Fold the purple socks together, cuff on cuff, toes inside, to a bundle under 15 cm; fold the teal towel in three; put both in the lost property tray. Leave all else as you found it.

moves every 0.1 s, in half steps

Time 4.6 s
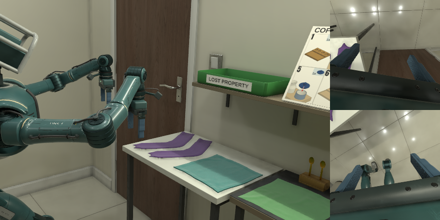C514 R476598542499600500540500408110e455575477 L429598656500600500460500592110e362575667

hold
hold
L504500501502502497500
L512498501503506492500
L520498500505512489500
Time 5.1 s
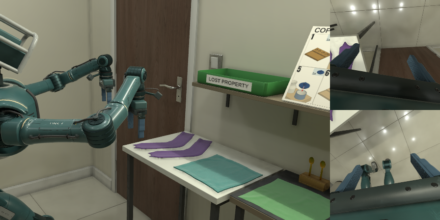C514 R476598542499600500540500408110e455575477 L430598656504600501463500593110e361575667

L527496500509516484500
L536492501514520481500
L543488502518526476500
L551482498521532471500
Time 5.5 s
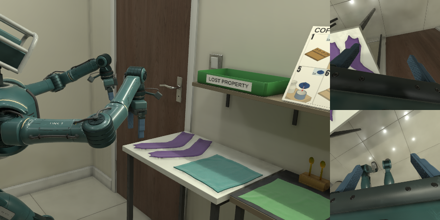C514 R476598542499600500540500408110e455575477 L438596655520598509478495598110e362575667

L557476497524538468500
L562468493530542465500
L568458488537546463500e497494500
L570444482543550457500e497492500
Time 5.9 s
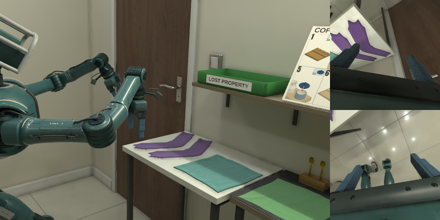C514 R476598542499600500540500408110e455575477 L452588653549585520506474597110e362575667

L566432481550552455500e490496503
L558422485559550454500
L546416491562544451500
L528410496566536449500
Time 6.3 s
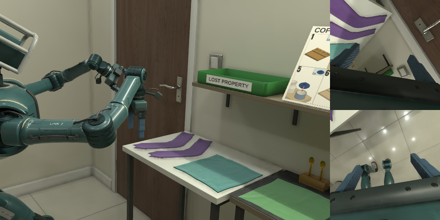C514 R476598542499600500540500408110e455575477 L463572650582552526519433572110e359575668

L510408490570532452500
L498412479576534454500
L491428471578536458500
L485456469579534466500
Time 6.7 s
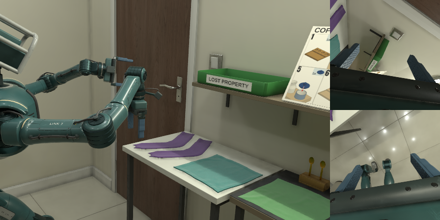C514 R476598542499600500540500408110e455575477 L462555646598507520503403523110e350577671

L481482464579534473500e441514509
L477502456580534479500e441508506
L467516444583536481500
L458532432585538482500
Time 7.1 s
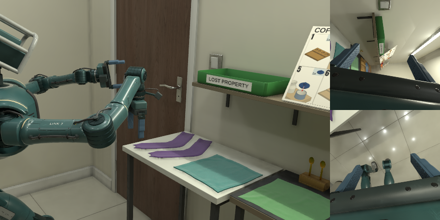C514 R476598542499600500540500408110e455575477 L456556636599486492484407466110e338580673

L449548421586542484500
L441558410583546484500
L439558401579552483500
L435556396575556483500
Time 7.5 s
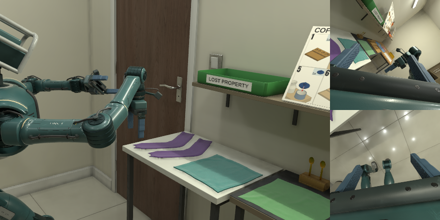C514 R476598542499600500540500408110e455575477 L443567617587489452455444430110e327582673

L429562397573558481500
L421572408570560482500
L410582422566562484500
L403588439561562485500e490494500
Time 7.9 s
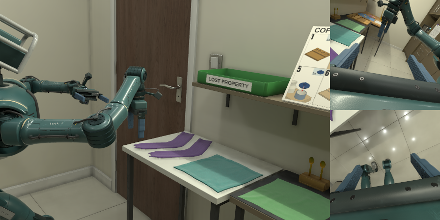C514 R476598542499600500540500408110e455575477 L425583600559511420421487440110e324582673

L397594455559564486500
L395594471555564488500
L393594487553564489500
L394590502553566484500
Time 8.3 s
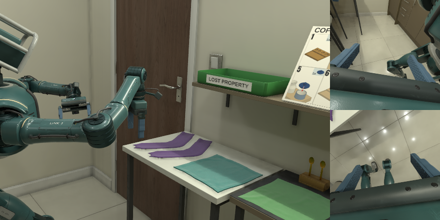C514 R476598542499600500540500408110e455575477 L403603595522541412403514482110e321582672

L408584522562568473500
L434574536567568462500
L460560548565564458500
L477548555561560460500
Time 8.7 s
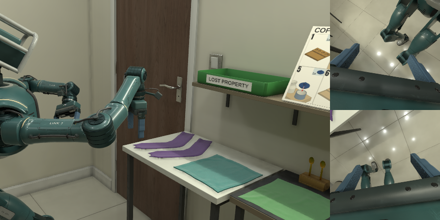C514 R476598542499600500540500408110e455575477 L390618603501575433415536538110e321581672

L488538561559556464500
L496528564554552470500
L500520564550548475500
L503512564547542480500
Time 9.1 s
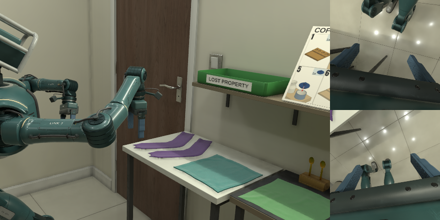C514 R476598542499600500540500408110e455575477 L390624617502594465444530578110e323580672

L505506558542536483500
L506500554539530487500
L507498547534526490500
L507494542529522491500
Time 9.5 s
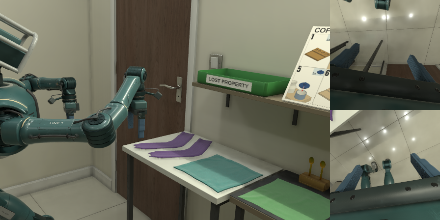C514 R476598542499600500540500408110e455575477 L392624628506599490465511593110e325579673

L505494534524518495500
L504494525518512496500
L504496518514508498500
L502496511508506499500
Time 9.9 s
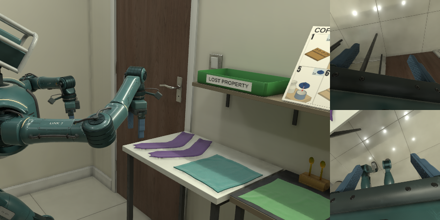C514 R476598542499600500540500408110e455575477 L392622633509600502473501596110e325579673

hold
hold
hold
R493508490500498500481e498496486 L500500500500500500481
R482516477501498498462e492494460 L500500500500500500462
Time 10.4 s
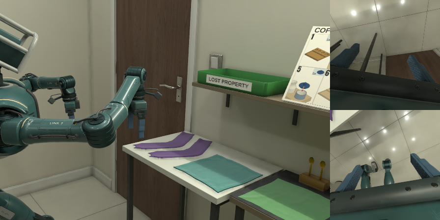C514 R476599541499600500540500409106e455574476 L393622633509600502474500597108e325579673

R466528458502496497500e483486431 L500500500
R451538445504492495460e475486412 L500500500501498498460
R444546434504492495466e468498405 L500500500501498498464
R440550429504492495460 L500500500500500500460
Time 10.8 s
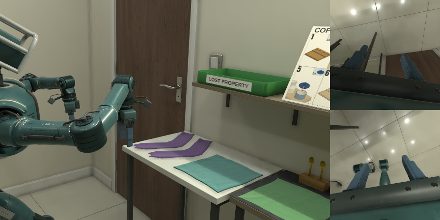C514 R466606531503600502545500410070e449573460 L393622633510599503474500596072e325579673

R439554428502490497465 L502502501500500500463
R439552431502490497464 L502500501500500500462
R442548433504492495500 L500500500
R447544437504492495500
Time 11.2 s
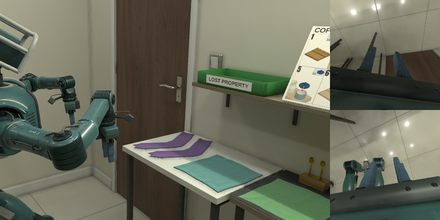C514 R453617517507600504550500414034e439578442 L393622633510599503474500597036e325579673

R459534451
R474522468500496500500
R488510486
R496504495
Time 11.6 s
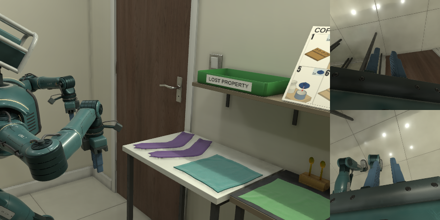C514 R447622509508600506553500415025e431580433 L393622633510599503474500597025e325579673

hold
R500500500
hold
B504498502
B511493504
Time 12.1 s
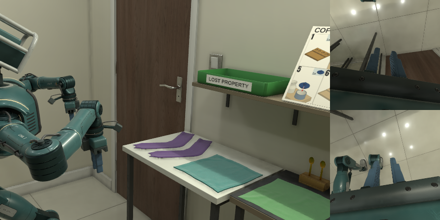C514 R447622509508600505553500415025e431580433 L393622633510599503474500596025e325579673

B520488507
B529483510
B536479513
B543474516
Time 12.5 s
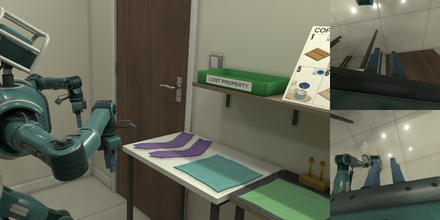C514 R460622511508600506555500417025e447580434 L403622633510599503471500596025e334579671

B548471518
B554469520
B557467521
B560465522
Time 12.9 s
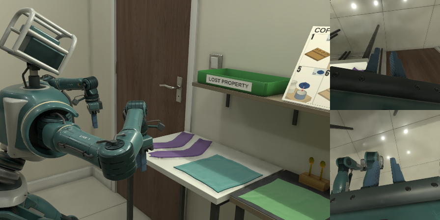C514 R487622515507600506560500420025e478580437 L423622633510599504466500594025e352579667

L500500500 B562464522
B562464522
B561465522
B559466522
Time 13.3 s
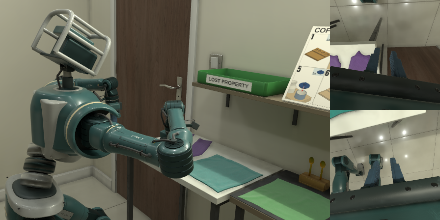C514 R518622521507600506565500424025e514580443 L446622635509599504460500592025e373579664

B556467521
B551470519
B545473516
B539477514
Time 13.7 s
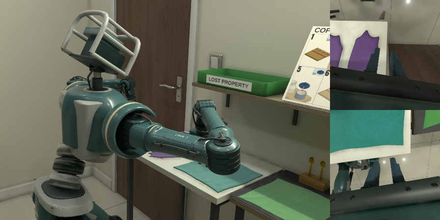C514 R544622528506600507569500428025e544580450 L466622638509599505455500589025e391579663

B533481512
B525485510
B517490506
B508495503
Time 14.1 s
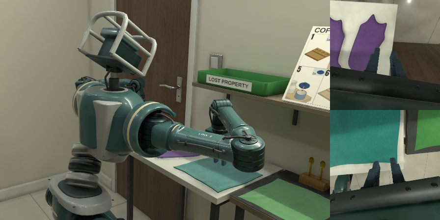C514 R557622532506600507571500430025e560580454 L476622640509599505452500588025e401579663

hold
hold
hold
hold
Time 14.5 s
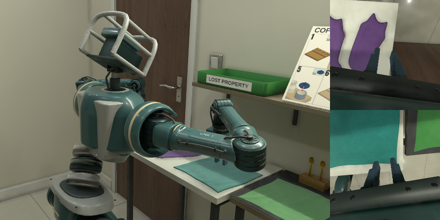C514 R557622532506600507571500430025e560580455 L476622640509599505452500588025e401579663

hold
R500494500 L500494500
R500482500e500482500 L500482500e500482500
R500466500e500464500 L500466500e500464500
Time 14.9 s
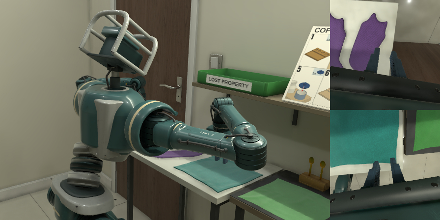C514 R558619532506600507571500430025e560578455 L476620640509599505452500588025e401578663

R500452500e500452500 L500452500e500452500
R500444500e501452502 L500444500e501452502
R500444500e501450502 L500444500e501450502
R500452500e500452500 L500452500e500452500
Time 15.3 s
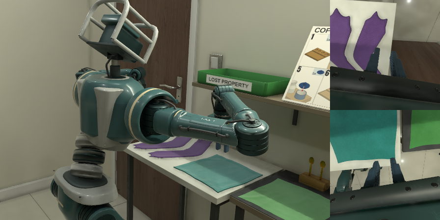C514 R558608532506600507571500430025e560568455 L476608640509599505452500588025e401568663

R500458500e500456500 L500458500e500456500
R500458500e500458500 L500458500e500458500
R500460500e500460500 L500460500e500460500
R500470500e499462498 L500470500e500462500
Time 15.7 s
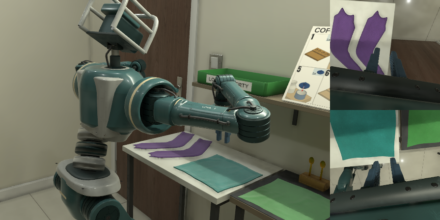C514 R558600532506600507571500430025e560559455 L476600640509599505452500588025e401558663

R500486500e499476498 L500486500e497474500
hold
L500500500
hold
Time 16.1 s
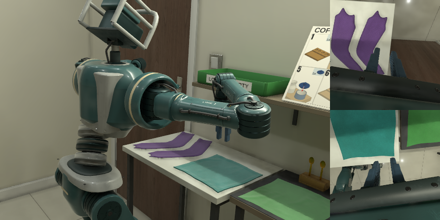C514 R558599532506600507571500430025e560556455 L476599640509599505452500588025e401555663

hold
E499501
E487512
E468529
E454541
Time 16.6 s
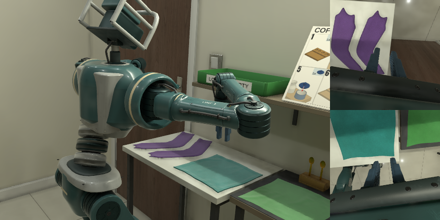C514 R558599532506600507571500430025e560556455 L476599640509599505452500588025e401555663

E459536
hold
hold
hold
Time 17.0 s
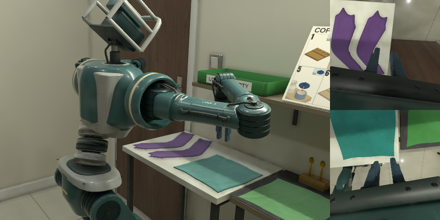C514 R558599532506600507571500430025e560556455 L476599640509599505452500588025e401555663

hold
hold
hold
R492504507500508503500 L509504502497492500500
R483510517501518506500 L520510504494482501500
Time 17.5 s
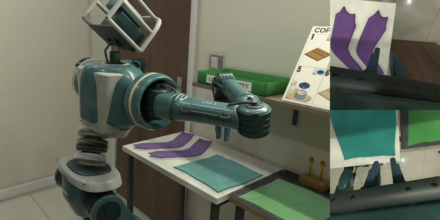C514 R557599533505600507569501427025e561556455 L477599640509600504449501586025e402555663

R471518533502530510500 L536520506490468500500
R461526545504542514500 L549526509487454497500
R452530554506550518500 L559530509484446497500
R448530555506554518500 L565530512484444497500
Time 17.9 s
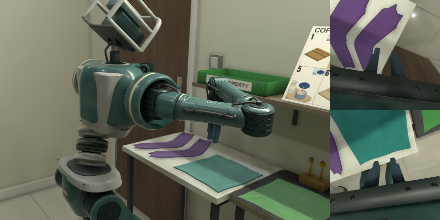C514 R548605543498600510543510410025e566558464 L488605641509600497424509564025e410557665

R448532555506554518500 L565532512484444497500
R448532555506554518500e518516551 L564532513483444496500
R449532557505554519500e516514554 L562532512483442496500
R449530557505554519500 L564530510484442497500
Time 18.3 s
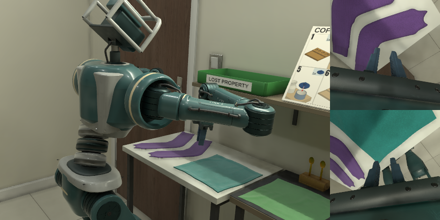C514 R538611555490598515504516401025e570562475 L502611644513598489405516526025e420560667

R449532557508554519500 L564532510484442497500
R449530557508554519500 L565532512483444496500
R448530555506554518500 L564532513483444496500
R448532555506556518500 L565530512484442497500e540514499
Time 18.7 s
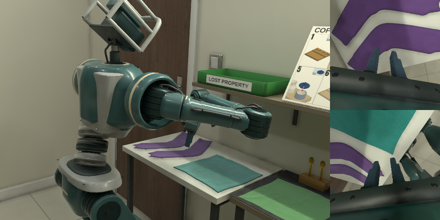C514 R527618567486596525464518409025e572568487 L515618646520596483403517483025e429565667

R449532557506556518500 L564530510484442497500e538514497
R449530557506554518500 L564530510484444497500e539518496
R449530557506554518500 L562532512483444496500e538520495
R449532557506554518500 L565532512483442496500
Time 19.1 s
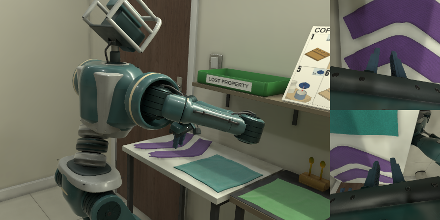C514 R517625579486593534429515431025e571577499 L529625647529594481418514444025e437568665

R448532555506554518500 L564532510484442497500
R448532555505556519500 L564532510484442497500
R449530557505556519500 L565530512484444497500
R450530555506552518500 L562532512484446497500
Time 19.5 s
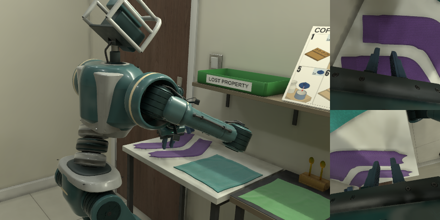C514 R507631591489590543407506464025e565589512 L542631649537591483448505415025e446573663

R453530552506544515500 L561532511487454497500
R457530547504534511500 L556530510491464498500
R462530541503520505500 L554528510496480499500
R468528533e473516537 L545526508498492499500
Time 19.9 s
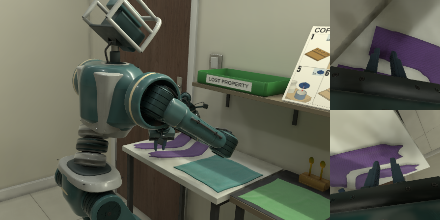C514 R498638601493588547401500484025e556599523 L554638651540590486468500405025e456577658

R477520525e481508526 L535522505
R486512517500500500500e487506516 L522514505
R492506507e492504507 L510506503
hold
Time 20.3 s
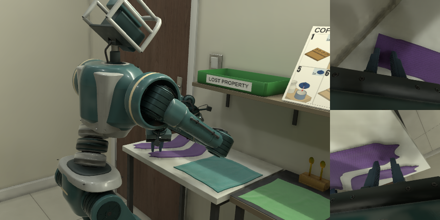C514 R496640604493588547401500484025e553600527 L558640652541590486468500405025e461579655

R500500500
hold
R500502500 L500500500
R498510499 L501508498
R497518495 L504518498
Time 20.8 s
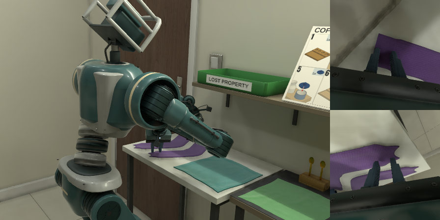C514 R495642604493588547401500484025e553601527 L558642651541590486468500405025e461579655

R497520495 L501520498
R498516496 L501514498
R498512499 L500512500
R500508500
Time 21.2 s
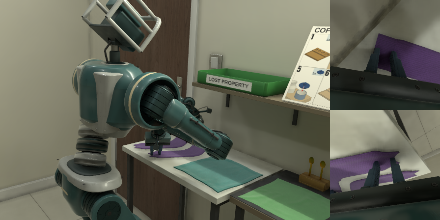C514 R495644603493588547401500484025e553602525 L559643651542590486468500405025e462580654

R500508500
L498510499
hold
R503508500499500502490 L498510499499500502490
R504506501499500502490 L498510496499500502490
R509506502497500500490 L496510492499500502490
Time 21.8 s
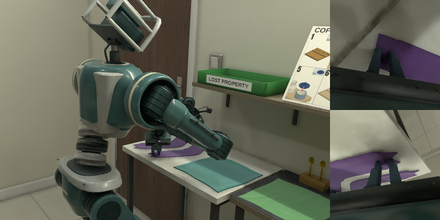C514 R495644603492587548401500484015e553602525 L559643651542590486468500405015e462580654

R512506502498500499492 L493510489500500500492
R513506503500500500493 L494510488499500502493
R512506502499500502495 L493510489
R512506502 L495510491500500503495
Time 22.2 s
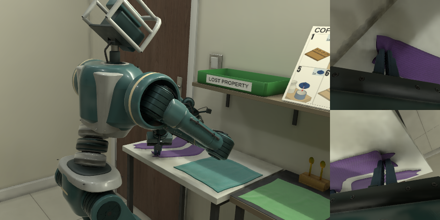C514 R497644604492587548401500484003e554602524 L558643649542590486468500405005e461580655

L495510493
hold
R504508501
hold
hold
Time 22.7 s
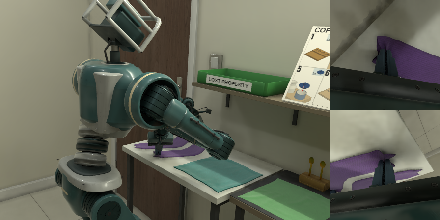C514 R498644604492587548401499484002e554601524 L558643648542590487468501405002e461580655

R503496500 L496500499
R502482501 L494484501
R497456507 L495460506
R492436509 L494436511
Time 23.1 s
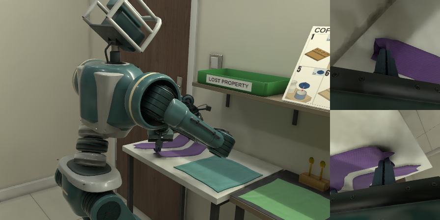C514 R497638605492588547401500484002e554600525 L557638649541590486468500405002e460578656

R489424517 L489424520
R487424526500498500500 L485424529500498500500
R479436539 L477436541
R471456549500498500500 L469454552500498500500
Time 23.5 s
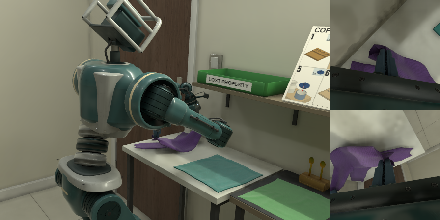C514 R494624611492588547401500483002e554594535 L553623656541590487469500405002e456571660

R459484557 L457482560
R451508561 L450508562
R452530556501500498500 L452534556
R459542547 L461544548
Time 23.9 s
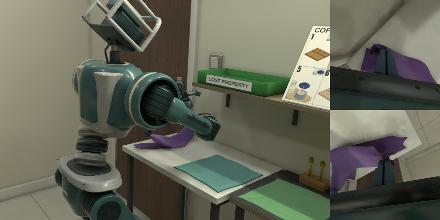C514 R485627623492588547401500483002e545593547 L544626669541590487470500405002e448571663

R468552536 L468554536
R476558527 L475556528
R484558520 L481558521
R487554516502500501510 L487554516500500500510
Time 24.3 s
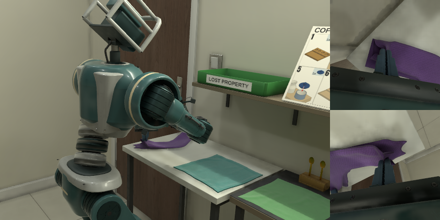C514 R481638629492588547401500483003e538596550 L539638674541590487470500405002e444576662

R491544511500500500505 L492542509500500500505
R492530507500500500508 L495530506500500500512
L496514505
R497502500500500500522 L499502504500500500520
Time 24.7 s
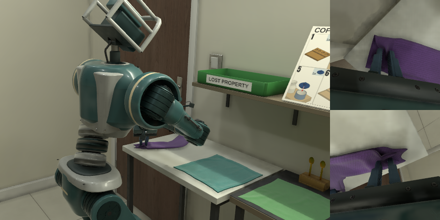C514 R479643630492588547401500483019e535599550 L538643676542590487469500405019e444579662

R497494500 L499492504
R497492500500500500516 L499486504500498500512
R498490499 L493476502
R498490499500500500509 L487468500500500500506
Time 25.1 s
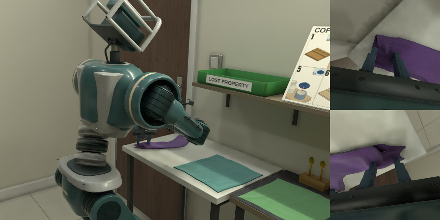C514 R479642630492588547401500483044e535598551 L537639676542590487470500405039e443578662

R500490500 L484464497
R502490501 L484466497
L488474498
R500496500 L490482500
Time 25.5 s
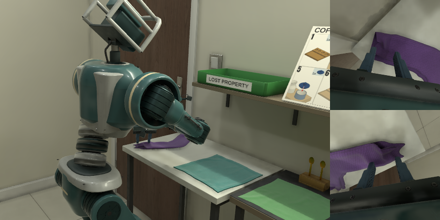C514 R479640630492588547401500483046e535598551 L534633676542590487470500405040e439575664

hold
hold
hold
R500502500
R499510502
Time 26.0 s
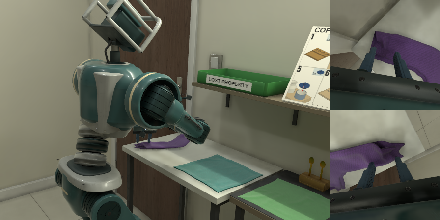C514 R479640630492588547401500483046e535597551 L534632676542590487470500405040e438574664

R499520504
R497522503
R499518502
R499512502
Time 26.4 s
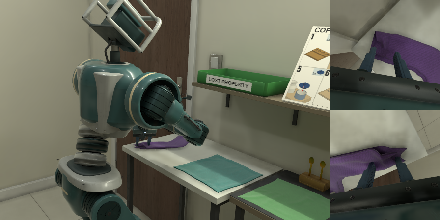C514 R478644631492588547401500483046e534599551 L534632676542590487470500405040e438574664

R500508500500500500491
R504508501 L500500500
R507508501499500502482
R509506502
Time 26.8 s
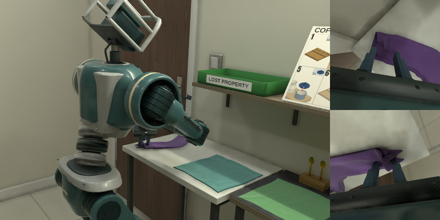C514 R479644631492588548401500483028e535599550 L534632676542590487470500405040e439574664

R510506500499500502490
R512508502
R510506500499500502490
R510506500
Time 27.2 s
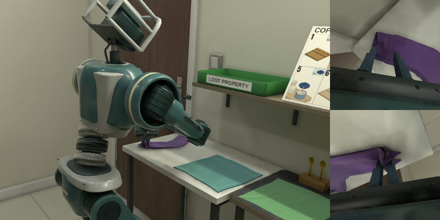C514 R481644632492588548401500483009e536599550 L534632676542590487470500405040e438574664

R507506501498500499495
R510508500498500499495
R512506502
hold
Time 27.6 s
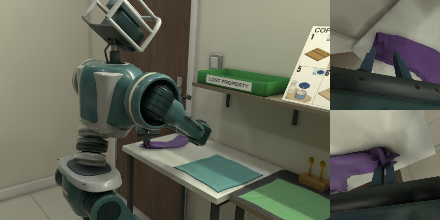C514 R483644632492588548402500483005e537598549 L534632676542590487470500405040e438574664

hold
hold
hold
R509496502 L494498501502504501504
R513482506500498500500 L490494500502508501508
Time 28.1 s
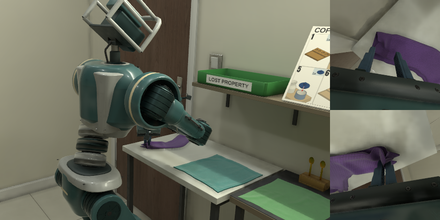C514 R484643632492588547402500483005e537598549 L533632676541590487468501405048e438574664

R526462516503494503500 L480490499504514501500
R537446525505490504500 L473486499506518499503
R548444533507486503500 L467484499507522501500
R555450540511482506500 L467484499506524502504
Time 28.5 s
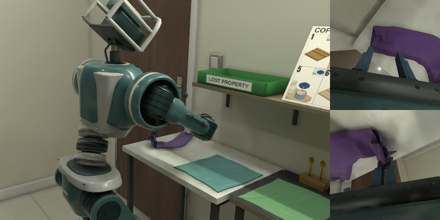C514 R492633637486585550403499475005e542593549 L527629676539591485456505410055e434573665

R566460543511480506500 L466484498506524502500
R569470545511478506500 L467484496507522501500
R569480548510476503500 L466486498506520502500
R571490549510478503500 L467490499504518501500
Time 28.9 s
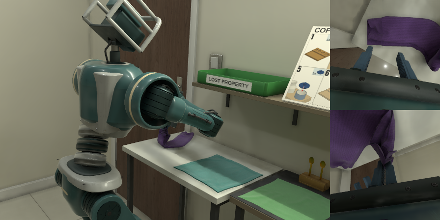C514 R507627647475581553409498459005e547588547 L520625676536592484442508419055e428570666

R572504548507478501500 L469494500
R572516548504480498500 L472498500502504501500
R568528547503480497500 L474500500
R564536544503482497510 L473500501
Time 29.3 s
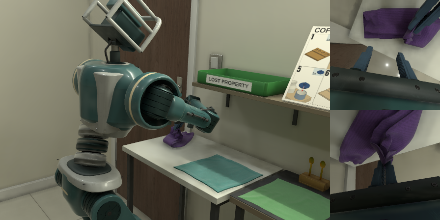C514 R522631656467580551416499447005e543586552 L514625676535592484440509421055e423569666

R555540537503488497507 L474500500
R546540532503492497519 L474500500
R534530522501494498500 L474500500
R521516512501496498500 L473500501
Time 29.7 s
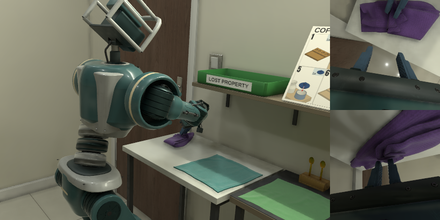C514 R531638661465579550419500441019e532582562 L509625677535592484440509421055e418569665

R515500504502498494500 L473500501
R512488494503500493500 L474500500
R509478479506502489500 L476500501
R507478462507502488500 L479500501
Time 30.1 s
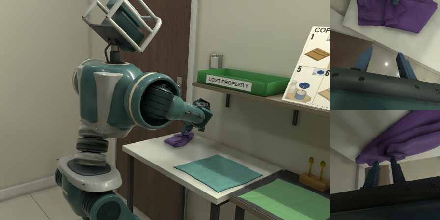C514 R533635659470580552419507442026e537583558 L504625677535592484440509421055e413568665

R500480446506500487500 L483500496500502500500
R491484428503498487500 L490504484502506501500
R485492411502498488500e568520416 L502508466503512500500
R487498395498500490500e562518411 L522512441507520501500e515502504
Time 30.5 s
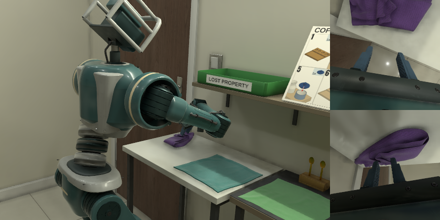C514 R531633643477581554420516442026e553587542 L502626672534593483435510425055e410568664

R498498385493500492500 L537516419509526502500e531502507
R513498379489500494500 L548518405509532502500
R524500375487500497500 L549522404509532502500
R528500373486500499500 L544524410507526501500
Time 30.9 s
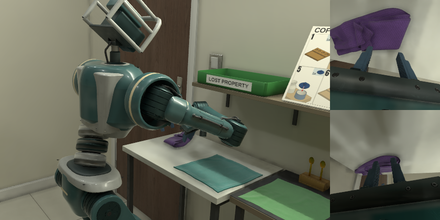C514 R533632617481585548421515441026e563588522 L512630653529594483420514441055e419570666

R529500372486500499503 L540524422506520499500
R531500373484500497500 L532526438503512500500
R532500371484500497500 L523526452
R533498373484500497500 L515520469
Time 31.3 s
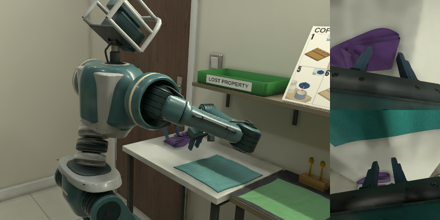C514 R538632590483590540420511441029e569584500 L517635640528594482416515448055e428574665

R532498371484500497500 L509512482500500500500
R533498373484500497500 L503506493
R533498373486500499500
R533498373484502500500
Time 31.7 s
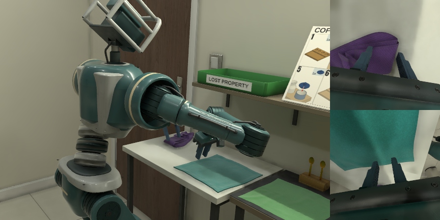C514 R544631564484594531420506440029e567578476 L518637639528594482416515448055e430575665

R532500374483502499500
R531500379484500497500
R528498392487500497500
R521498420491500498500
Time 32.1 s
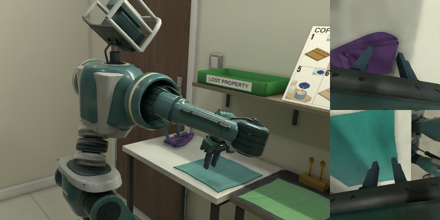C514 R549631540486597522419501441029e559570455 L518636638528594482416515448055e430575665

R513500449494500501500
R507502475
R503500493497500500500
hold
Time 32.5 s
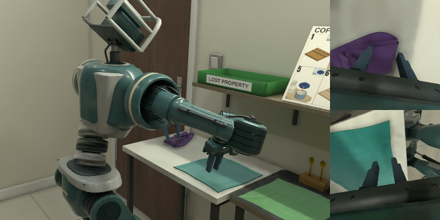C514 R550631535485597520419500441029e556567450 L518636639528594482416515448055e430575665

hold
L501504498
L499520494
L498534493
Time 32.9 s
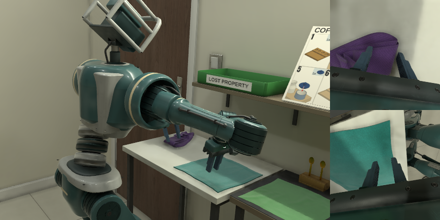C514 R550631535485597519419500441029e556567450 L518639638528594482416515448055e430575665

L498534493
L498524496
L498516499
L500510500500500500491
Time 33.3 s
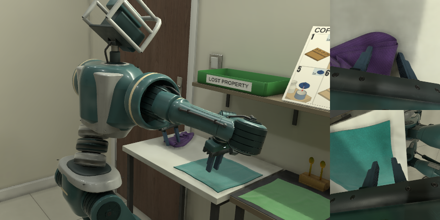C514 R550631535486597519419500441029e556567450 L518643637528594482416515448055e430578664

L503508503
L506508505500500500482
L512506507
L511504506501500498490
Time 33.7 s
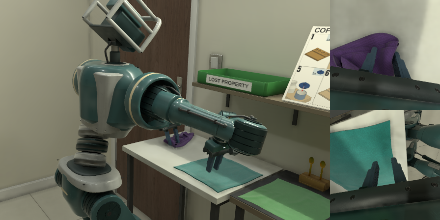C514 R550631535485597519419500441029e556567450 L519643638528594482416515448032e431578664

L508504506
L506506505499500502490
L508506506
L508508506500500503490
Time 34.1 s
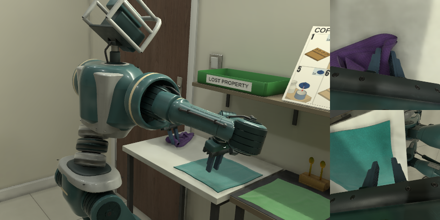C514 R550631535485597519419500441029e556567450 L521643639528594482416515448016e433578664

L508508506
L505508504499500502494
L506508505500500500494
L506508505
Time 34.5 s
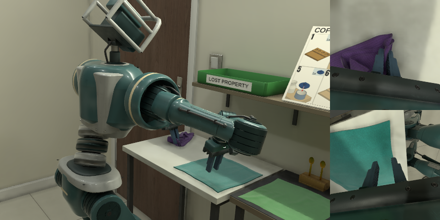C514 R550631535486597519419500441029e556567450 L523643640529594483416516448008e434578664

hold
hold
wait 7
L500492503
L502482507499498502500
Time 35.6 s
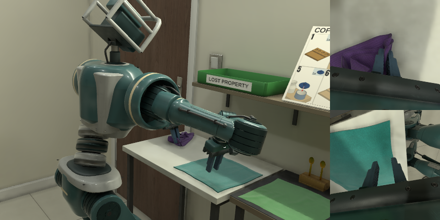C514 R550631535485597519419500441029e556567450 L523641641528594483416515448008e434578664

L507464516497492500500
L514448527493486499500
L520440539490476497500
L524444547485468496500
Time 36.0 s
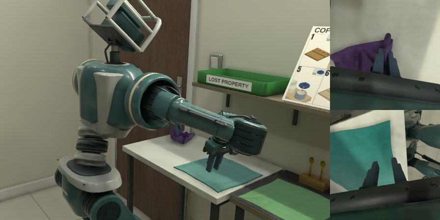C514 R550631535485597519419500441029e556567450 L526631647532593481424513436008e434575665

L529454557484462495500
L531466564484458495500
L534484566485456493500
L534498569485454493500
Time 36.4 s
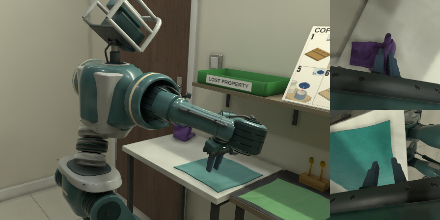C514 R550631535485597519419500441029e556567450 L533625660541589481447506415008e435573665

L534518566488458493500
L532532562491464495505
L527542555494470498500
L522542546497478497508
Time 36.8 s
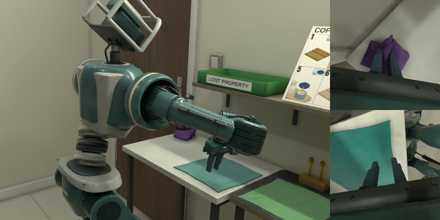C514 R550631535485597519419500441029e556567450 L540632672547587486470501405017e440577663

L515532533503488497500
L510518523507494498505
L506502518510498498500
L503494515513498497500
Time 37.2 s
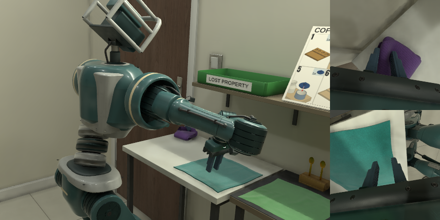C514 R550631535485597519419500441029e556567450 L542635677549587492474506404026e443578662

L503482513517500495500
L502470510519500495500
L497456495517500495500
L492450478513502497500
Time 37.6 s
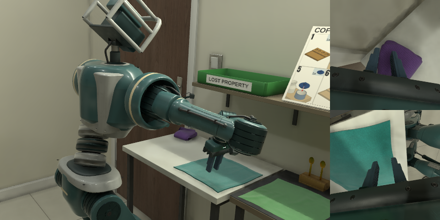C514 R550631535485597519419500441029e556567450 L542628677552585502474518405026e440576664

L485454465506510502500
L480464458501522508500
L478476457497536516500
L474484459496546520500
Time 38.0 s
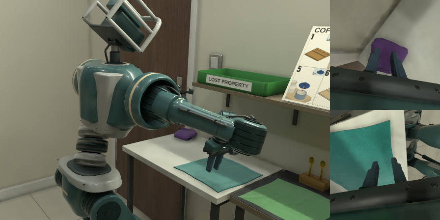C514 R550631535485597519419500441029e556567450 L537621669546589494455517412026e437572665

L473488460497554523500
L472490462496556525500
L475492461496554525500
L475492464495548522500
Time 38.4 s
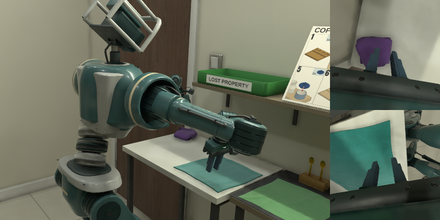C514 R550631535485597519419500441029e556567450 L531619661524595478423505436026e442569664

L480494474497538516500e525486497
L485496483498526512500
L493498492
hold
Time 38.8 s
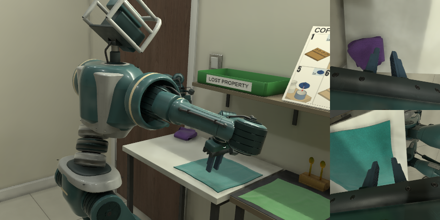C514 R550631535485597519419500441029e556567450 L529618658514596474414499449026e446567664

L500500500500500500500
hold
L500502497
R500502500 L499504486
R501502498 L500506469
R503504497 L500512443500498500500
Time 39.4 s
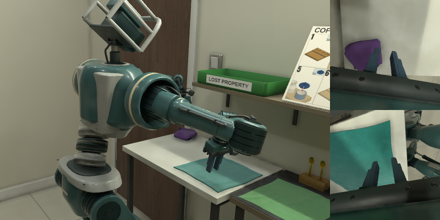C514 R550631535485597519419500441029e556567450 L529619653514596475414499448026e446568664

R503506497 L499516422502498501500
R501506496 L496518407502498501500
R502506494 L497518402503496500503
R502506494 L496522399
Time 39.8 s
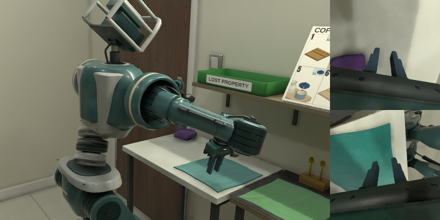C514 R550632534485597519419500441029e556567449 L527623634515596477416500446028e446570663

R504506495 L498520401500498500500
R504506495 L498520401500498500500
R504506495 L496520399502496501500
R504506495 L496520399
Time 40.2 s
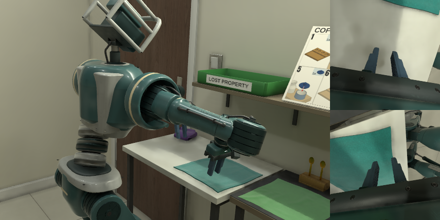C514 R551634533485597519419500441029e555566449 L526627613514596478417500445029e451573661

R504506495 L498518401500498500500
R504506495 L498520401500498500500e549512478
R502506494502500501500 L498520401502498501500
R502506494 L497520402502498501500
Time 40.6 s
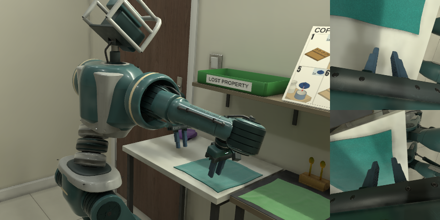C514 R552635532485597520419500441029e554566448 L525631592514597479418500443029e461576656

R503508493 L495522404502496501500
R508512491 L496522412
R508516486 L498524423
R510520485 L499524440
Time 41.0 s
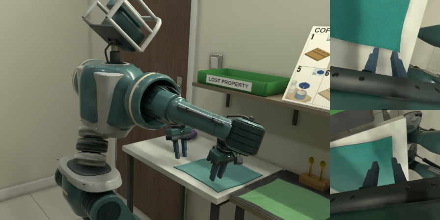C514 R553638529485597520419500441029e553565447 L524636575514597480418500442029e471581648

R511524483 L499524453
R508520486 L498520468
R506512489 L499514479
R504506495
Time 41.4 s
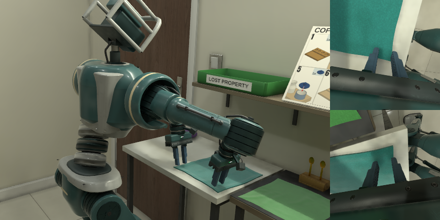C514 R555641527485597520419500441029e552565445 L524640568514597480418500442029e475584643

L500502497
hold
hold
R498504499 L500506500
R495514496 L498514499
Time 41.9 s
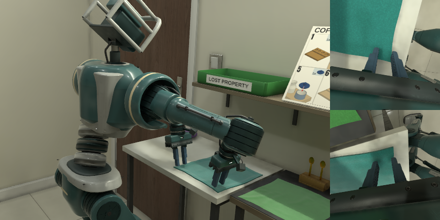C514 R555642527485597520420500441029e552565445 L524641568514597480418500442029e475585643

R495520493 L498520499
R497518495 L498518499
R500512497 L500514500
R500508497 L500510500
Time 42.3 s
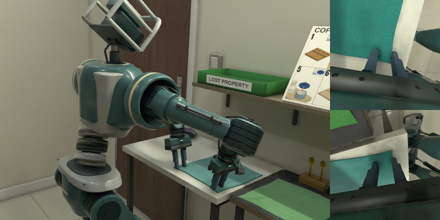C514 R554644526485597520420500441029e552566445 L523644568515597480418500442029e475586643

R501508498500500500490 L502508501500500500490
R504506501500500500490 L505508504500500500490
R506506502500500500490 L506506505502500501490
R508506506499500502493 L508506506
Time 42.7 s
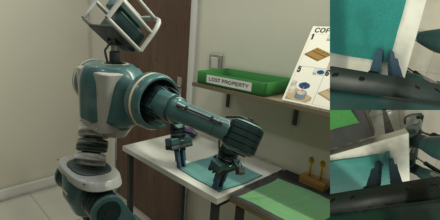C514 R555644526485597521420501441014e552566445 L524644569515597480418501442013e475586643

R508506506499500502491 L506506505499500502493
R508504506 L508506506499500502494
R508504506500500500495 L507506508
R511506506 L508506509
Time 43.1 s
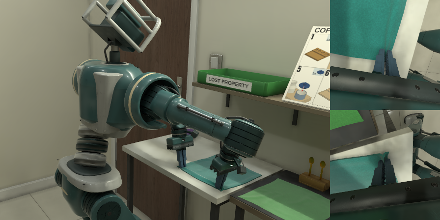C514 R556644527485597520420500441004e553567446 L526643569514597479418500442005e475586643

R509504505 L507506508
hold
hold
L502506504
R502506501
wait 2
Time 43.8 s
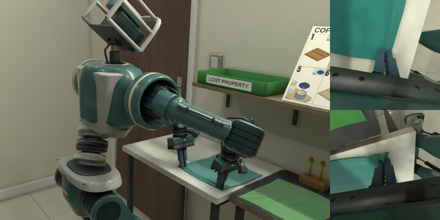C514 R557644528485597520420500441004e553567447 L526643570514597479418500442005e475586643

R503496503 L503496505
R508484506497500503500 L508484509500500503500
R517470511494500508500 L517470514494500508500
R526458519489500514500 L526458519489500514500
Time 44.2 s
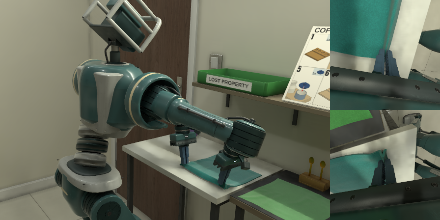C514 R559640529481597518420495441004e554567448 L529639572511597477419495442005e476584643

R535458526482500522500 L534458528484498523500
R542462531479498526500 L540464533480500528500
R544476535476498530500 L546476535478500531500
R547488538475500531500 L548488536475500531500
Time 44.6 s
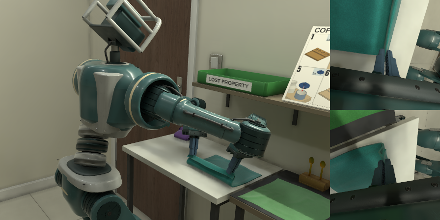C514 R568633536462592504423471443004e563572461 L538632578491593464422471444005e479581641

R548504536475500531500 L548504536476500530500
R546516535477500528510 L546518535479500526503
R543526532482500522504 L545528534484500523500
R537534530487500513508 L539534531489500517511
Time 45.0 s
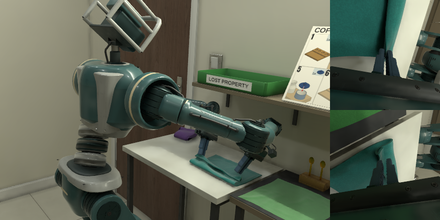C514 R577637543444583491432449448006e569578483 L547636585474583451430449451010e487582631

R534532525497500500500 L534530528499498502500
R531522522507500488510 L530522524509498489505
R528510520516500477500 L526512521518500478500
R526504521522500469504 L525504520524500470503
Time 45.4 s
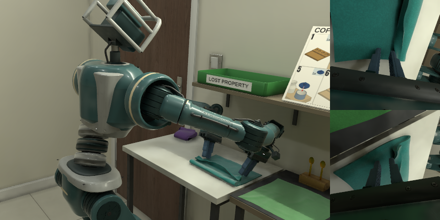C514 R584641547453588496427459445023e570579489 L553640589482588456426458448023e490581626

R529500521528502466500 L528500523526500465500
R532496524530502463506 L533496526529500461507
R539490529531502468500 L540492530523498462500
R544488535530500473500 L545488534519498464500
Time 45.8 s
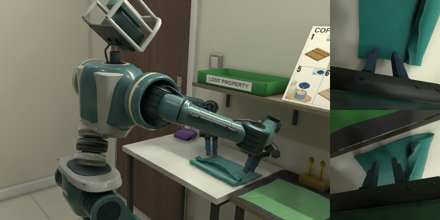C514 R591640553476596516420489441030e568577480 L561639595508596472419490442030e486579634

R545496536524500483500 L544496535511498473500
R542506534516502493500 L542506531504500483500
R530512524 L531512522
R517512517 L518512512
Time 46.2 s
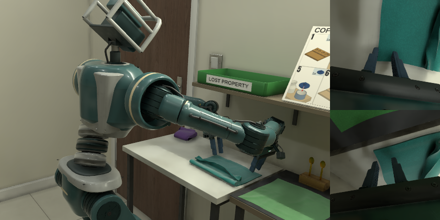C514 R599641559481595525419500441030e569579482 L568640600518595475419500442030e486579634

L509508505
hold
hold
R500502500
R498500499500500500489 L498498499500500500488
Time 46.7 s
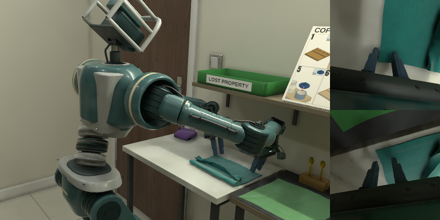C514 R599641559482595525419500441030e569579483 L569641601518595475419500442030e487579633

R490494497 L492492491
R478486492500500500485 L484486482498500499486
R460478486 L470476468
R446472477 L457470455
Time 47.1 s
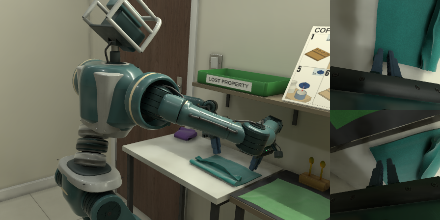C514 R595639558482595525419500441010e568578479 L566638597518595474419500442011e485578636

R435472466 L444472445
R431480458502500501497 L437480441500500500496
R429492451e482474434 L432490440
R430500446e477476436 L433498443
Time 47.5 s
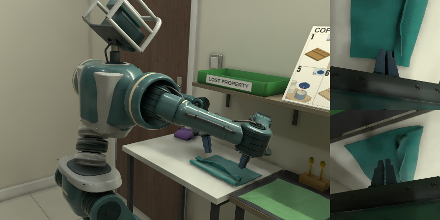C514 R581634550482595526419501441005e565574466 L553633586519595475419501442003e480577642

R436506448 L438508450
R446514456 L448512456
R464522468 L462522467
R480528484 L478526482
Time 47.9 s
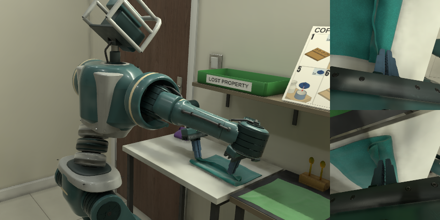C514 R569637541482595526419500441005e560571456 L542636577519595475419501442003e478579643

R497528497 L497526497
R511524509 L511524509
R523516519 L522518518
R530510524500500500497 L530510524
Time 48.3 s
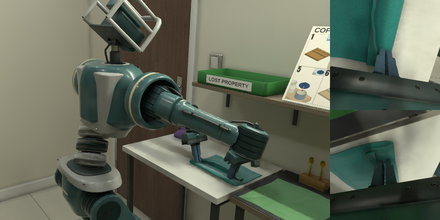C514 R571642542481595525419500441005e560573458 L543641578518595475419500442003e477582643

R531504528 L534504528
R536502529500500500507 L536502529
R537500530 L537502530
R539498531500500500528 L540500533500500500524
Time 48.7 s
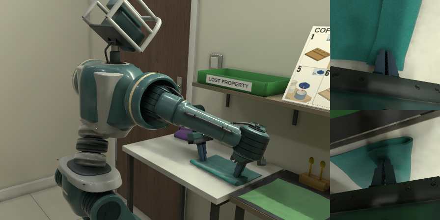C514 R578643548481595525419500441005e563576465 L550641584518595474419500442003e479581641

R542494534 L541494535
R548488533501500498517 L543488540500500500526
R552482531 L546482542
R557480528 L548480546
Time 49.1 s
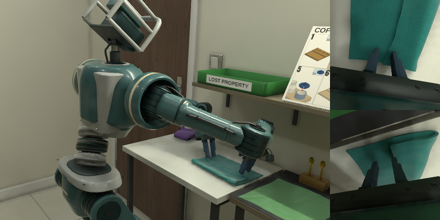C514 R588640554481595526419500441031e566578473 L560639591518595474418500442030e482579638

R554492526498500499500 L543492545
R548504523 L538504539
R534510515 L527512530
R524508509 L516510518
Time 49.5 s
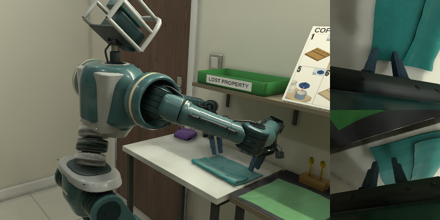C514 R598640559481595525420500441031e569578482 L568639599518595474418499442030e486578635

R510506503 L508506509
hold
hold
R500500500
L500502500
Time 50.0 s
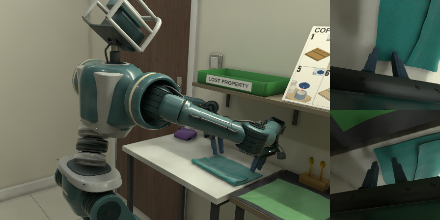C514 R599641559482595525419500441031e569579483 L569640600518595474418500442030e487579634

R500510497 L503510503
R501518493 L507520503
R501520493 L507522503
R499516494 L504518501
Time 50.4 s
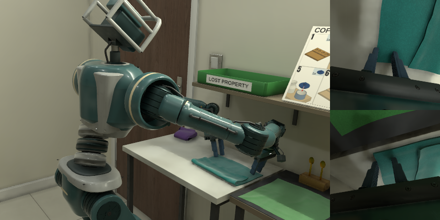C514 R599644558482595525419500441031e568580482 L570643601518595474418500442030e487580632

R500512497 L502512501
R500510497500500500490 L499510502500500500490
R497512497500500500490 L496510499500500500490
R494510495500500500490 L494510498500500500490
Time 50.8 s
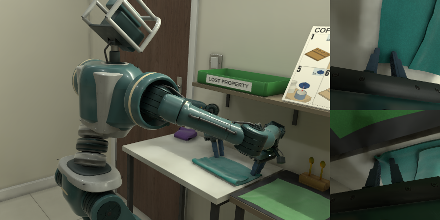C514 R599645558482595526419501441021e568580482 L570643601519595474418500442021e487580632

R492508494 L494508495500500500490
R492508494499500502493 L492508494502500501490
R492508494 L491510495502500501496
R492508494 L489508494499500502495
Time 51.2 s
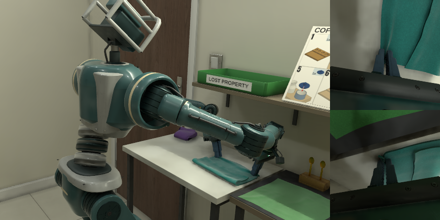C514 R598645557482595526419500441007e568580481 L569643600519595475418501442006e486580633

R491508492500500500495 L489508494
R492508491 L489508494
hold
hold
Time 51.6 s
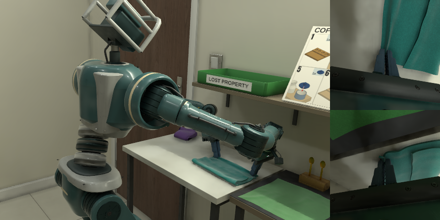C514 R596645556482595526419501441004e567580479 L567643599519595474418501442004e485581634

L497508500500500503490
hold
hold
R495500496 L494498498500498500500
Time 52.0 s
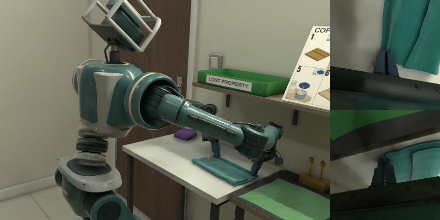C514 R596645556482595526419501441004e567580479 L567643599519595474418500442004e486581634

R491488492498500499500 L491488495501498498500
R484470487503500493500 L485470490506500492500
R478456482510500485500 L477456484511500486500
R469454475515500479500 L468454476516500480500
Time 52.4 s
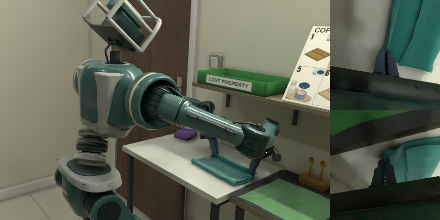C514 R593639554487595529420507441004e566577472 L564638597524594478419507442004e482578639

R463462470519500474500 L460462473520500475500
R457476468524500470500 L457474470521500471500
R455486466525500469500 L454486468522500469500
R454502465522500469500 L452502467522500469500
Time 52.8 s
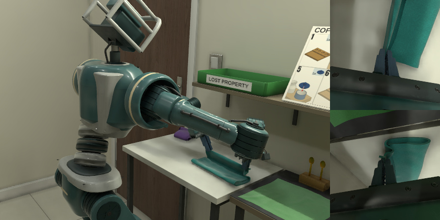C514 R584633547507590543424532444004e558571454 L555632591544590491423532445004e476575646

R454514465521500471510 L452514467521500471510
R455528469517500475504 L457526468517500475504
R460532473513500484505 L463530470511500483506
R466532478503500500500 L470530476501500498500
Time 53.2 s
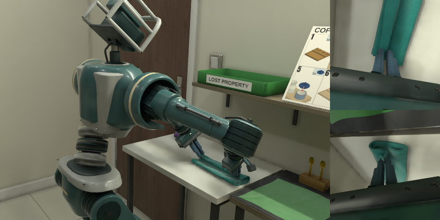C514 R575638541522582553431552449009e550566443 L546636584559581501431552450007e473581647

R474524481493500512511 L474524481493500512513
R480516484481500523500 L479516485484500526500
R481510485476500532500 L479510485476500532500
R475504483473500537500 L475504483473500537500
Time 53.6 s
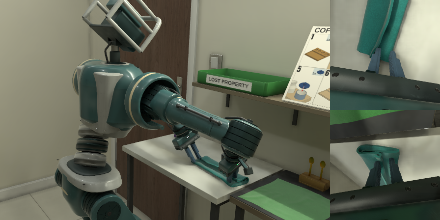C514 R570641538510589544425536445020e551566444 L541640581546589493424535445020e473582646

R471500482471500539539 L474500481474500538540
R477490487471500533500 L481488485480500538500
R489480494471502526500 L493480492487502536500
R510472510474506513500 L516472505497502529500
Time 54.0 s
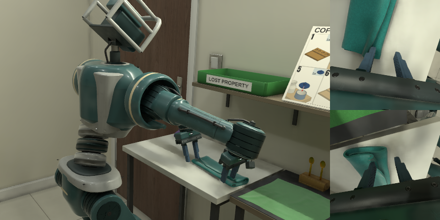C514 R566639535487596526419505441047e555569450 L537638578521596480418506443047e476579645

R530474527479506501500 L536474519506502521500
R538490533485504496500 L544488525507502511500
R537506530493502497500 L541506525505502504500
R528512523 L531514520503500503500
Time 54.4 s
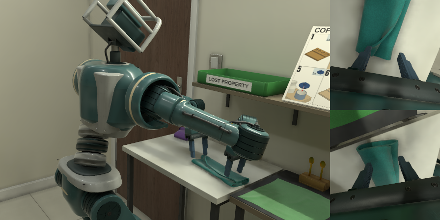C514 R572637541488598515417498444059e561574460 L545636582511598483417500444060e482575641

R519510515 L520512511
R508506506 L509506505
hold
hold
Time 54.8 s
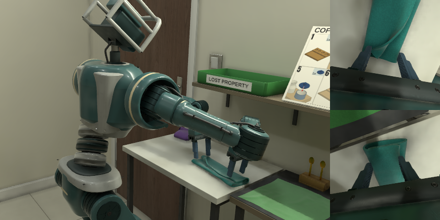C514 R575638542488598515417499444059e562575462 L548637584510598484417499444060e483576639

hold
hold
L506498502496500502500
L512496504492500507500
L516498505490500510500
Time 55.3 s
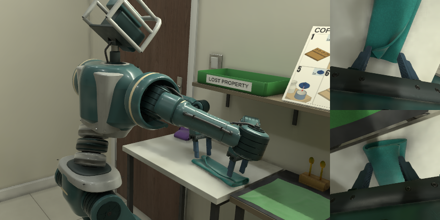C514 R575638542488598515417499444059e562575462 L549637584508598482417496444060e484576638

L518500507488500511500
L511508506491500508500
L503514503
L489514494
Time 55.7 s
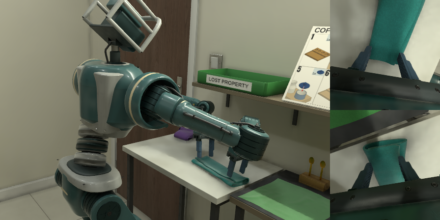C514 R575638542488598515417499444059e562575462 L551638585502597476418488444060e485578636

L477508487
L469502485
L464498484
L462496480
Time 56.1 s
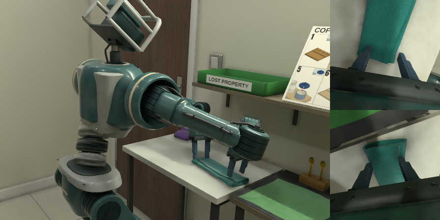C514 R575638542488598515417499444059e562575462 L545639582503597476418489444060e482578639

L461496479
L461496479
L461492479
L468480482
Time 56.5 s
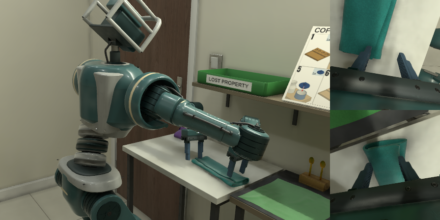C514 R575638542488598515417499444059e562575462 L537638578503597476418489444060e480579642

L485470490503502500500
L513472506504500495500
L539482521508500491500
L556496532510500488500
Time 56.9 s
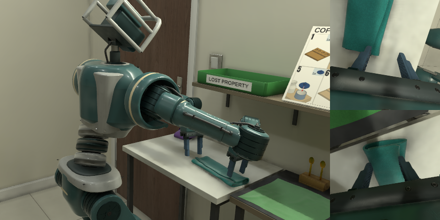C514 R575638542488598515417499444059e562575462 L539633579506598479418493444060e480575642

L557508531509500489500
L542516524505500494500
L524516514
L511510506501500498500
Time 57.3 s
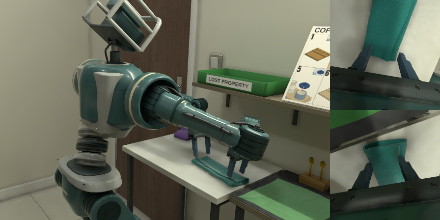C514 R575638542488598515417499444059e562575462 L548635584511598483417500444060e483575640

hold
hold
hold
R501510498 L503512503
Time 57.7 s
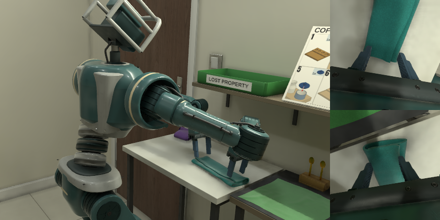C514 R575638542488598515417499444059e562575462 L548635584512598483417500444060e483575640

R502524494 L509532505
R502532491 L511542506
R500530490 L509536508
R501520493 L506524505
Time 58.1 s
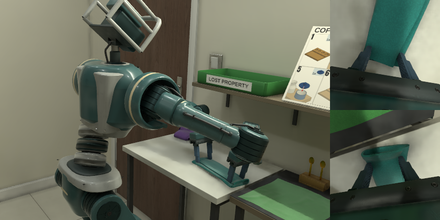C514 R575643541488598516417499444059e562576462 L550642585512598483417500444060e483579638

R501514496 L503516503
R501512496497500500490 L502512501502500501490
R501508496497500500490 L500510503502500501490
R501508496499500502490 L497508500499500502490
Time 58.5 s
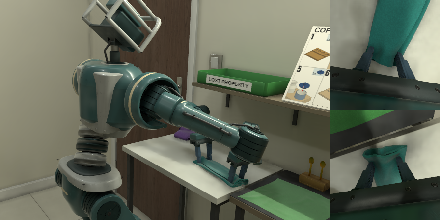C514 R575644541488598516417499444046e562576462 L551643585513598484417502444046e483579638

R500508497500500500490 L497508500499500502490
R500508497500500500490 L497508500500500503490
R500506497497500500490 L497506500500500503490
R501506496497500500490 L497506500500500503490
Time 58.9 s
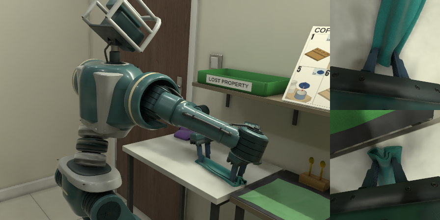C514 R575643541488598516417499444027e561576461 L551642585513598483417501444027e483579638

R501508498498500499490 L497508503500500503490
R501508498500500500490 L497508503500500503490
R500506497499500502490 L497508503500500503490
R501506496499500502490 L497508503500500503491
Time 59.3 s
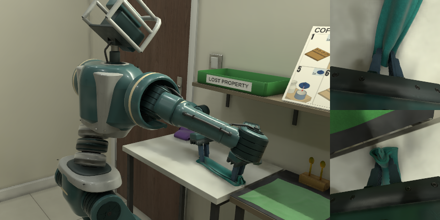C514 R575643541488598516417499444015e561576461 L551642585512598483417501445015e483579638

R501508496498500499492 L497508503500498503492
R503508497498500499493 L497506503500498503493
R501506496497500500493 L497508503502500501493
R501506496499500502493 L497508503502500501493
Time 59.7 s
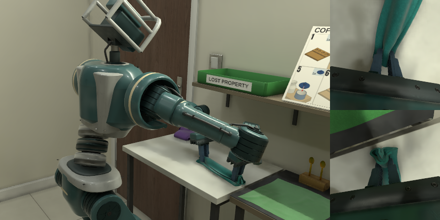C514 R575643541488598516417499444014e561576461 L551642585512598483417501444013e483579638

hold
hold
R501498496 L496498502
R499486494 L494486501
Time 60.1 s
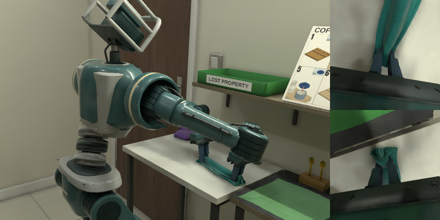C514 R575643541488598516417499444013e561576461 L550642585512598483417501444013e483579638

R497464495498500499500 L491464498502498501500
R495442493499498494500 L487442494503496500500
R492422491500496490500 L476422488507494498500
R488414490502494488500 L467414481511492499500
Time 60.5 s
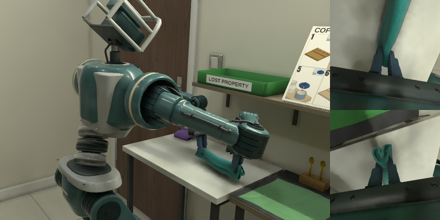C514 R573630540492598516418503442013e561572458 L547629582514598486419504442013e483573640

R489408491503492487500 L464408478513492497500
R491402492503492487500 L465404480513492497500
R492398494502496488500 L473400486511494496500
R495394496503498490500 L482394493508496496500
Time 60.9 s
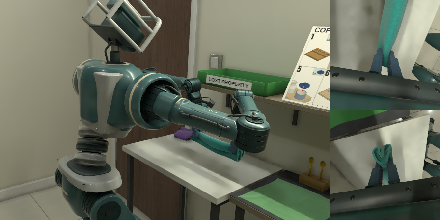C514 R571610539499598518421511439013e560567455 L540609579518598495422511439013e484561641

R498390499503498493500 L492390501507498495500
R499388502503498493500 L496390505505498497500
R499388502503500493500 L498392506505498497500
R500386500503500493500 L498390506507500495500
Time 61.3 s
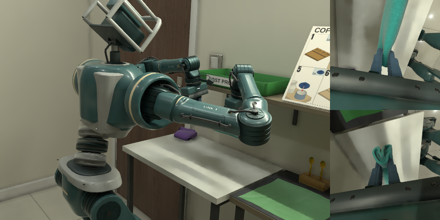C514 R570587539504598521422516439013e562562458 L539586579521598498423515439013e485549640

R500386500505500494500e517466529 L499388504507500495500
R499388502505500494500e516462531 L497388503507500495500e500464490
R499388502503500493500e513450528 L496390505505500497500e488424483
R499388502503500493500e507436526 L499390507505498497500e475402483
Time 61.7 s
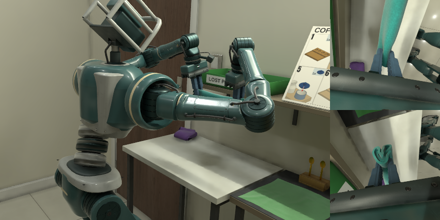C514 R570564540507597524423521440013e565554464 L539563580525597501423520439013e484536637

R503390505503500493500e502428522 L504390511505498494500e474408479
R513396513505500494500e498424524 L512396517505500494500e476422476
R529404528505500494500e496424530 L529406531506500492500e480436474
R544414541503500493500e494426536 L546416545506500492500
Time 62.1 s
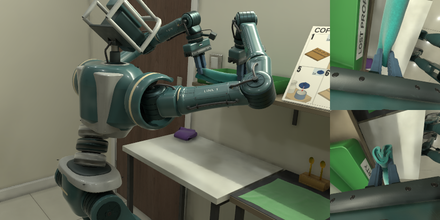C514 R574543544510596527424525440013e566539469 L543542584529596504424526440013e479519633

R560436553503500493500e492430542 L559438558507500495500
R571456562503502493500e494442546 L571456565
R580476567e497458554 L578478568
R582494567501500498500e503474567 L582498571
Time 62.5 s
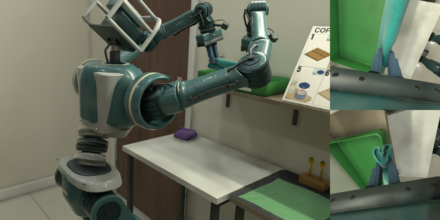C514 R589536556513595528424528441013e565527480 L557534596530595505424527440013e482516626

R576518562497500503500e506490569 L577522567497500503500
R565538553492500507500 L566540558494500508500
R548556539488500511500 L547558541490500512500
R531566522486500514500 L528568525487498516500
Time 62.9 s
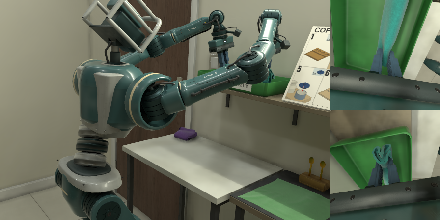C514 R601544566505597523423518439013e567526494 L569543605523597500423518439013e489521618

R515566510485500516500 L514568514486498517500
R506558502486500514510 L507560508487500516510
R500546500490500512507 L502546504490500512507
R500534500492500509520 L499536502494500508514
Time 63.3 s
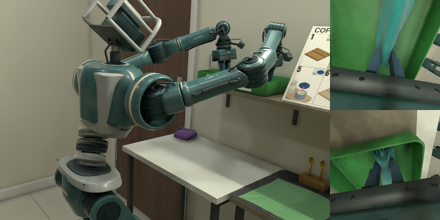C514 R602556567495599515422506438022e569531499 L571554607513599492422505438021e494528615

R500520500 L500522500496500505500
R500512500497500500524 L499512502499500502526
L500506500
R500506500500500500523 L500506500500500500524
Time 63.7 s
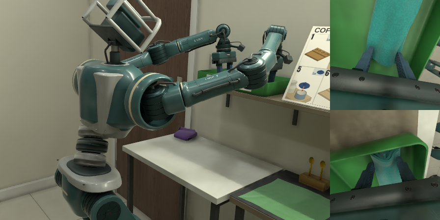C514 R602557567495599513421504438055e569532500 L571556607512599491422504438055e494530616

R502506501
R501506498500500500515 L502504501500500500515
R501504498 L501502498
R500498500503500497500 L501496498503500497500
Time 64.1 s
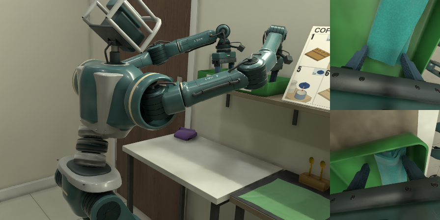C514 R602558567494599513421504438074e569532500 L571557607512599491422504438074e494530616

R498476499508500491500 L500474497508500491500
R497450497513500484500 L498450499513500484500
R495430496516500480500 L495428496517500483500
R495424496518500481500 L495424496518500481500
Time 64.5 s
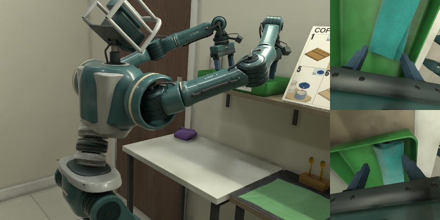C514 R601547566506597522423518439074e568529496 L570545606523597500423518439074e491525618

R497438497515500484500 L497438497514500483500
R498458499509500489500 L498460499509500489500
R500480500505500494500 L500480500504500495500
hold
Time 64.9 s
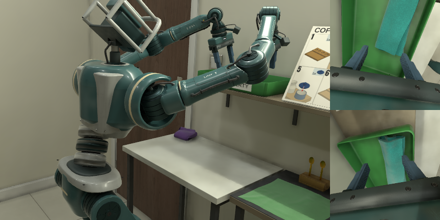C514 R601539566513595528424528441074e567526493 L570538606530595505425527440074e488520619

R500500500500500500500
hold
R499500502500500500484
R499504502499500502500
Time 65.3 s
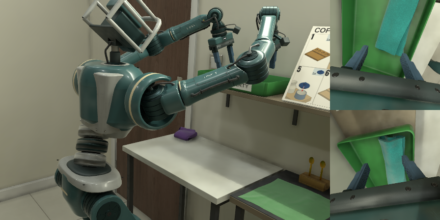C514 R601539566513595528424528441069e567526493 L570538606530595505425527440074e488520619

R500506503495500503469
R499512504491500508500
R498514506490500510471
R497516507490500510500
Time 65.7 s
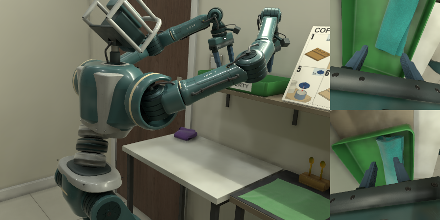C514 R601541567507597522423520439033e567526496 L570538606530595505425527440074e488520619

R498516506488500508474
R497516507488500508500e494490526
R498516506488500508487e493486525
R498514506490500510500e493490525
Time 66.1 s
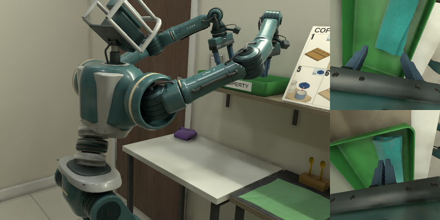C514 R600545568501599514422509438003e566524502 L570538606530595505425527440074e488520619

R498516506490500510500e494494523
R499522504e498498509
R499528502496500502500e503504497
R501530498
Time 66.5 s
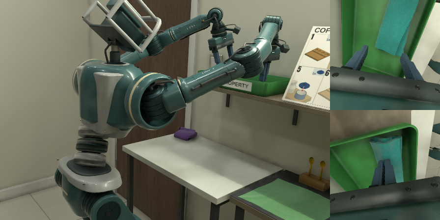C514 R600550569497599510422504438003e566524504 L570538606530595505425527440074e488520619

R500528500
R500526500
R500522500
R500520500
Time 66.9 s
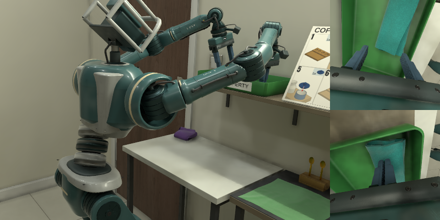C514 R600555569497599510422504438003e567526502 L570538606530595505425527440074e488520619

R500516500
R500504500
R500486500500500500515
R501464498504500498500
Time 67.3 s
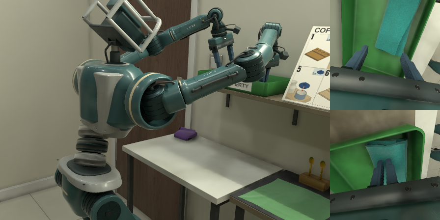C514 R600554569497599510422504438012e567527502 L570538606530595505425527440074e488520619

R501448496508500493533
R500440490517500485500
R500442487524500480500
R501452486522500482500
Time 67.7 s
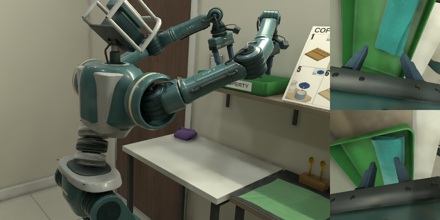C514 R600542567508597522423520439040e566523496 L570538606530595505425527440074e488520619

R500466490517500485500
R501482496509500492500
hold
hold
hold
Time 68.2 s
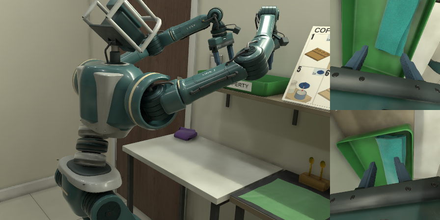C514 R600539566513595528424528441040e565523491 L570538606530595505425527440074e488520619

R488498490 L486498504500508500506
R473496476 L466496511499516502511
R454492458 L437494521500528503500
R437492444e490502433 L415492526499540504506
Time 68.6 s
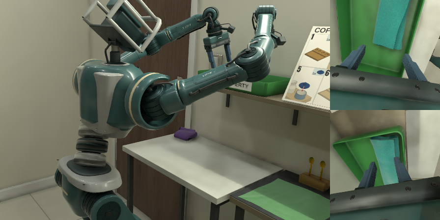C514 R595538561513595528424527441040e565524486 L563537608529596502418526449085e483520627

R429492435500494500500 L401490530498546506500
R429496432498486499500 L394490533499548507504e423498574
R438506437496474499500 L397500535502548507500e410488564
R445514440494462498500 L399512536506546505505e411498559
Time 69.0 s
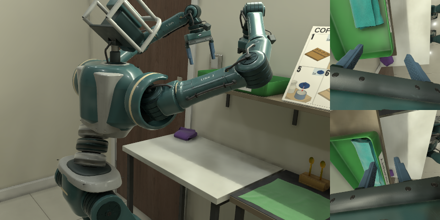C514 R580538549512595528431528434040e562526471 L542536616525597494405524479095e468520644

R450520444493452497500 L403530540512542504500e418516557
R452522448492448494500 L408544544515540504505e412518552
R453522450491450495500 L411552544517538504500e410520545
R458520453493454497500 L409554542519538502505e409532542
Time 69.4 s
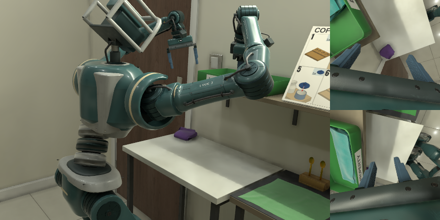C514 R570542538506596526459526413040e560532462 L523544625523597497403523510105e449523655

R468516464494466498500 L411554544520538501500e413542538
R479510475497478497500 L414554546519538502500e411544531
R489504488498488499500 L427558546516534503500
L448566545515528504500
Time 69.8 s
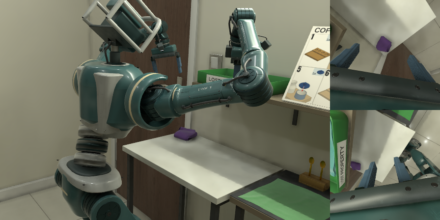C514 R564544532503597525476525406040e559535458 L506555635523597504410520538110e431532663

L487578548511518506500
L523590552507510508500
L547598553504506508500
L555600552504504508500
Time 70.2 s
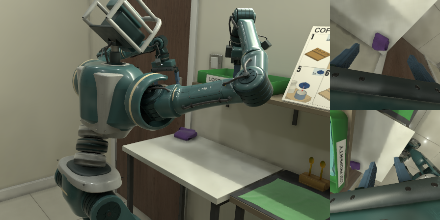C514 R565544532503597525477525406040e559535458 L509573645520598508413513548110e430541665

L557602554504502508500e546530504
L558602555504500508500e551526500
L560602553504502508500
L558602552504502508500
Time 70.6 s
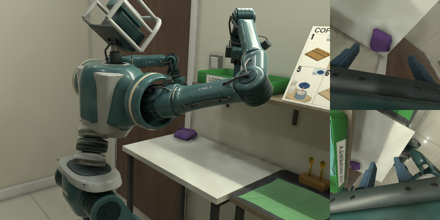C514 R565544532503597525477525406040e559535458 L521595656513599510413506550110e440548665

L552600547502502507500
L544598541503500505500
L533590529
L522582518
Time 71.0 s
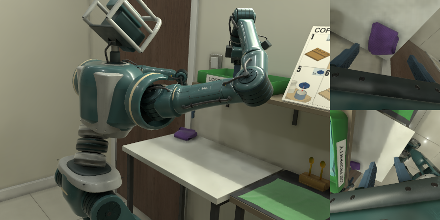C514 R565544532503597525477525406040e559535458 L530615665508599512414501551110e450556663

L514560508
L509540505
L506520502500500500500
hold
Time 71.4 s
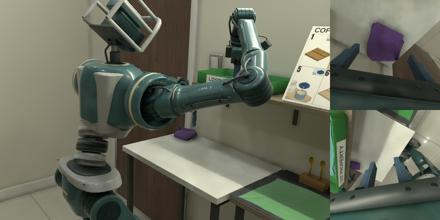C514 R565544532503597525477525406040e559535458 L532625666509599512414502550110e453561662

hold
hold
L504508508505500497500
L507520516511500493500
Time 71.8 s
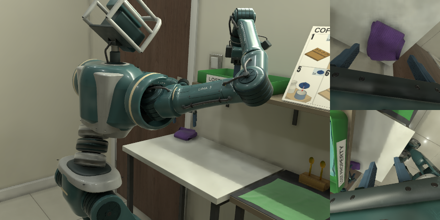C514 R565544532503597525477525406040e559535458 L533626667510598514414502550110e453561662

L510536523516500490500
L511546527517500488500
L510554523513500490500
L506554515
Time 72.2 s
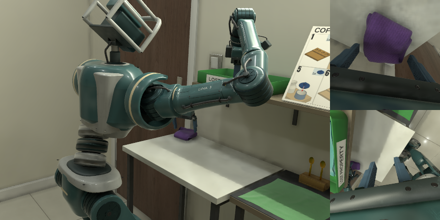C514 R565544532503597525477525406040e559535458 L535636672517596524414503550110e452565662

L504546508
L502536504
L502526501501502498500
L500516500
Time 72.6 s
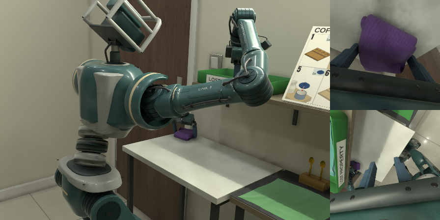C514 R565544532503597525477525406040e559535458 L535643673518595524414503551110e453569661

hold
hold
L500500500500500500460
L500500500500500500460
L500500500500500500460
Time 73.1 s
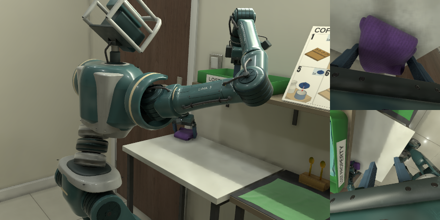C514 R565544532503597525477525406040e559535458 L535643673518595524414503551101e453569661

L500500500500500500490
L500500500500500500490
L500500500500500500490
L500500500500500500490
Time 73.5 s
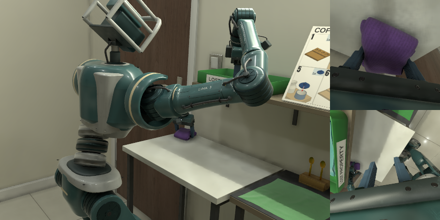C514 R565544532503597525477525406040e559535458 L535643673518595524414503551077e453569661

L500500500500500500490
L500500500500500500490
L500500500500500500490
L500500500500500500490
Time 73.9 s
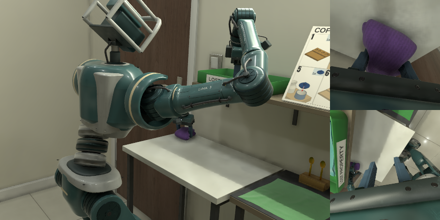C514 R565544532503597525477525406040e559535458 L535643673518595524414503551057e453569661

L500500500500500500490
L500500500500498500490
L500500500500498500490
L500500500500500500490
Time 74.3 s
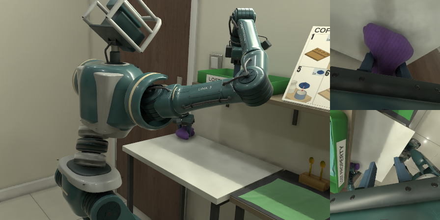C514 R565544532503597525477525406040e559535458 L535643673518595524414503551038e453569661

L500500500500500500490
L500500500500500500490
L500500500500500500490
L500502500500500500490
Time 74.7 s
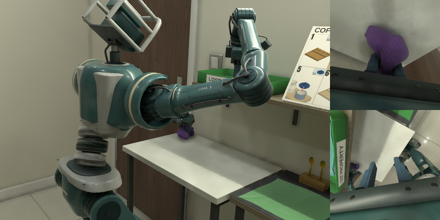C514 R565544532503597525477525406040e559535458 L535643673518595524414503551022e453569661

L500502500500500500490
hold
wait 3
L500502500499500502490
hold
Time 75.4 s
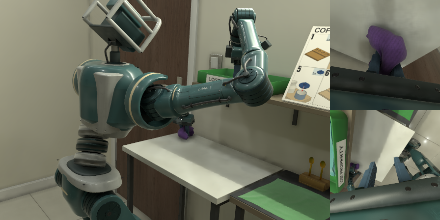C514 R565544532503597525477525406040e559535458 L536643672518595524414503551019e454569661

hold
hold
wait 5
L494492495
L486480489
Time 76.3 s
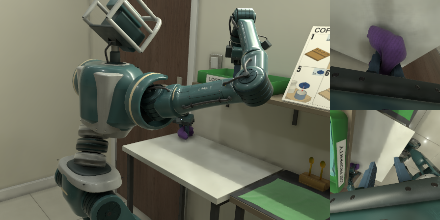C514 R565544532503597525477525406040e559535458 L535642672517596524414503551019e453569661

L475462480
R500500500 L466446472
L461430469500504500500
L460416467501508498500e453454514
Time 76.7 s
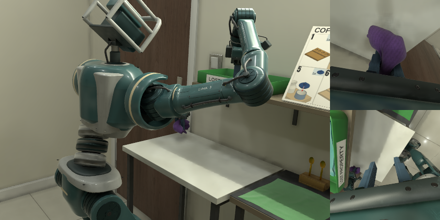C514 R565544532503597525477525406040e559535458 L527630666519595524415503552019e446564664

L462398467501514498500
L463386470500518497500
L464380471498520499500
L464376471500522497500
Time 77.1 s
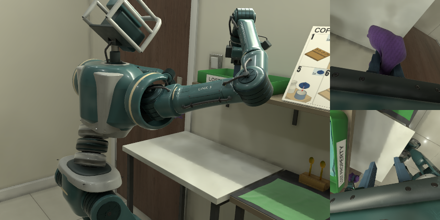C514 R565544532503597525477525406040e559535458 L519607660523595522422505562019e434554666

L465374470501522498500
L465374470501522498500
L467374471500522497500
L467374471500522497500e471456492
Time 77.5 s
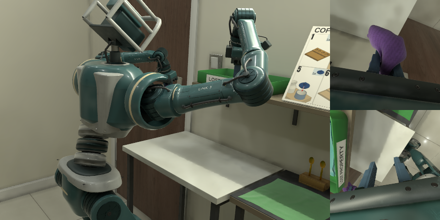C514 R565544532503597525477525406040e559535458 L512581654529594519432506573018e426546666

L473374473501524496500e478454490
L483374473502524494500
L507376475503524493500
L532380477504526488500
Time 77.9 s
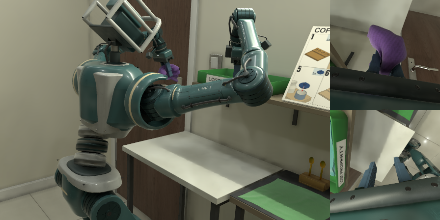C514 R565544532503597525477525406040e559535458 L510555649536592515446507584018e424537664

L554390477506524487500
L570404477504520485500
L589434472504514488500e573458479
L605464469505508491500e583464474
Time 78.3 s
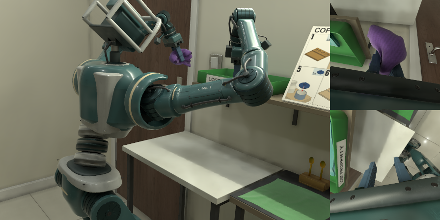C514 R565544532503597525477525406040e559535458 L525538643546588513458509590018e437528660

L614484466502504494500e592472469
L619492465501502496500
L619496465501500496500
L619496465502500494500
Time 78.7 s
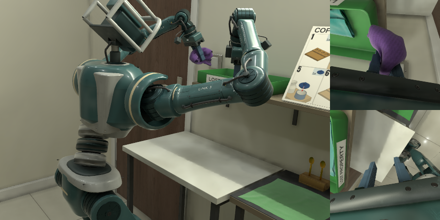C514 R565544532503597525477525406040e559535458 L550535635548587513458510590018e457522652

L616500465
L610508468
L595528474499500504500
L579546479498500509500
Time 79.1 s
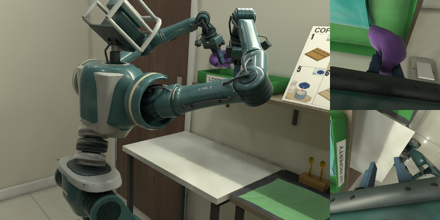C514 R565544532503597525477525406040e559535458 L571539628546588512458509590018e476521637

L558558482497502510500
L540562489497502510510
L522558495497500510507
L510550498498500509514
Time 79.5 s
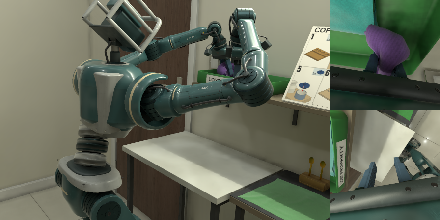C514 R565544532503597525477525406040e559535458 L578551625539591510458508590027e486526629

L502534501498500506500
L500522500499500502528
L500512500
L500506500500500500527
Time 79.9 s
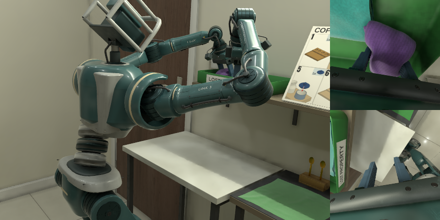C514 R565544532503597525477525406040e559535458 L578555625538592510458508590063e487529630

L499504502
L500504500500500500518
L500506500
hold
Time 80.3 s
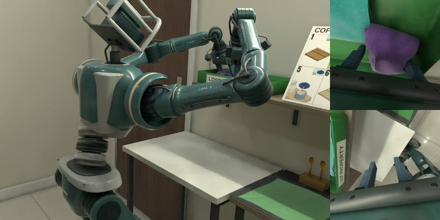C514 R565544532503597525477525406040e559535458 L578556625538592510458508590085e487529630

L500504500
hold
hold
hold
L497488497
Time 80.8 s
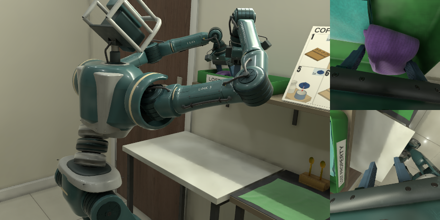C514 R565544532503597525477525406040e559535458 L578556625538592510458508590085e487530630

L492472494500500497500
L484448487503500493500
L477430484503500490500
L468422476
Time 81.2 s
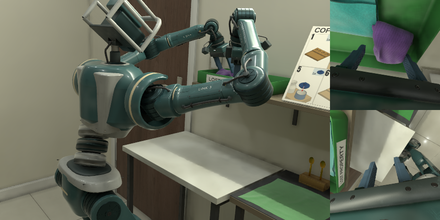C514 R565544532503597525477525406040e559535458 L574545622542590511458509590085e484525631

L456424472500498497500
L439438461499498504500
L421450454497500513500
L412460452495500519500
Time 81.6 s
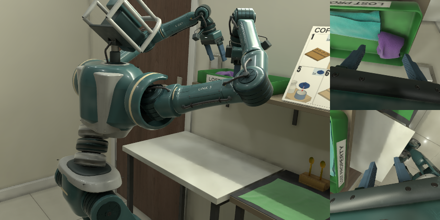C514 R565544532503597525477525406040e559535458 L560532615538592510457507590085e478517632

L414468454494500521500
L435478463495500516500
L456486475497500510500e483478496
L479494488498500506500e485482496
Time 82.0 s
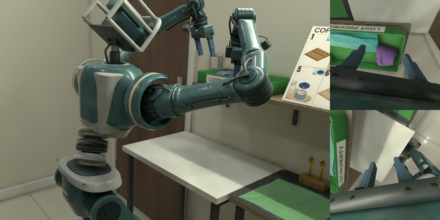C514 R565544532503597525477525406040e559535458 L548528608529595508456506590085e473512633

hold
L500500500
hold
hold
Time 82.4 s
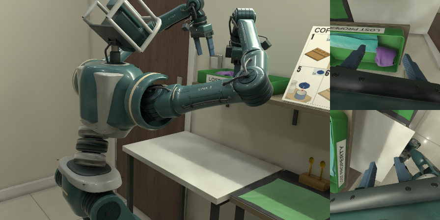C514 R565544532503597525477525406040e559535458 L547528608528596508457506590085e472511633

hold
hold
hold
hold
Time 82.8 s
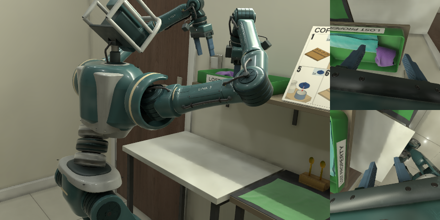C514 R565544532503597525477525406040e559535458 L547528608528596508457506590085e472511633

hold
hold
hold
hold
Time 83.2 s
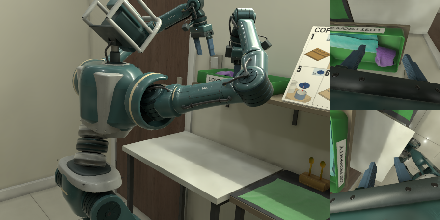C514 R565544532503597525477525406040e559535458 L547528608528596508457506590085e472511633

done
